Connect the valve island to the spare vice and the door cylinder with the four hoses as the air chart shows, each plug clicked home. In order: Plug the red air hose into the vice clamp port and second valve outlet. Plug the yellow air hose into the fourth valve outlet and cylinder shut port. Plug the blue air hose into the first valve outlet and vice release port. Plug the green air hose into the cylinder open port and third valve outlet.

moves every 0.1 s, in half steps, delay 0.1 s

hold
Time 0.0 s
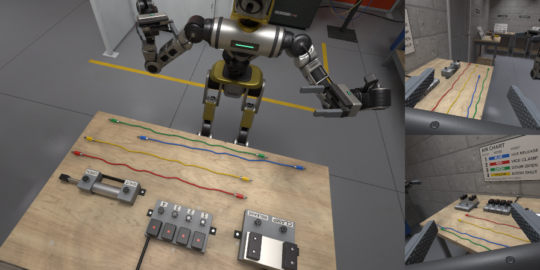C555 R466619436539507408408498460110e443688490 L584623369400507497499518598110e651673417

E503508
E509523
E515536
E514534
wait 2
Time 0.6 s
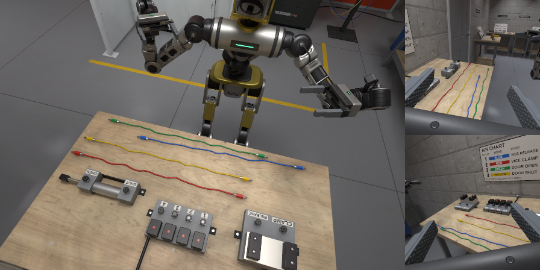C555 R466619436539507408408498460110e443688490 L584623369400507497499518598110e651673417

hold
hold
hold
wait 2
B505500499
B517500497
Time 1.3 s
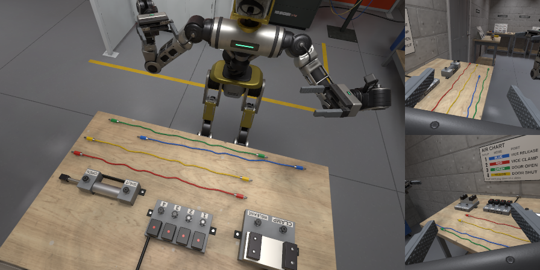C555 R466619436539507408408498460110e443688490 L584623369400507497499518598110e651673417

B533500495
B546500493
B553500492
B553499491
B546499492
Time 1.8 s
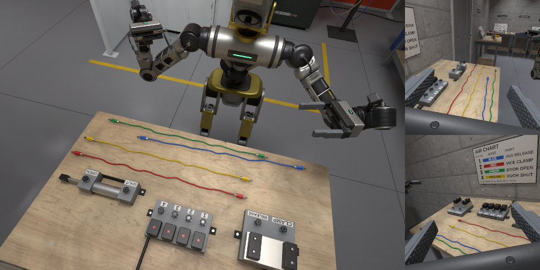C555 R460619417537507407407498462110e440688474 L578623348400507500501518598110e646673398

B533500495
B516500498
hold
hold
hold
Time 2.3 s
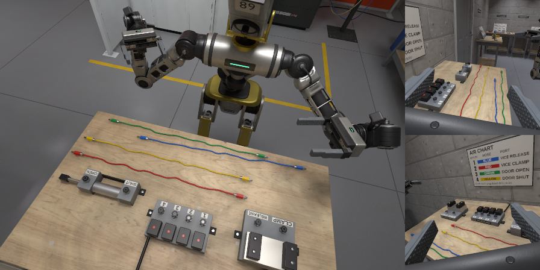C555 R457619407536507407407498464110e436688462 L573623336400507501502518598110e641673381

hold
hold
hold
R484506486506498506460 L490506497499500492460
R469512473514494514460 L478512493500500481460
R455518459521492522460 L468516488499500473460
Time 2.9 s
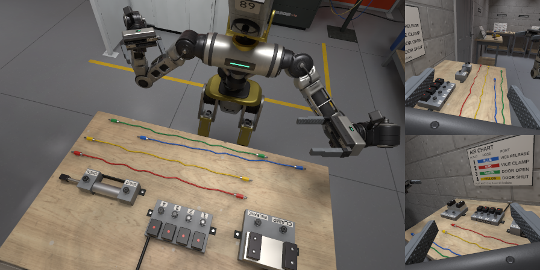C555 R456620406537509407407497463095e436687462 L573623336400509501503519598098e641672381

R447522453522490526460 L463522486497500467460
R442528451525490527473 L460526485496498465470
R440532452525490527500 L460530485497498463500
R440532452525490529500 L463532486497498463500
R441534453525490529500 L465532485498498465500
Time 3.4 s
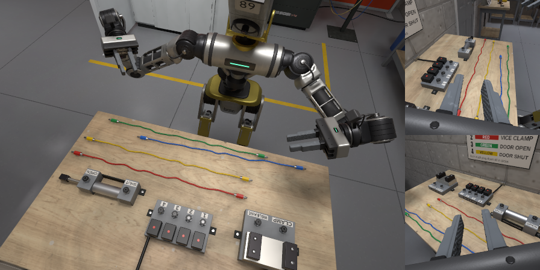C555 R442626394540536416413485453028e426674465 L563629333407538500508519598028e640662373

R441538455525492529500 L467534484496500465500
R443538455523492528500 L467536486495500463500
R443540455523490528500 L467538486497498463500
R444542457525490527500 L468538488498498465500
R444542458525490529500 L470540488498500465500
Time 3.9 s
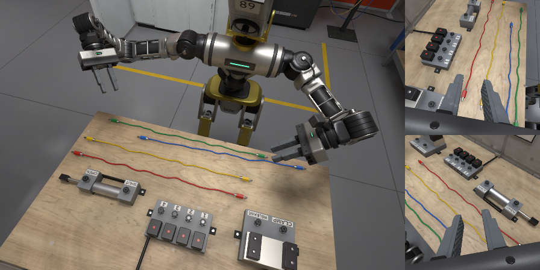C555 R427636382534564431424476440028e418655467 L553639329425566498514518597028e632653365

R446542462524490530500 L472540487496500465500
R447544464524490530500 L474542488495500463500
R448546463525490527500 L474542488497498463500
R449546465525490527500e512390457 L476542487498498465500e464464483
R452546466524490530500 L477544489498500465500e469456486
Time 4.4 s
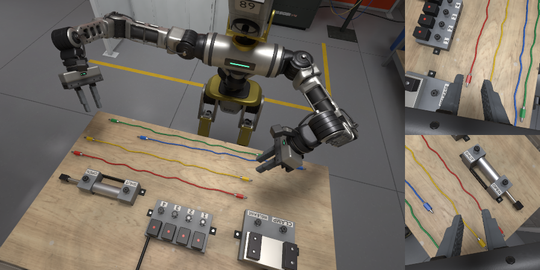C555 R413648372521585452437474427028e416623465 L546650326451587496519515597028e620647359

R457546469524490530500 L481544490496500465500e468462488
R457546471523490528500 L482542492496500465500e462462488
R461546474523490528500 L484542491498498465500e455462489
R461546476525490527500 L487542492498498465500
R465542479525490529500 L489542493496500465500e451468494
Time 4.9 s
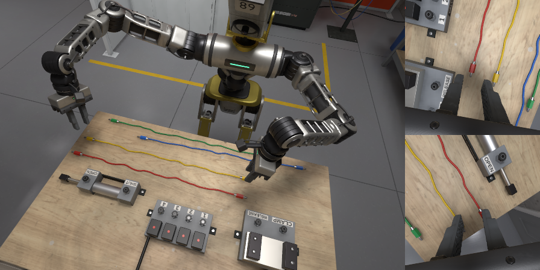C555 R401661364501596473451477416028e421607448 L541662323482598494522510597028e610636355

R468544482525490529500 L491544493495500463500e450466497
R471542485524490530500 L493538492495500463500e447468500
R472542487523488528500 L492540496498500465500e439476501
R476542492525490527500 L497540497498498465500e437482504
R480538492525490527500 L499536496496500465500e441486507
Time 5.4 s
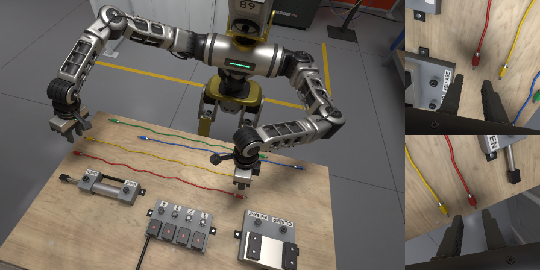C555 R392673359476597495465487407028e426604429 L538673321516598491525505597028e596629355

R486534497522490526500 L501532497497500469500e441484509
R489528498519492523500 L501526497497500474500e450490510
R494522500515494518500 L502518499496500478500e458494509
R496514501511496513500 L503516501498500484500e469496507
R498508501 L502508499
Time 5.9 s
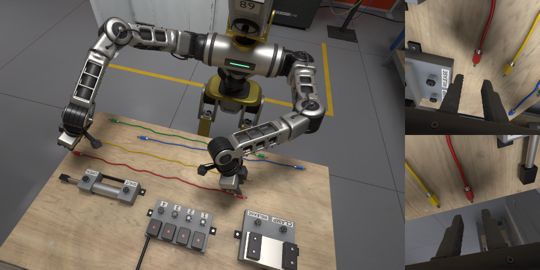C555 R388681358456589511474498404028e432606417 L539681320542590488525501597028e581626357

R498502501501498502500 L502502499499500498500
hold
L500500500
hold
hold
R497522503 L501522502
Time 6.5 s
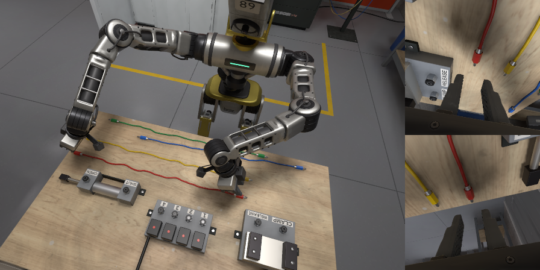C555 R388682358453587512475500403028e433606416 L539682320545588488525500597028e579625357

R491544505 L503546503
R486562507502500499500 L509562501
R485564505 L511564500502500499500
R487558505 L510558498
R488546502 L509546497
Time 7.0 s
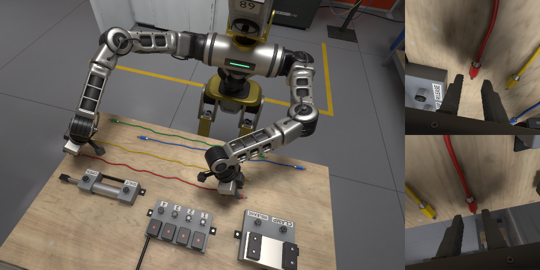C555 R385693360453587513475501403028e432612413 L541693321546588489525500597028e580631356

R492530503 L508530499
R496518501 L504518501
L502508499
L502506499
hold
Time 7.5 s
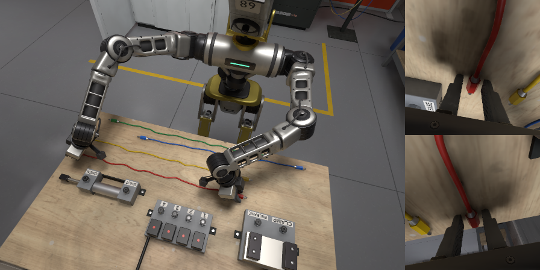C555 R384700360453587512475500403028e431616412 L542700320545588488525500597028e581635356

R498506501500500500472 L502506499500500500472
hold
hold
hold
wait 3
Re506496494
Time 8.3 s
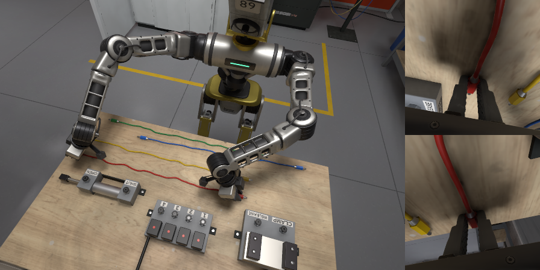C555 R384700360453587512475500403015e431616412 L542700320545589488525500597016e581635356

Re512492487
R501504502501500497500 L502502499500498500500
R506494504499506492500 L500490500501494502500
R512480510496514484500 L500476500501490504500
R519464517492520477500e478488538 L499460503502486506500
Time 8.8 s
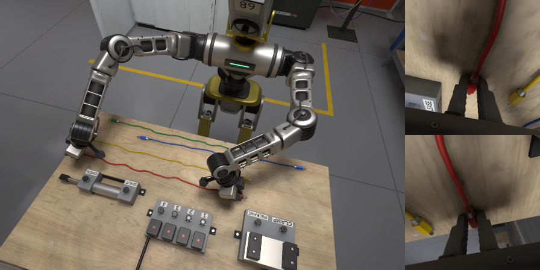C555 R384700361457589513472500404015e432614411 L542699320545589490522500597015e581635356

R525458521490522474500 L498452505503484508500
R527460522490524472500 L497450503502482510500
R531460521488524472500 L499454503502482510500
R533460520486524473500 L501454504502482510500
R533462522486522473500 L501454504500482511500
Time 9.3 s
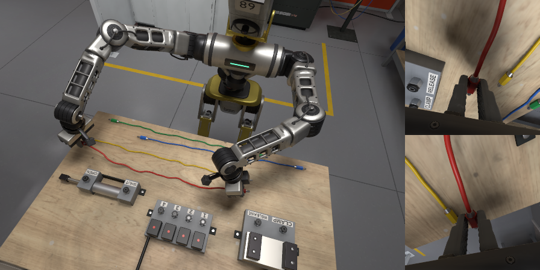C555 R391689366482598509453500412015e427610422 L542687321538592498507500600016e584629356

R533464522484522474500 L501456504500482513500
R537464521482522475500 L503456503500482513500
R540464522482522475500 L503456503498482513500e524468502
R542464521480522475500 L503456503499482515500e527464503
R544466520480522475500 L505458502499482515500e529468504
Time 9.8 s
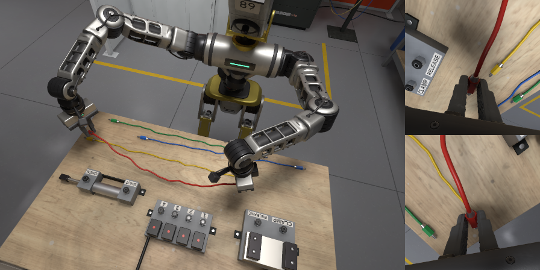C555 R401679372506600495436500423015e422608439 L542675322527596502490500600015e590623356

R547466519478522476500 L506458500497482516500e533480503
R551466518477522478500 L508458499497482516500e535486502
R554466514477520478500 L510458498498482518500e539488503
R555470512478518480500e486586567 L510462498495482517500e540486505
R556472507479516482500e487636547 L510466498495482517500e541486507
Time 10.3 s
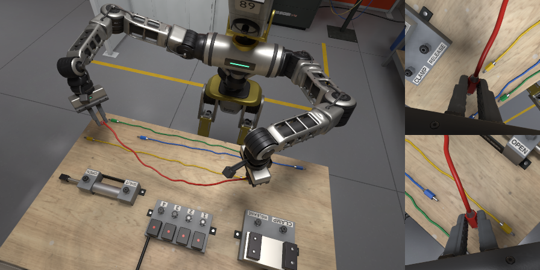C555 R415669376523593471422500437015e417617461 L544664322511599503474500596015e599617357

R556472503479516484500 L511466496493484517500
R558470500479518484500 L512466493494484519500
R563468496477518485500 L516466492492482520500
R572468493474518486500 L520464491491482522500
R580466486471518485500 L523464487488482526500
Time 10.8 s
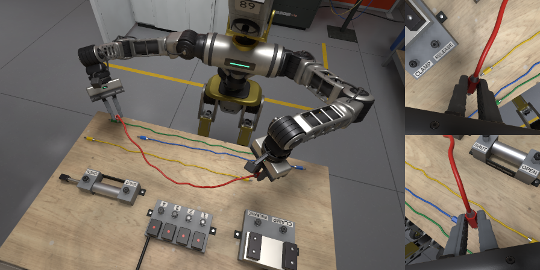C555 R431661376529581449413500451015e417652466 L548654321494600497459500591015e610614359

R587464475471518485500 L525466482487480528500
R590466465474518486500 L526468478485480529500
R590468455475516490500 L529472475482482528500e563518520
R580474452478512493500 L528480477483484523500
R565480455485508493500 L522488479486488520500
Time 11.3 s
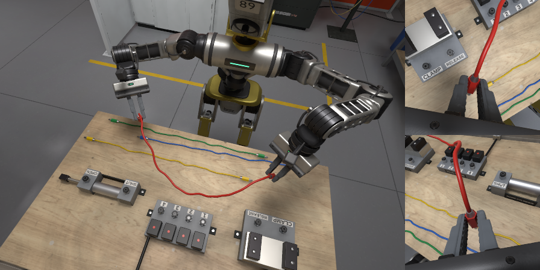C555 R454653368527562427406500465015e420660465 L555646315471594480444500583015e627616363

R551486460489506493500e484446478 L517492483488492515500
R544490463490506495500e491478463 L517494483490492514500
R546490456490506497500e503530427 L518498481488492515500
R550492446490504497500 L521500475487492517500
R555494435491504499500 L522502473485492518500
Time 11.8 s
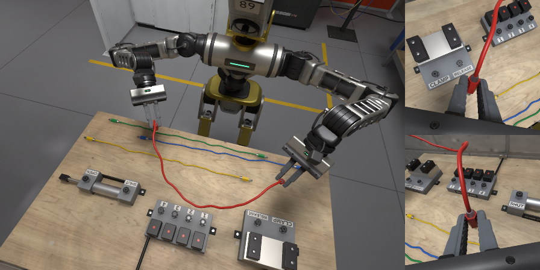C555 R468649357525553419404501471015e417654455 L560644310460586467437500578015e637620368

R558498426493504498500 L525508470483492519500
R561500416493504498500 L528512466482492519500
R559506411494504500500e548520398 L528520464482492519500
R554512408496504499500e549514412 L526526465483494519500
R545520407 L526532465483494519500
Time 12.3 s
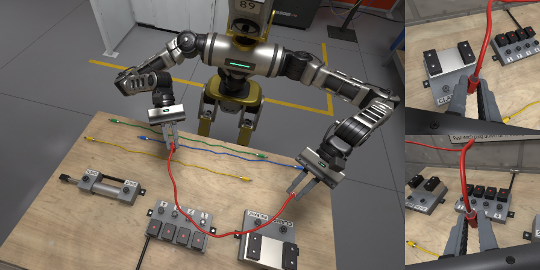C555 R484649335523548415404500474015e427665425 L567647302449571452431500573015e647627374

R541532407 L523538464483496517500
R534540407 L520548467484496514500
R524548408500500500500 L518556468486496514500
R515560414 L517562470488498513500
R509568420500500500500 L514566474490500512500
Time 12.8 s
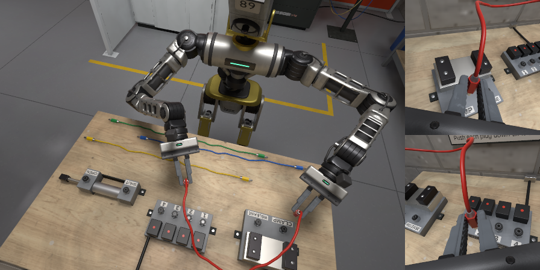C555 R494659311523548415403501474015e442668407 L573660293442556441429500570015e652635379

R502572435 L508566480491500510500
R495566451502500499500 L505560483492498507500
R490556465 L503546490495498504500
R490542478500500500500 L502534495497500503500
R495522491 L499516498
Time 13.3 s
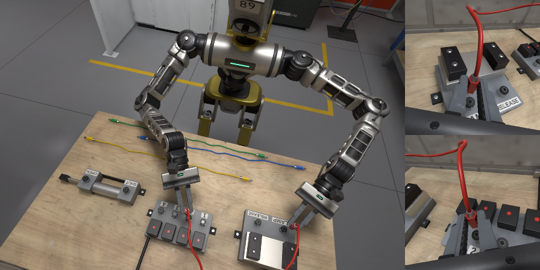C555 R495675296523549416404501474015e450672403 L574675288439547437428500570015e653642379

hold
R498500501 L500498500
L500500500
hold
hold
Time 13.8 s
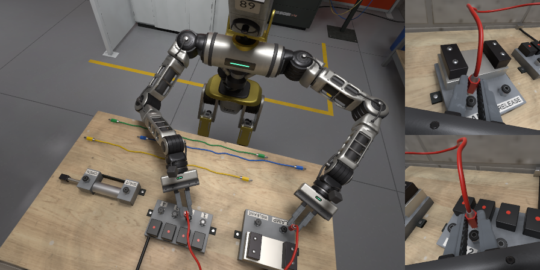C555 R495676296523548416404501473015e450673403 L574676288438547437428500570015e653643379

hold
hold
hold
hold
hold
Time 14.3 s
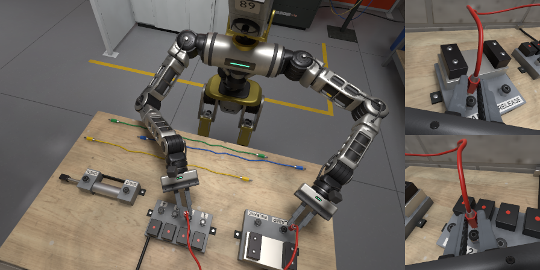C555 R495676296523548416404501474015e450673403 L574676288438547437428499570015e653643379

hold
R505508502 L498508505496500501500
R510518505 L493514509494500502500
R512522504 L495520508497500503500
R507520502 L496518508499500503500
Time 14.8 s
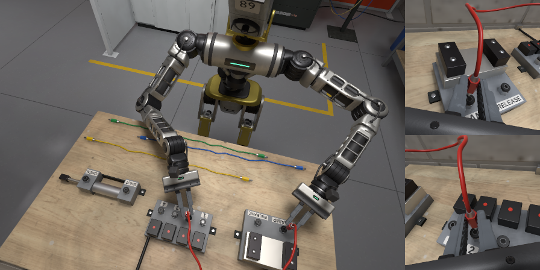C555 R496679296523548416404500473015e451674403 L573678289437544436429501570015e653643380

R502520499 L499520504
R500522500498498501500 L500522500
R498526501 L499526498
R498532501 L500530500
R499542498 L502538499
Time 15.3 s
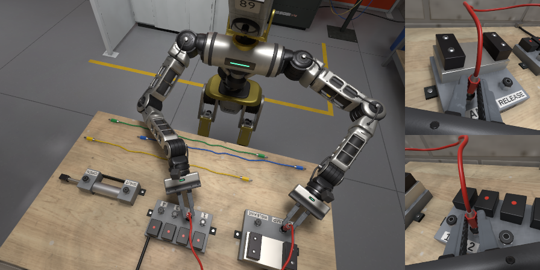C555 R497683297524547415404500472015e451676405 L573683290437542435428500570015e653645380

R499544498 L502544499e497504497
R499552498507502502500 L502548499503500497500
R499558498 L502554499
R499552498
R499550498 L502544499
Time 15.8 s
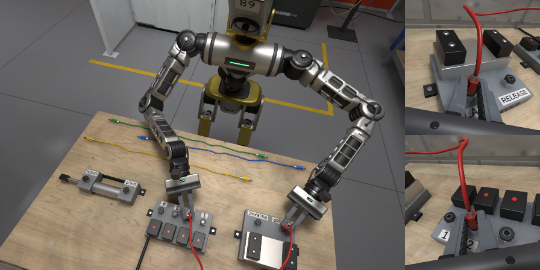C555 R497685297524543413404499473015e452679406 L573686290436539433428501570016e652647380

R499536498 L502530499
R499520498 L502514499
R499506498 L502502499
R499496498 L502490499
R498494501 L502488499
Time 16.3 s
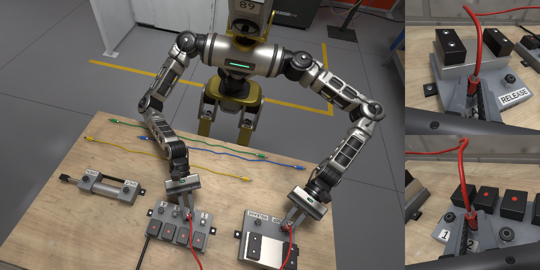C555 R497685296524547415404500473015e452678406 L573686290437542435429500570015e652646380

R498494501
L503488501
hold
hold
R501498502 L501498502500500500500
hold
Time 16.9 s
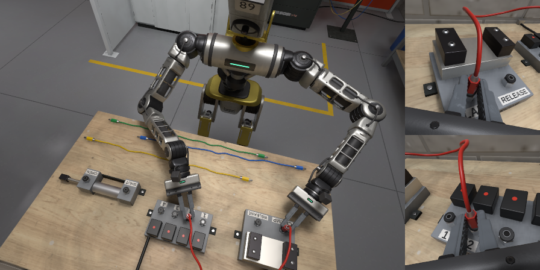C555 R497685296524549416404500473015e452677405 L573686290437544436429500570015e652646380

R501498502500500500500
hold
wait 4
R501498502500500500513 L500498500500500500513
hold
L501502502
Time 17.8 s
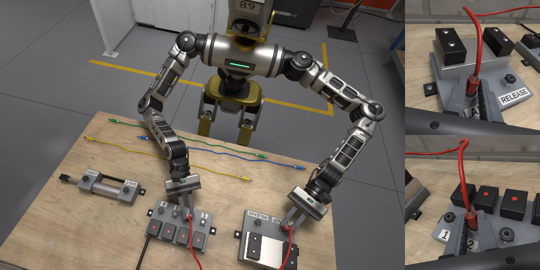C555 R497685296523548416404500473021e452677405 L573685289437543436428500570028e652646380

hold
hold
R496494512 L510490509
R490482531 L524476525
R485474548505496507500 L530470540502504493500
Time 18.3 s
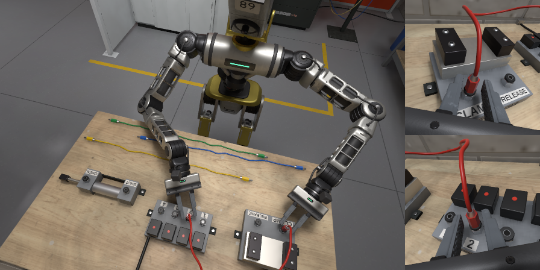C555 R497685297523549416404500473028e451677405 L574685290437544436428500570028e653645380

R486478556514488514500 L525476546503510480500
R481482560522484520500 L516482550507514472500
R471484566525484523500 L508486552509516467500
R456484571524482525500 L500486553511518466500
R441484572526482525500 L493486551511518466500
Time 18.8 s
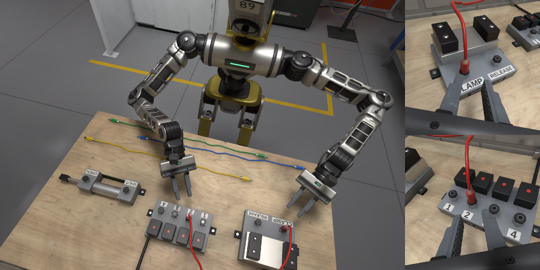C555 R491679312523562425407492464028e441671410 L579679303441558443436510576028e659640388

R430486572526482525500 L484488549509518467500
R422488573526482525500 L478490546509516467500
R413492572525482523500 L473492544509516467500
R409492571525482523500 L469494543509518467500
R406494568525482523500e481478524 L468496539509516467500e463478458
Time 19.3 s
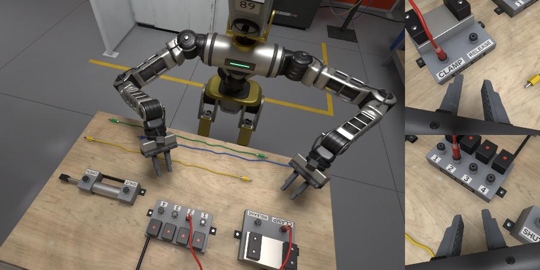C555 R472675332518581444417481447028e428660419 L575676316454578458453520586028e657636384

R403494567523484523500e470468545 L467498538510516469500
R401500566523484522500e465454551 L464498534510516469500
R397500563523484522500e472460546 L461500533510516469500
R398502560523484522500e482476538 L460502531508514469500
R398504558523484523500e485476535 L462504529508514469500
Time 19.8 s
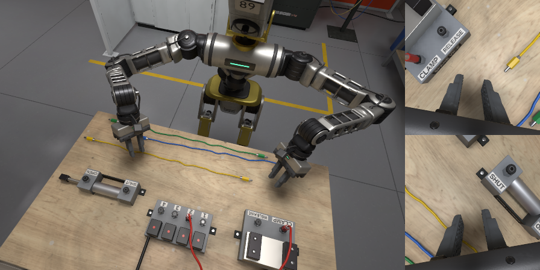C555 R446675349506593464431478431028e420651431 L566675326475592471474523594028e645631372

R398506558523484523500e488480532 L462506529510516469500
R399508556523484523500e490482531 L461508527509518467500
R401512555526484525500 L460512525509518467500
R404514552526484525500 L461514523509516467500
R412518545524482525500 L465518521509516467500
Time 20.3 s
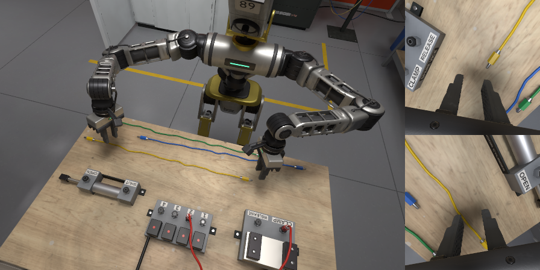C555 R419676364489598485447481417028e417646440 L555677333499598480495520598028e626626361

R419520540524482525500 L470520517509518467500
R428522537524484525500 L475524513509518467500
R439524531523484523500 L479526512509516467500
R454528521523484522500 L484528510508516469500e428498494
R467526514520486520500 L492526507507514472500e441486500
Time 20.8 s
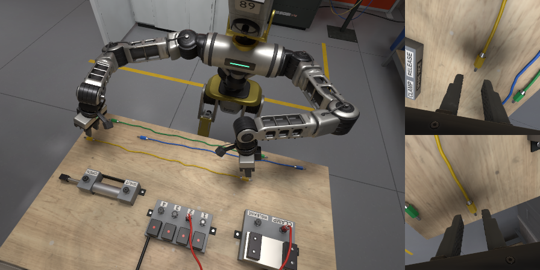C555 R398682375468595503464491407028e416645444 L548683337527595487515509598028e604625355

R482522509517488517500 L497522503507512478500e452486503
R489518506514490514500 L500518500505508483500e465494502
R496512501507494508500 L502512499503506490500e479498501
R500506500 Le492496501
hold
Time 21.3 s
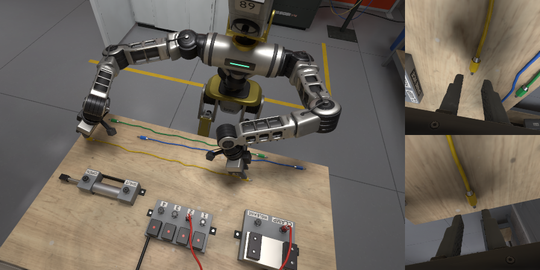C555 R393688377455588512474500403028e416646442 L547688338544589488525500597028e592623355

R500500500500500500500 L498500501500500500500
hold
L500500500
R496514501 L504514499
R492536501500498500500 L508536497
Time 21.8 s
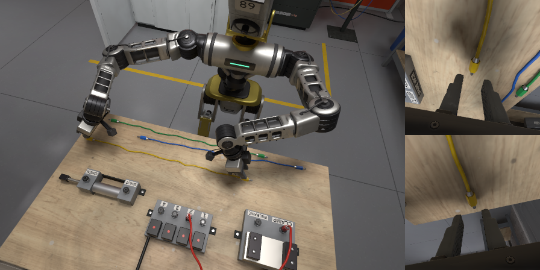C555 R393688377454588512475500403028e416646442 L547688338544589489526500597028e592623355

R488550502 L510548498
R488550502 L512546498
R490538502 L509536497
R494524500 L506524498
R496512501 L502514499
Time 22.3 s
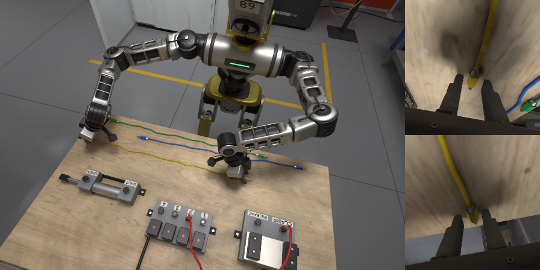C555 R391699377454588512475500403028e417649443 L549699338544589489526500597028e593628355

hold
hold
R500500500500500500471 L500500500500500500472
hold
hold
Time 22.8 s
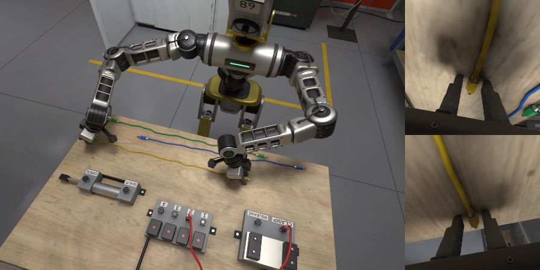C555 R390700377454588512475500403028e417649443 L549700338544589488526500597026e593629355

hold
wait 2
R502474499499508496500 L498474501499492504500
R504446499497516492500 L496444499501484508500
R511420494495524487500 L489418500503478514500
R518408491494530483500 L481408501504474518500
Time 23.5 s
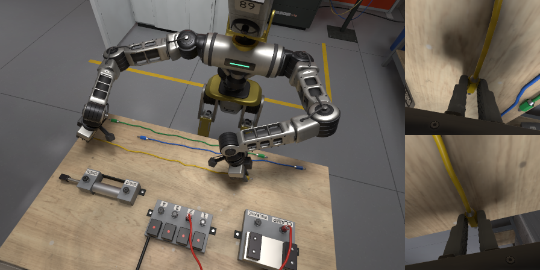C555 R390695377457589513470500405015e417648442 L549695338542590491520501598015e595626355

R526406489491532482500 L475406501502472518500
R529412485491532482500e504462469 L468412501501472521500
R534418481489530481500e501444474 L460420500500474523500
R539422477487530481500e502434482 L454426497498474524500e498484505
R542430474484530480500e505440485 L449432495498474524500e490474508
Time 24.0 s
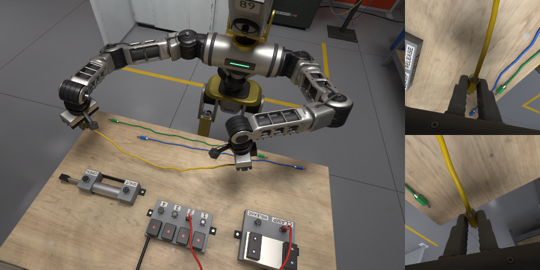C555 R397671374477596515445500417015e417639434 L541671338525597501495500600015e597617357

R543434472482528481500e506452487 L447436494496476525500
R546440468482526479500e507460491 L443440491495478527500
R548446463480524480500e507464491 L440448488493478528500
R549450459478524480500e506470494 L437452485491478529500
R548456457476524481500e504476494 L436458483489480529500
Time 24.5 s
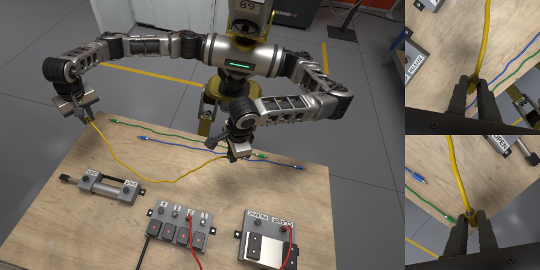C555 R409654366498600503425500433015e419626431 L527654335501600500473500596015e594611359

R549462454474522482500 L434464477489482529500
R549466453472522482500 L433470473488482530500
R547472449472520482500 L432476471486482531500
R544478446470518483500 L433480469486484531500
R545484443469516486500 L434488464484486531500
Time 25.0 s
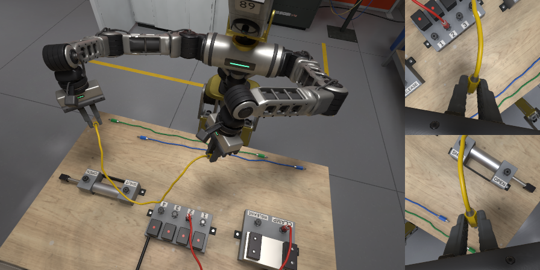C555 R422644354513597478413500450015e420623430 L509645329475596488457500590015e589609360

R542490440467516486500 L433494461483486530500
R540498439467516486500 L434502458481486530500
R535504438467514484500 L435510456479488531500
R533514437465512487500 L438522452479490531500
R528524437464510488500 L441532449479490531500
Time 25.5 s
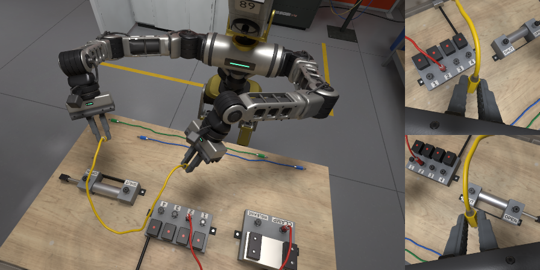C555 R434642338520584449407500464015e419627431 L491644319453583469445500584015e584613359

R526540435464510490500 L444544446477492532500
R521552439464508490500 L449558446477494532500
R516568445467506491500 L458574449479494529500
R511580455469504492500 L467586457479496525500
R506584470475502494500 L477588472483498519500
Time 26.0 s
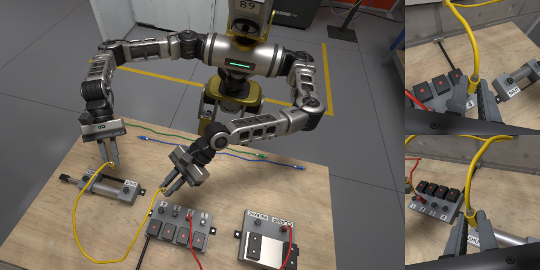C555 R440653321523561424404500472015e418636432 L477657305436559451439500579015e580625357

R503578484482502496500 L488582485488500515500
R500564494489502498500 L496566495493500509500
R499548498493500498500 L500550500496500506500
R498526501496500499500 L501526502
hold
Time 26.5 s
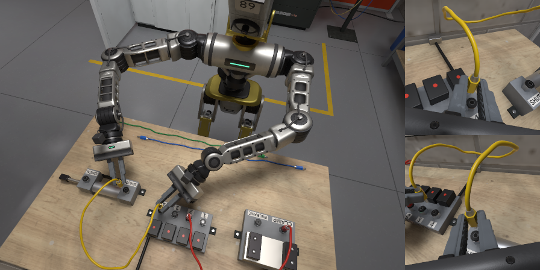C555 R442671317524548416404500473015e418645435 L474675301430546446439500579015e579640357

L502500499
hold
hold
hold
hold
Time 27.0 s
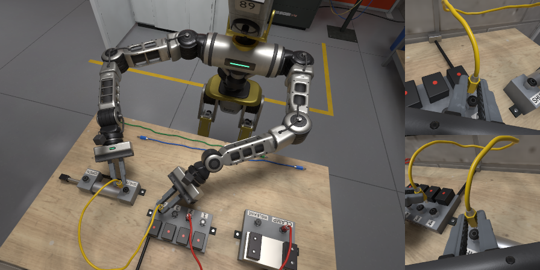C555 R441672317524547415404500473015e418645435 L474677301430546446439500579015e579641357

hold
hold
hold
hold
hold
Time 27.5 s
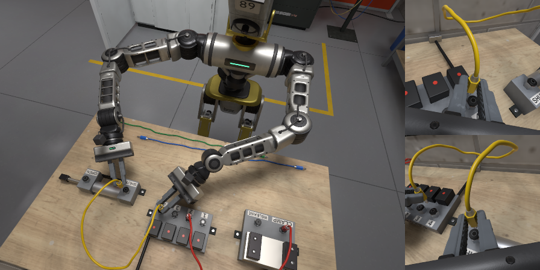C555 R441672317524547415404500473015e418645435 L474677301430546446439500579015e579641357

R505508502 L496506506496500501500
R510516503497500499500 L491512512497500503500
R510520503 L491516512497500503500e499514503
R505520502 L496518508
R503520501 L499520504
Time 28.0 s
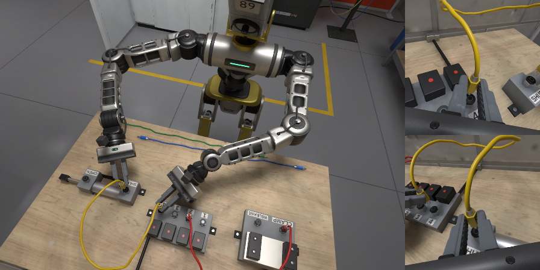C555 R443675317524546415404500473015e418646435 L473679302429544445439501579015e579644357

R500524500 L501522502
R500526500 L500526500
R500528500 L499530498
R500538500 L501536497500500500500
R500546500 L501542497502500499500
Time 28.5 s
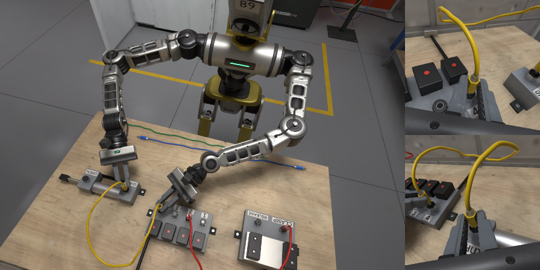C555 R443679318524545414404500473015e418648435 L472684303428542444439501579015e578648358

R500550500 L501546497
R502556499 L501552497
L501554497
R501554497 L501550496
R501540497 L501536496
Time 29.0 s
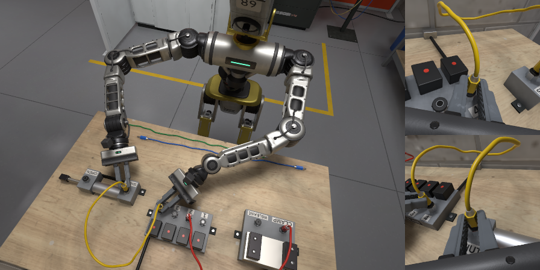C555 R443680318523541412404499474015e418649436 L472685303427538444439501580015e579652359

R501524497 L501522496
R501512497 L501508497
R502502499 L501498497e496474495
R500498500 L501496497e497480497
hold
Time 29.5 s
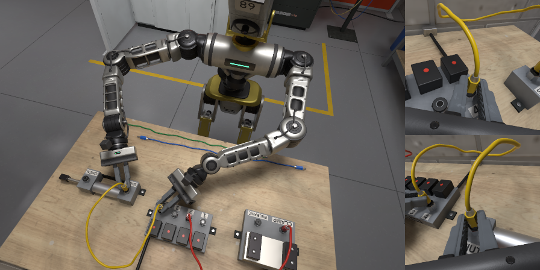C555 R443681317524546414404500473015e418648435 L472685303428542445439500579015e579649358

hold
hold
hold
R500482500 L504480499
R500466500 L504464499
R498454501 L505458496
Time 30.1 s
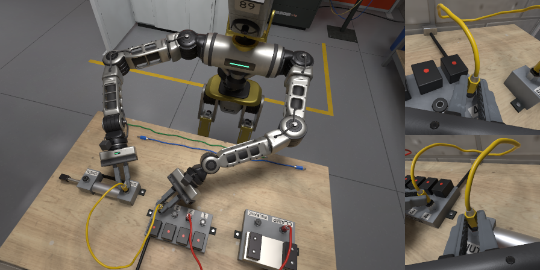C555 R443681317524547415404500473015e418648435 L472684303428543445439500579015e579647357

R496458501 L505468496
R496484499 L504484492
R495492498 L504490492
R496494499 L505494496
hold
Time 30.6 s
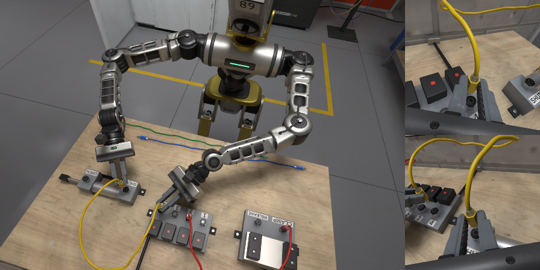C555 R442673317524546415404500473015e418646436 L474676301429543445439500579015e580642356

hold
hold
hold
hold
hold
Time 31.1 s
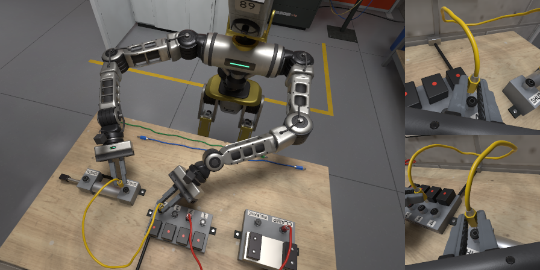C555 R442672317524546415404500473015e418646436 L474676301429543445439500579015e580642356

R504508499e499492498 L496510506
R508516499e500498500 L491516510
R506520500498502501500e500502500 L491520510
R504520501e501506502 L496518506
R503520501 L499520503
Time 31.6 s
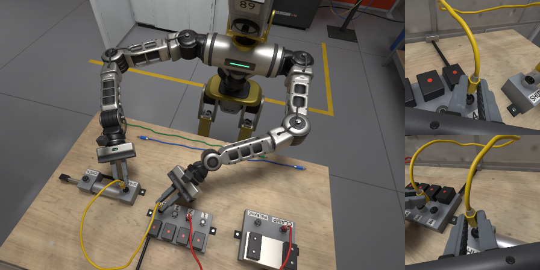C555 R443675317523546414404500474015e418645435 L472679303428543445439500579015e579644357

R503524501 L501522502
R500524500 L500524500
R498522501 L500520500
L500516500
L502514499
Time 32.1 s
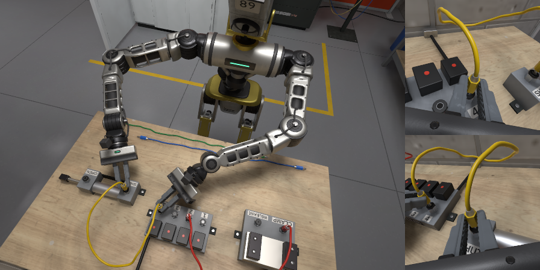C555 R443679317523544413403499474015e418647436 L472683303428542445439500579015e579648358

R499510498
hold
hold
hold
hold
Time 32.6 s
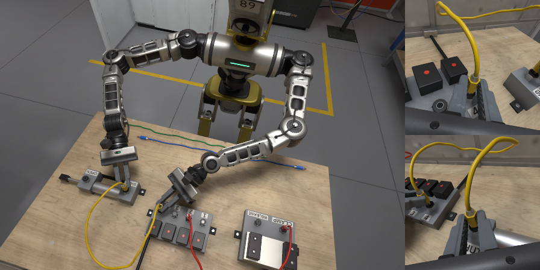C555 R443680317523545414403499474015e418647435 L472683303428542445439500579015e579649358

hold
hold
R499522498 L502524499
R499536498 L502538499
R499556498 L502554499
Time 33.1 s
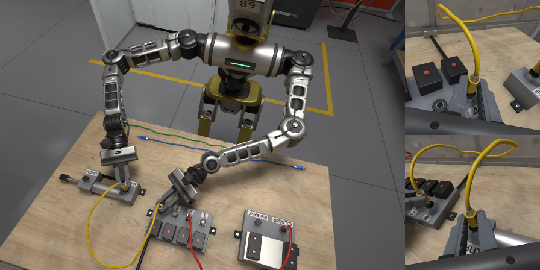C555 R443680317523544413403499474015e418648435 L472684303428542445439501579015e579649358

R499574498 L502570499505500496500
R499572498 L502572499
R500564500 L502566499
R500542500 L502534499e496482495
R500518500 L502510499e498462490
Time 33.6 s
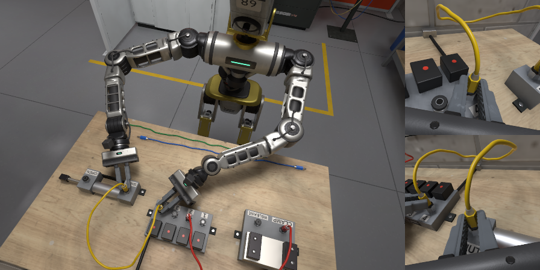C555 R443682317523539411403498474015e418650436 L472686303426537444440501580016e578654359

R500502500 L502496499
R500492500 L503484501
R500490500 L503482501
hold
R499490503500500500500
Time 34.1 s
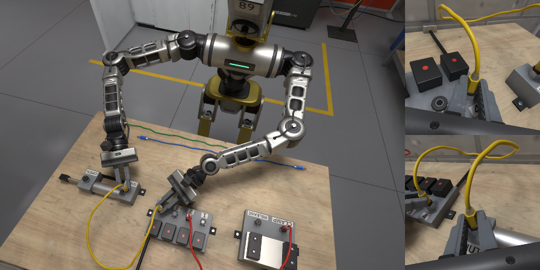C555 R443682317523546414404500474015e418648435 L472686303428544445439500579015e578648358

hold
hold
R501496504 L501496504500500500500
hold
R503496503500500500500
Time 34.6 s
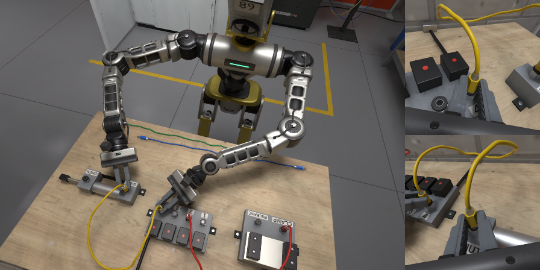C555 R443682317524546414404500474015e418648435 L472686303429544446439500579015e578648358

hold
R501498502 L501498502
hold
hold
hold
R501498502500500500513 L501498502500500500513
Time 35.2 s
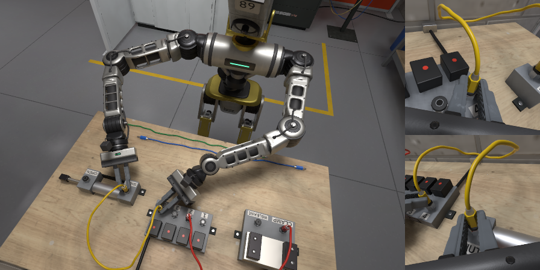C555 R443682317523546414404500474015e418648435 L472686303429544445439500579015e578648358

hold
hold
R497496514 L513492506500500500500
R491482533500500500500 L530474519498500501500
R492472548504496505500 L539466532500504494500
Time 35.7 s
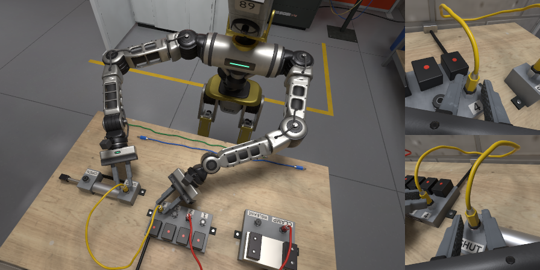C555 R442680319523546414404500474028e418648436 L474685304429544445439500579028e579648358

R498478554514490514500 L540474541504508482500
R503486554520484520500 L545484543508512474500
R505488556521482522500e497488516 L558488547508514469500e542424493
R506488557522482524500e496478523 L571488549507514468500e548426497
R507490559523482523500 L582488549507514468500e554434502
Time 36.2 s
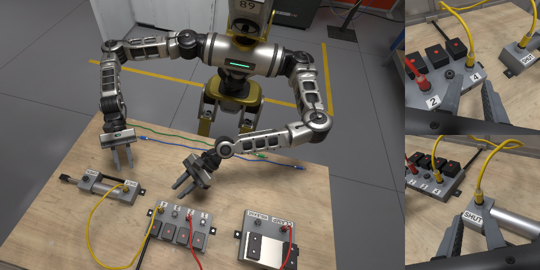C555 R442675333524561424408490462028e415643445 L487678316434559453447508585028e592635354

R506490557523482523500 L589492546509512467500e562442507
R507492555523482522500 L597494544509512467500e562446512
R508494550521484522500 L600494542507514468500
R507496549521484522500 L602494542508514469500
R506498547520484520500 L604496539509512471500
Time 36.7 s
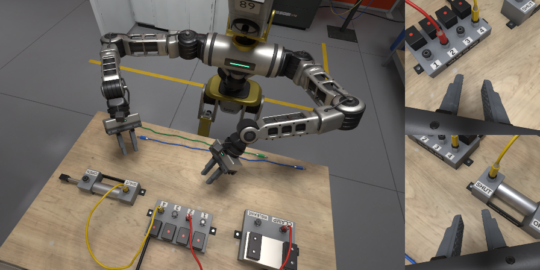C555 R444673348520579442419480446028e415638450 L512676328449578464461516591028e608620357

R506498545520484520500 L605498536509512471500
R507500544520484520500 L606498534508512469500
R509502542520484520500 L607500531508512469500e561480529
R508504540520486520500 L607502531508512469500e560482531
R507506538520484520500 L607502531509512471500e558492532
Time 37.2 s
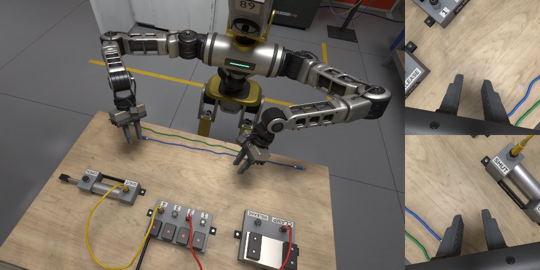C555 R446673360510591460432477431028e415636449 L540675337468591474475518595028e626615363

R507508536520484520500 L608504529509512471500e555496533
R507510536521484522500 L610508528508512469500
R507510536521484522500 L610508526507512468500
R506512534521484522500 L610510526507512468500
R505516532522482524500 L604514524509512467500
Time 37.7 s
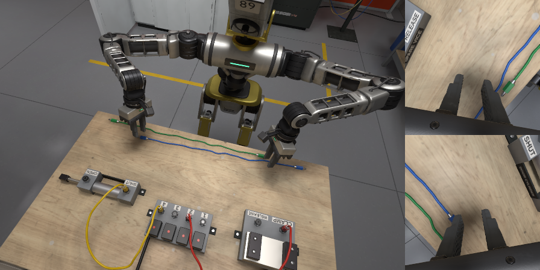C555 R447675370496597477448479417028e415635445 L568676344491598482491517598028e641614372

R505518530523482523500 L600516523509514467500
R503522526523484523500 L592518520509514467500e525504523
R502524523522484524500 L583520517509512467500e516502515
R501526521523482523500 L571522515507512468500e506506506
R500528517523482523500 L562526512507514468500e502504499
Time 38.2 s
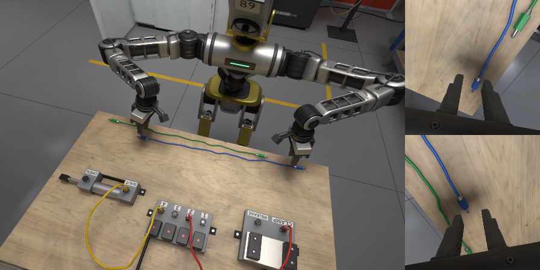C555 R448680377476597495466487407028e417636437 L592681350518598489506510599028e650616379

R498528513521484522500e509498465 L548528508508512469500
R498528511518486519500e510492469 L534526505507510472500
R498522505514488516500e509492471 L520522503504508477500
R499518503510490511500e507494478 L511516502503508484500
R499512503506494506500e504496488 L506512500503504490500
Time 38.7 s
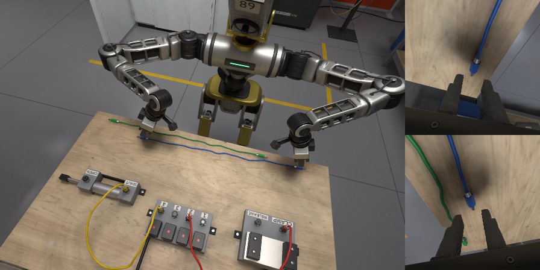C555 R448687380459591507480498402028e419636428 L602687352540591492518501598028e647617377

R499504503503498503500e505496496
hold
R500500500
hold
R496514499 L503514501
R490536502 L509536501
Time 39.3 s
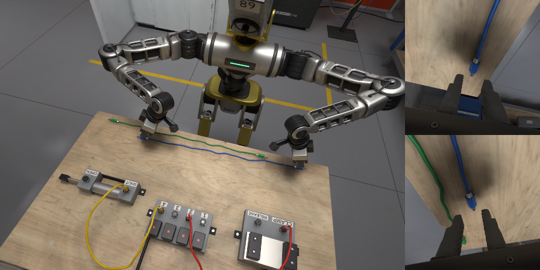C555 R448688380457590508482500402028e420635427 L603688352542590492519500598028e646617375

R488548502 L513548500
R491546503 L512546498498500501500
R492536503 L510536498e506526500
R494524502 L506524498e506526500
R496514501 L502512499e502516499
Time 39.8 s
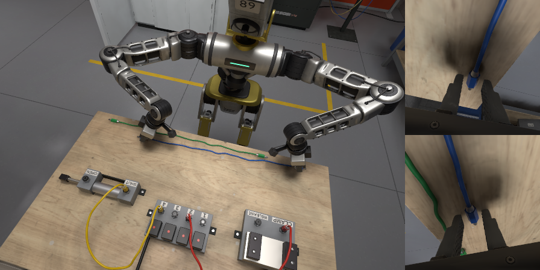C555 R445699381457590508482500402028e419639428 L605698352542590492519500598028e647622375

hold
hold
R500500500499500498472 L500500500500500500472
hold
hold
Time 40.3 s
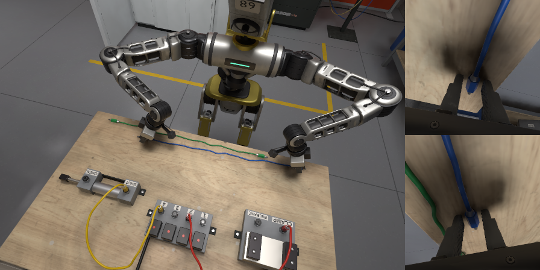C555 R445700381457590508482500402016e419639429 L606700351542590491519500598028e647624375

hold
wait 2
R502474499501508496500 L498474501501492504500
R505444496499518492500 L497444499501484508500
R512418493496526489500 L495418498500476513500
R522408490495530485500 L489406498502470516500
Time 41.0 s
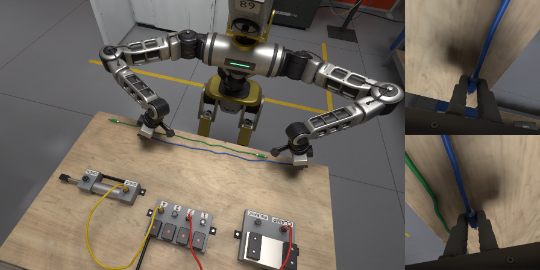C555 R445695381461591510476500403015e419637429 L605694351540592494513501599015e649623377

R530406483493530481500e505444492 L484404497501470521500
R537410478492530479500e509426490 L479410495500470523500
R545414473490530478500e513432489 L476418492498472524500
R550422467488530479500e514456484 L472424489497472522500
R554430461485528478500e514472480 L469430486496472525500
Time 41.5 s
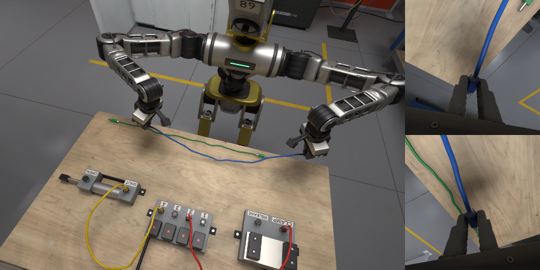C555 R454670376480597511450500413015e421623427 L601670350522598502486501599015e653617382

R556436456484526478500e515476477 L466436483494474525500
R559442451482526479500 L462442478491476527500
R561448446480526480500 L461448474489476528500
R560454442477524478500 L459454470489478528500
R560458438477522478500 L457458464489480528500e496488501
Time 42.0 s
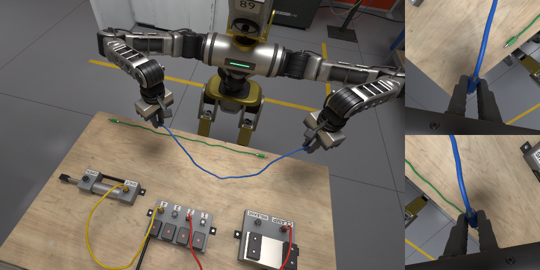C555 R469654364501600499430500429015e426616420 L591653345498600498463501593015e653614384

R559464434475520479500 L456464461487480528500e496490501
R560470429474520480500 L455470457483480530500e498496501
R557476424472520480500 L455476452483482530500
R556482420472518481500 L454482449481482528500
R552490415470516481500 L452490443480484528500
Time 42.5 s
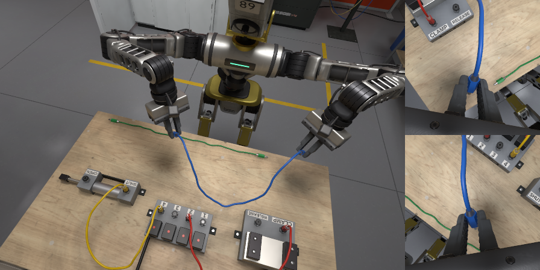C555 R485644346518595474417500444015e431614413 L580644334474595483446500584015e651612383

R550496414469516484500 L453496441479486529500
R544504410469514484500 L453504436479486529500
R541512408467512484500 L455510434476488528500
R536524406464512483500 L455520429474490529500e495518487
R534534405465512485500 L456532426474490529500e492520484
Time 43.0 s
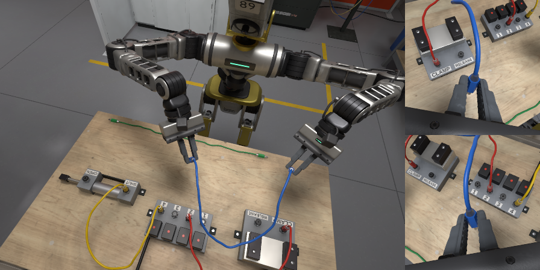C555 R498643323527581447411500455015e437617404 L567644318454580461435500576015e650615380

R528546407465510485500 L458546426476490528500e488526479
R521560412465506487500 L461560429475492526500e487534477
R514574422468504488500 L469574437475494524500e485540476
R511584436471504489500 L475582448478496521500
R507586459476504492500 L483584466483498517500
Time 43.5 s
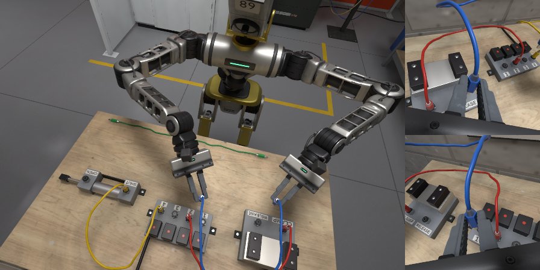C555 R506656299531557424407501462015e442630396 L556657299442556442429500571015e646622374

R503580478482502496500 L491578480488500513500
R499564492489500498500 L497564492490500508500
R501548497493500498500 L500548500493500505500
R500526500 L501526502
hold
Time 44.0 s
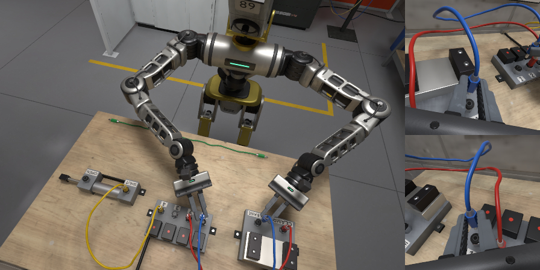C555 R507675293533544416407500464015e444646396 L554675294436543436429500571015e645636372

L500500500
hold
hold
hold
hold
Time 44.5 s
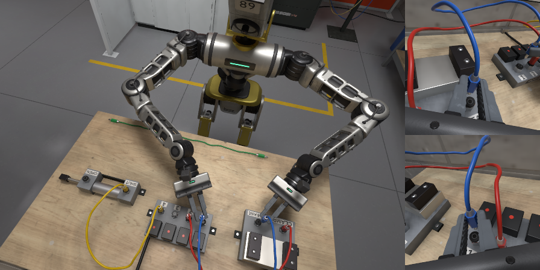C555 R507676293533543416407500464015e444647396 L554676294436543436429500570015e645637372

hold
hold
hold
hold
hold
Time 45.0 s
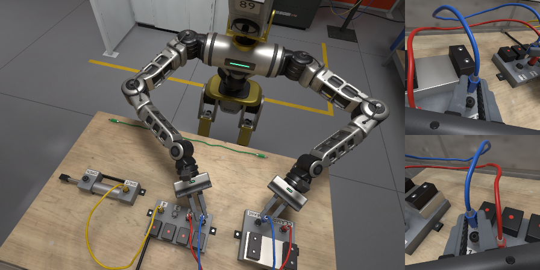C555 R507676293533543416407500464015e444647396 L554676294436543436429500570015e645637372

hold
R505510502 L499510504
R508520505498498501500 L496520508499498503500
R508524505 L496522508
R506520504 L498518505
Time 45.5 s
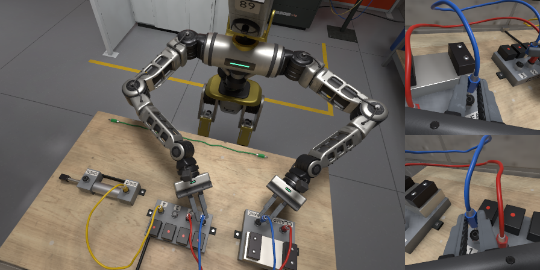C555 R508678293533543416407500463015e445649396 L553678295437542435429500570015e645640372

R505520502 L499520503
R503522501 L500524500
R500526500 L500526500
R500530500 L500528500
R498538501502500499500 L502538499
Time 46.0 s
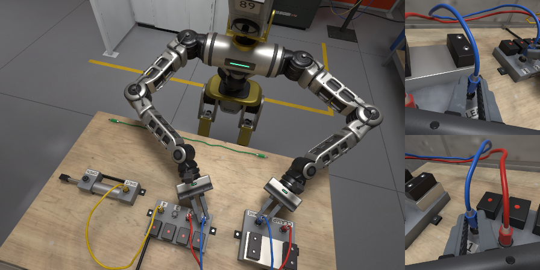C555 R509683294533542416407499463015e446653396 L553683295436541435429500570015e645645372

R500544500 L502544499
R500548500e504510501 L502548499
R500554500 L502556499
R500556500
R500552500 L501550497
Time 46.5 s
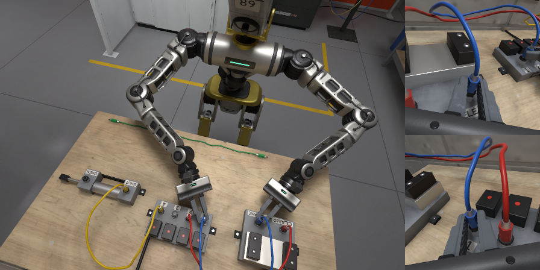C555 R509685294534538414407499463015e446657397 L553685295435537433429501570015e645650373

R498530501 L502530499
R500514500 L502516499
R500502500 L502502499
R498492501 L503492501
R499488503 L503490501
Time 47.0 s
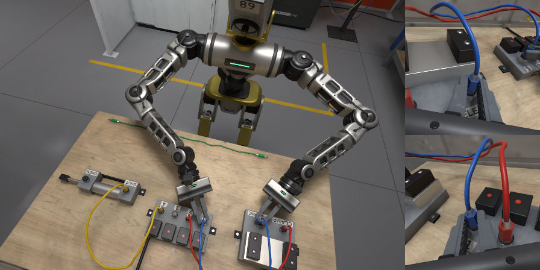C555 R509686294534541415407500463015e446655397 L553686295436540435429500570015e645648373

hold
hold
R501498502 L501498502
hold
hold
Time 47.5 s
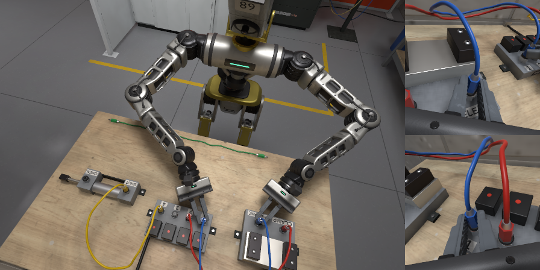C555 R509686294533543416407500463015e446654396 L553686295436542435428500570015e645647372

hold
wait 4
R500498500500500500510 L500498500500500500513
R500498500500500500508
L501500502
hold
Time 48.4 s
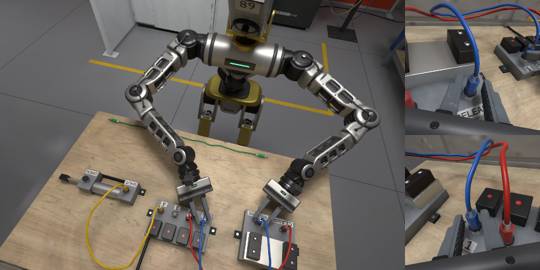C555 R509685294533543416407500463023e446654396 L553685295436542435428500570028e645647372

hold
R495494515 L510492509
R486478533 L525478523
R484470549504496505500 L533472537502504493500
R484476557514490514500 L528478547506510481500
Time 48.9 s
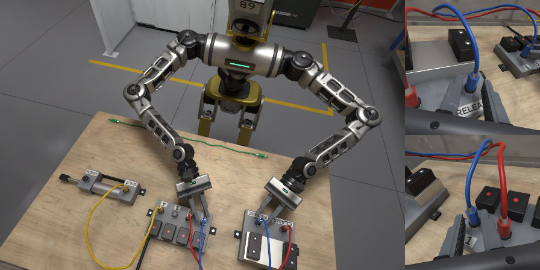C555 R507684297533543416407500463023e443654399 L555684297437542435428500570028e647645375

R480484563521488522500 L523484551509514471500
R470486570522486524505e463426526 L520486556509516467500e515440518
R459486581522484526500 L518486562509518467500
R448488585524484525500 L516488562509518467500
R440490588524484525500 L514490561509518467500
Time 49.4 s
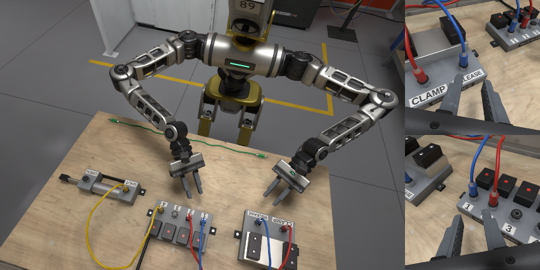C555 R500678315532561427412490453028e432638406 L562678311442560446439511578028e653632380

R434492588523486523500 L511490560510516469500
R431492587523486523500 L509492559508516469500
R429494585522486524500 L505494556508516469500
R424496583521486522500 L504494552509516471500
R421496582520486520500 L503494550509514473500e486472490
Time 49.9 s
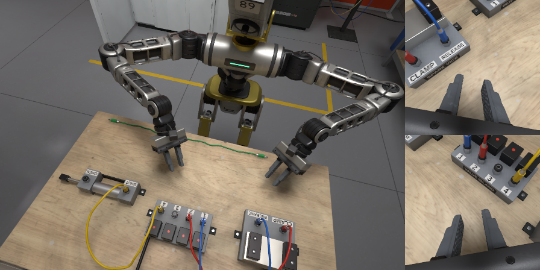C555 R483676338525580445423482439028e422629422 L565676327455579459456520587028e654627382

R421498582520486520500 L503496550508514474500
R420500580521488522500 L503498548507514472500
R418500579521488522500 L502500546507514472500
R418500579520488520500e490496565 L500502547509514471500
R415502578520488520500 L499502545509514471500
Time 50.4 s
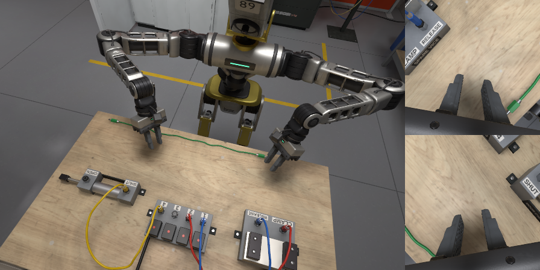C555 R462675359513592462434480428028e416629441 L565675341471591470473523594028e650620378

R415504578521486522500 L499504543508514474500
R415508576522486524500 L499506543507514472500
R413510576522486524500 L499508543508514469500
R414512574524486525500 L500510540510516469500
R415514571524486525500 L499514539510516469500e446470473
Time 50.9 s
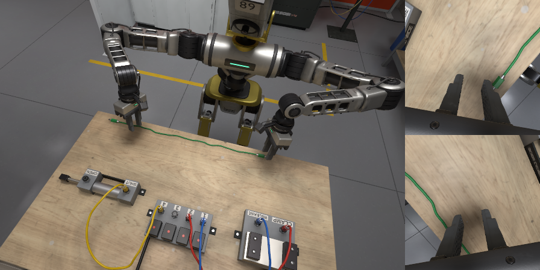C555 R439677379497598480448482417028e415632457 L565676352493598479492520598028e640614372

R421516565524486525500 L500518536510516469500
R428520560524486525500 L501520532509516467500
R436524551522484526500 L501524527509516467500
R445526543522484526500 L502526523509516467500
R458526532522486524500 L502526516508516469500
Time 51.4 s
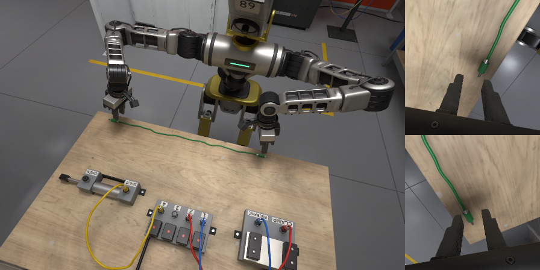C555 R419682396476597499463490408028e416635467 L565681362520597487511511599028e624609364

R471524521521488522500 L502526510508514474500
R483522512515490518500 L504524505507512478500
R492518507511492513500 L503518503505508483500
R495512504507496508500 L501510502503506490500
L502504499
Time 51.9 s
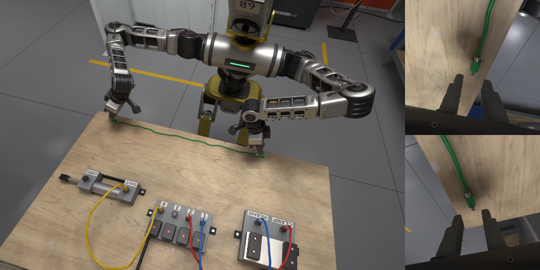C555 R412688401459590510474499403028e415635465 L566688364540591489524501597028e610611360

L502502499
hold
hold
R498514501500498500500 L502514499500498500500
R494534502500496500500 L506536500498496501500
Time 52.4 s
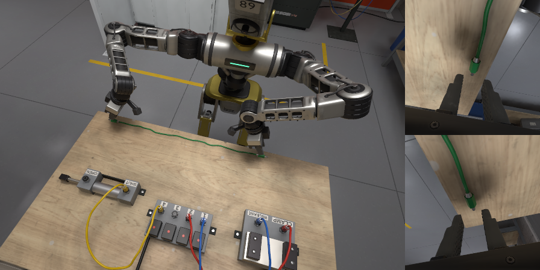C555 R412688401457590511475500403028e415635465 L566688364542590489526500597028e609611359

R491546503500496500500 L511548500
R491546503 L510546498500498500500
R492536503 L508536497
R494524502 L506524498
R498512501 L502512499
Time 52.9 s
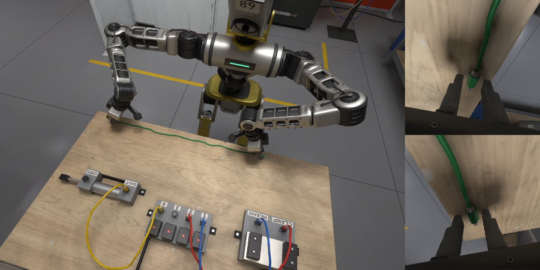C555 R410699402457590510477500403028e415636465 L568699364542590490524500597028e609617357

L500504500
R500500500
R500500500500498500472 L500500500500500500472
hold
hold
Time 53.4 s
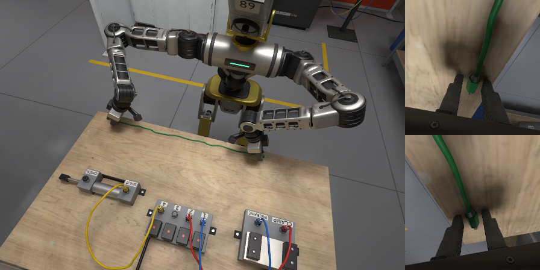C555 R410700402457590510477500403017e415636465 L569700364542590490524500597017e609618357

hold
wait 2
R500472500499510496500 L498474501501492504500
R499444498497518492500 L496444501502484510500e529466515
R502418495495526487500 L489418500501478515500
R504406494495532485500 L480406499502474518500
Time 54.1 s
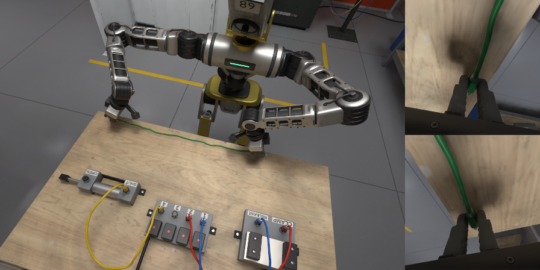C555 R410694402460591511471499404015e415636466 L568695364539592493518500598015e612615359

R505406490493534481500 L471406498503472520500
R503412486491532480500 L466412495501474521500
R504416482489530481500 L459418493499474522500
R505422479487530481500 L452422490500474523500e506470517
R505430473484530480500 L446430486499476526500
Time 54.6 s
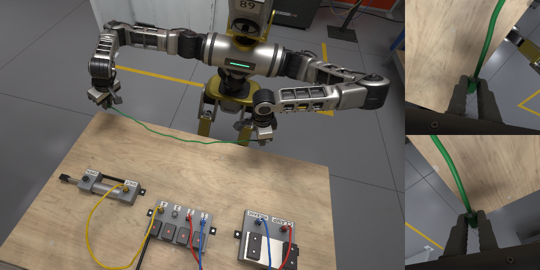C555 R411670399480597513445500417015e415633462 L560671363522598501494501600015e620605364

R504434469482528479500e501480480 L442436481495476527500
R503440463480526480500e501476478 L439442478493478528500
R503444461481526482500 L435446473493478528500
R501452455479526482500 L431452468491480529500
R501456449474524482500 L429458462489480529500
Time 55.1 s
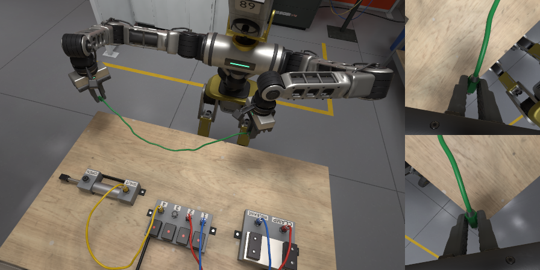C555 R412653391501600499425500434015e415628457 L545654358497600499472500596015e618600367

R499462445472522482500 L429464456488480530500
R498466441472522482500 L427470450488482530500
R496474436472520482500 L425476444486484531500
R494480430470518483500 L423482441484484531500
R494486425467518484500 L424490436484486531500e474504492
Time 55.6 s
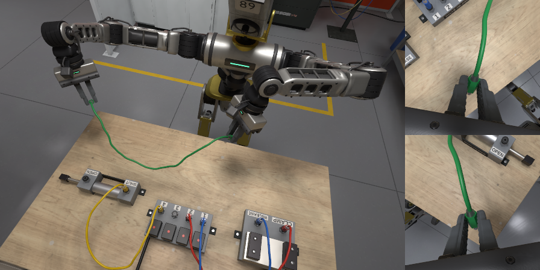C555 R412643375515595474413500451015e415625452 L525644345472595486456500590015e611599365

R493490422467518486500 L425496429482486532500
R490500419465516487500 L427504422480486533500
R490508414465514487500 L428514418479488531500
R488518413464512488500 L429524415479490531500
R485526412464510488500e500512489 L433534414479492531500
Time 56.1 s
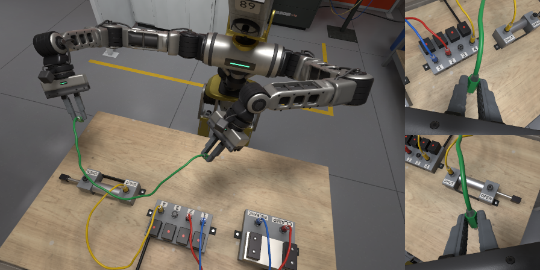C555 R410642354521581445407500464015e415627448 L505644326450580467445500583015e603603362

R486540414464510490500 L440546416479492529500
R486550420467508491500 L445556418479494529500
R487566430469506492500 L454572427480496526500
R490576442472504493500 L465582438481496524500
R492580460477502496500 L476584458483498519500
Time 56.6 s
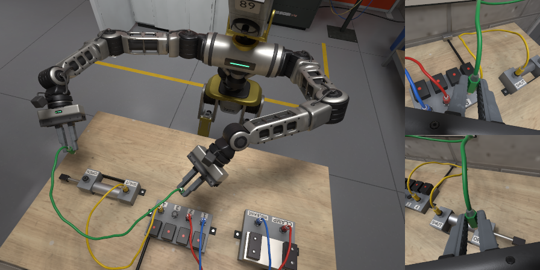C555 R406653332523558422404500472015e415632443 L489656304434557451440499580015e593617357

R494576477482502496500 L485580478488500513500
R497564491489502498500 L494566489493500509500
R501548497493500498500 L499550496496500506500e503552497
R503524501e501514502 L502526499497498503500e502528499
R501510502e499500498
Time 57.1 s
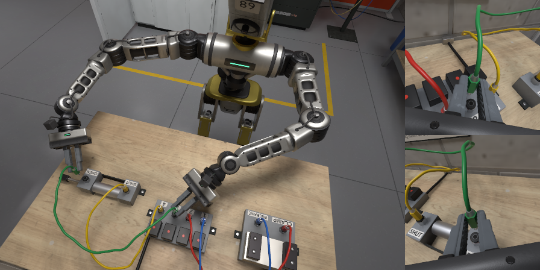C555 R405670326524545414404500473015e416640441 L485675298429544445439500579015e590635355

L501500502
hold
hold
hold
hold
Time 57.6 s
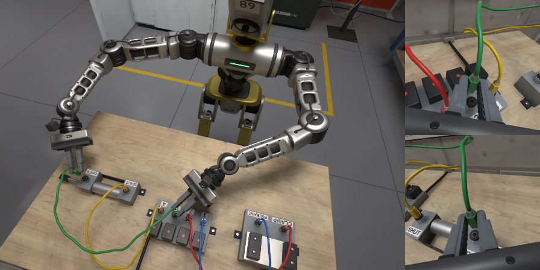C555 R405672326524544414404500473015e416640441 L486676298429543444438500579015e590637355

hold
hold
hold
hold
hold
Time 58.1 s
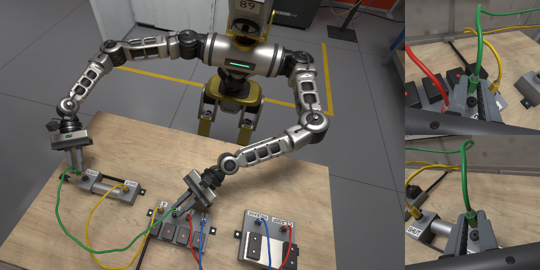C555 R405672326524544414404500473015e416640441 L486676298429543444438500579015e590636355

R504508501498500501500 L496510506500502500500
R510514503 L493520511
R508518504 L493522511
R504518501 L496520508498500501500
R502522499 L497522503
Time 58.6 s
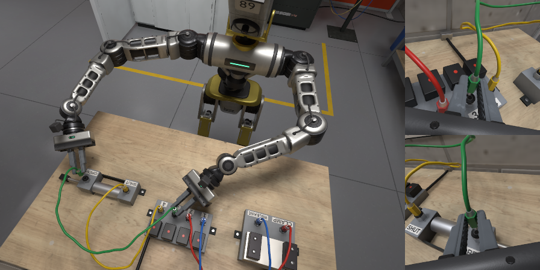C555 R406674327524544413404500473015e416641442 L485679300428543445439500579015e590639355

R502522499 L498524501
R500526500 L500524500
R500528500 L501528502
R498536501 L504538499
R498544501 L504546499
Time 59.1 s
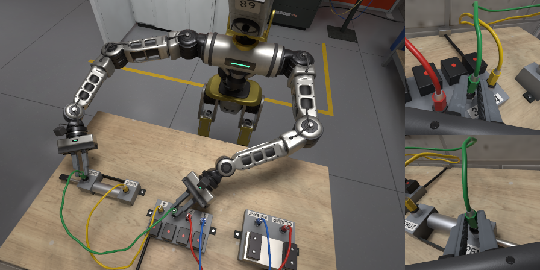C555 R407679326524543413404500473015e416644442 L484683300428541445439500580015e590645355

R498546501 L504548499
R498552501 L504554499
R500554500
R498542501 L504544499
R498530501 L504530499e497482497
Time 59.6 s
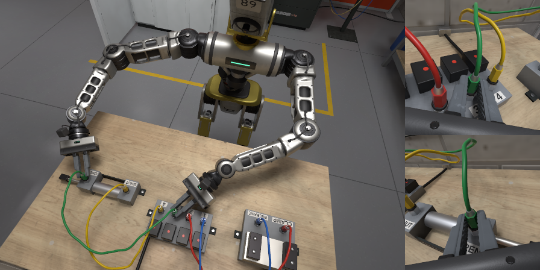C555 R407681327524540411404499474015e416646441 L484686300426538444439501580015e590650356

R498514501 L504514499
R498500501 L504500499
R498490501 L504490499
R499488503 L504488501
L504488501
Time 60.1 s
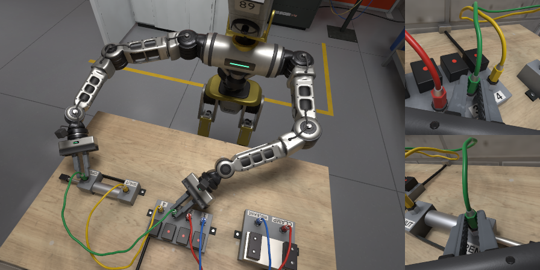C555 R407681326525544414404500473015e416644441 L484686300428542445439500580015e589646355

R499488503
hold
R501496504500500500500 L501496502500500500500
hold
hold
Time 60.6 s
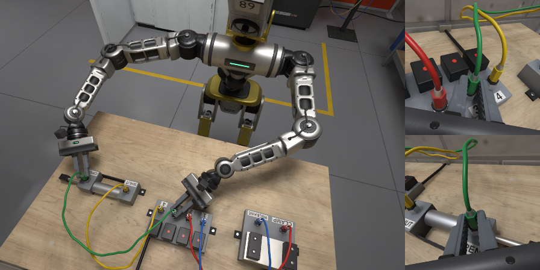C555 R407681326524545414404500473015e416644441 L484686300428543445439500579015e589645355

hold
R501498502 L501498502
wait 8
R501498502500500500513 L501498502500500500510
L501498502500500500508
hold
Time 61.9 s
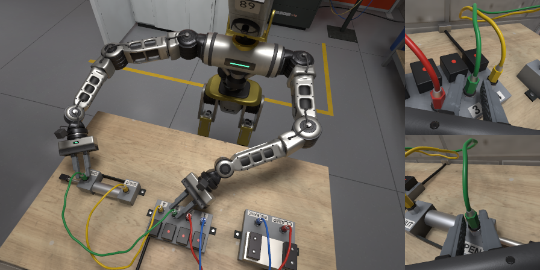C555 R407681326524545414404500473028e416644441 L484685300428543445439500579025e589645355

L501504497
R497496510498500501500 L510496503
R491480529 L526480518
R484464550 L545464530498500501500
R480454567 L559454540
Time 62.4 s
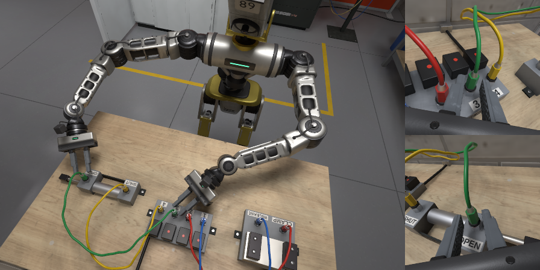C555 R405678330524544413404499473028e416643444 L487683303428543445439500579023e592644355

R475446573 L566446542
R471436572 L568436541e583454506
R469432567 L567434537e574448509
R471434555e501484527 L558436530e564450513
R475444543 L545442520e550460514
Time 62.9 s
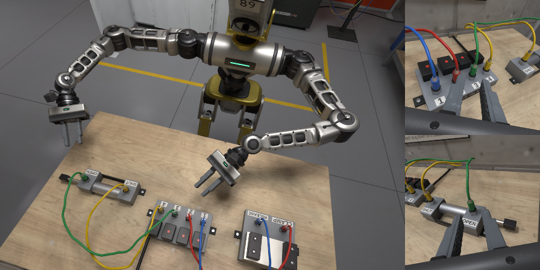C555 R398662349524544413404499473028e415636461 L505667313428542445439500579023e613636356

R481458530 L535456513e539466514
R488468519 L522468509
R494486506 L510486503
R496496501
hold
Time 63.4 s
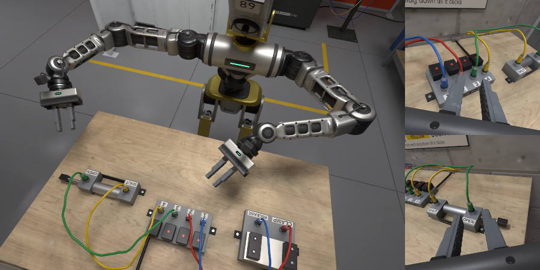C555 R394653355524544413404499473028e415635466 L511658316428543445439500579023e622628359

hold
hold
hold
hold
hold
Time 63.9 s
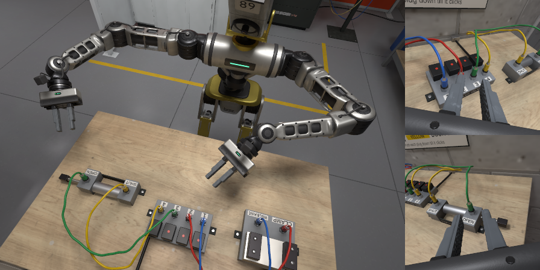C555 R394653355524544413404499473028e415635466 L511659316428543445439500579023e622628359

hold
hold
hold
hold
hold
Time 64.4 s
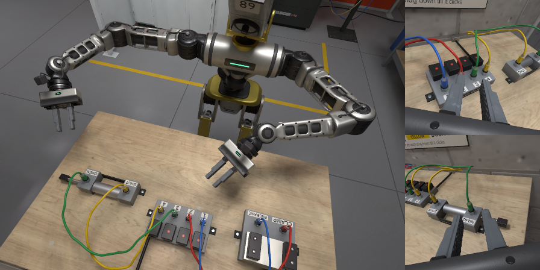C555 R394653355524544413404499473028e415635466 L511659316428543445439500579023e622628359

done
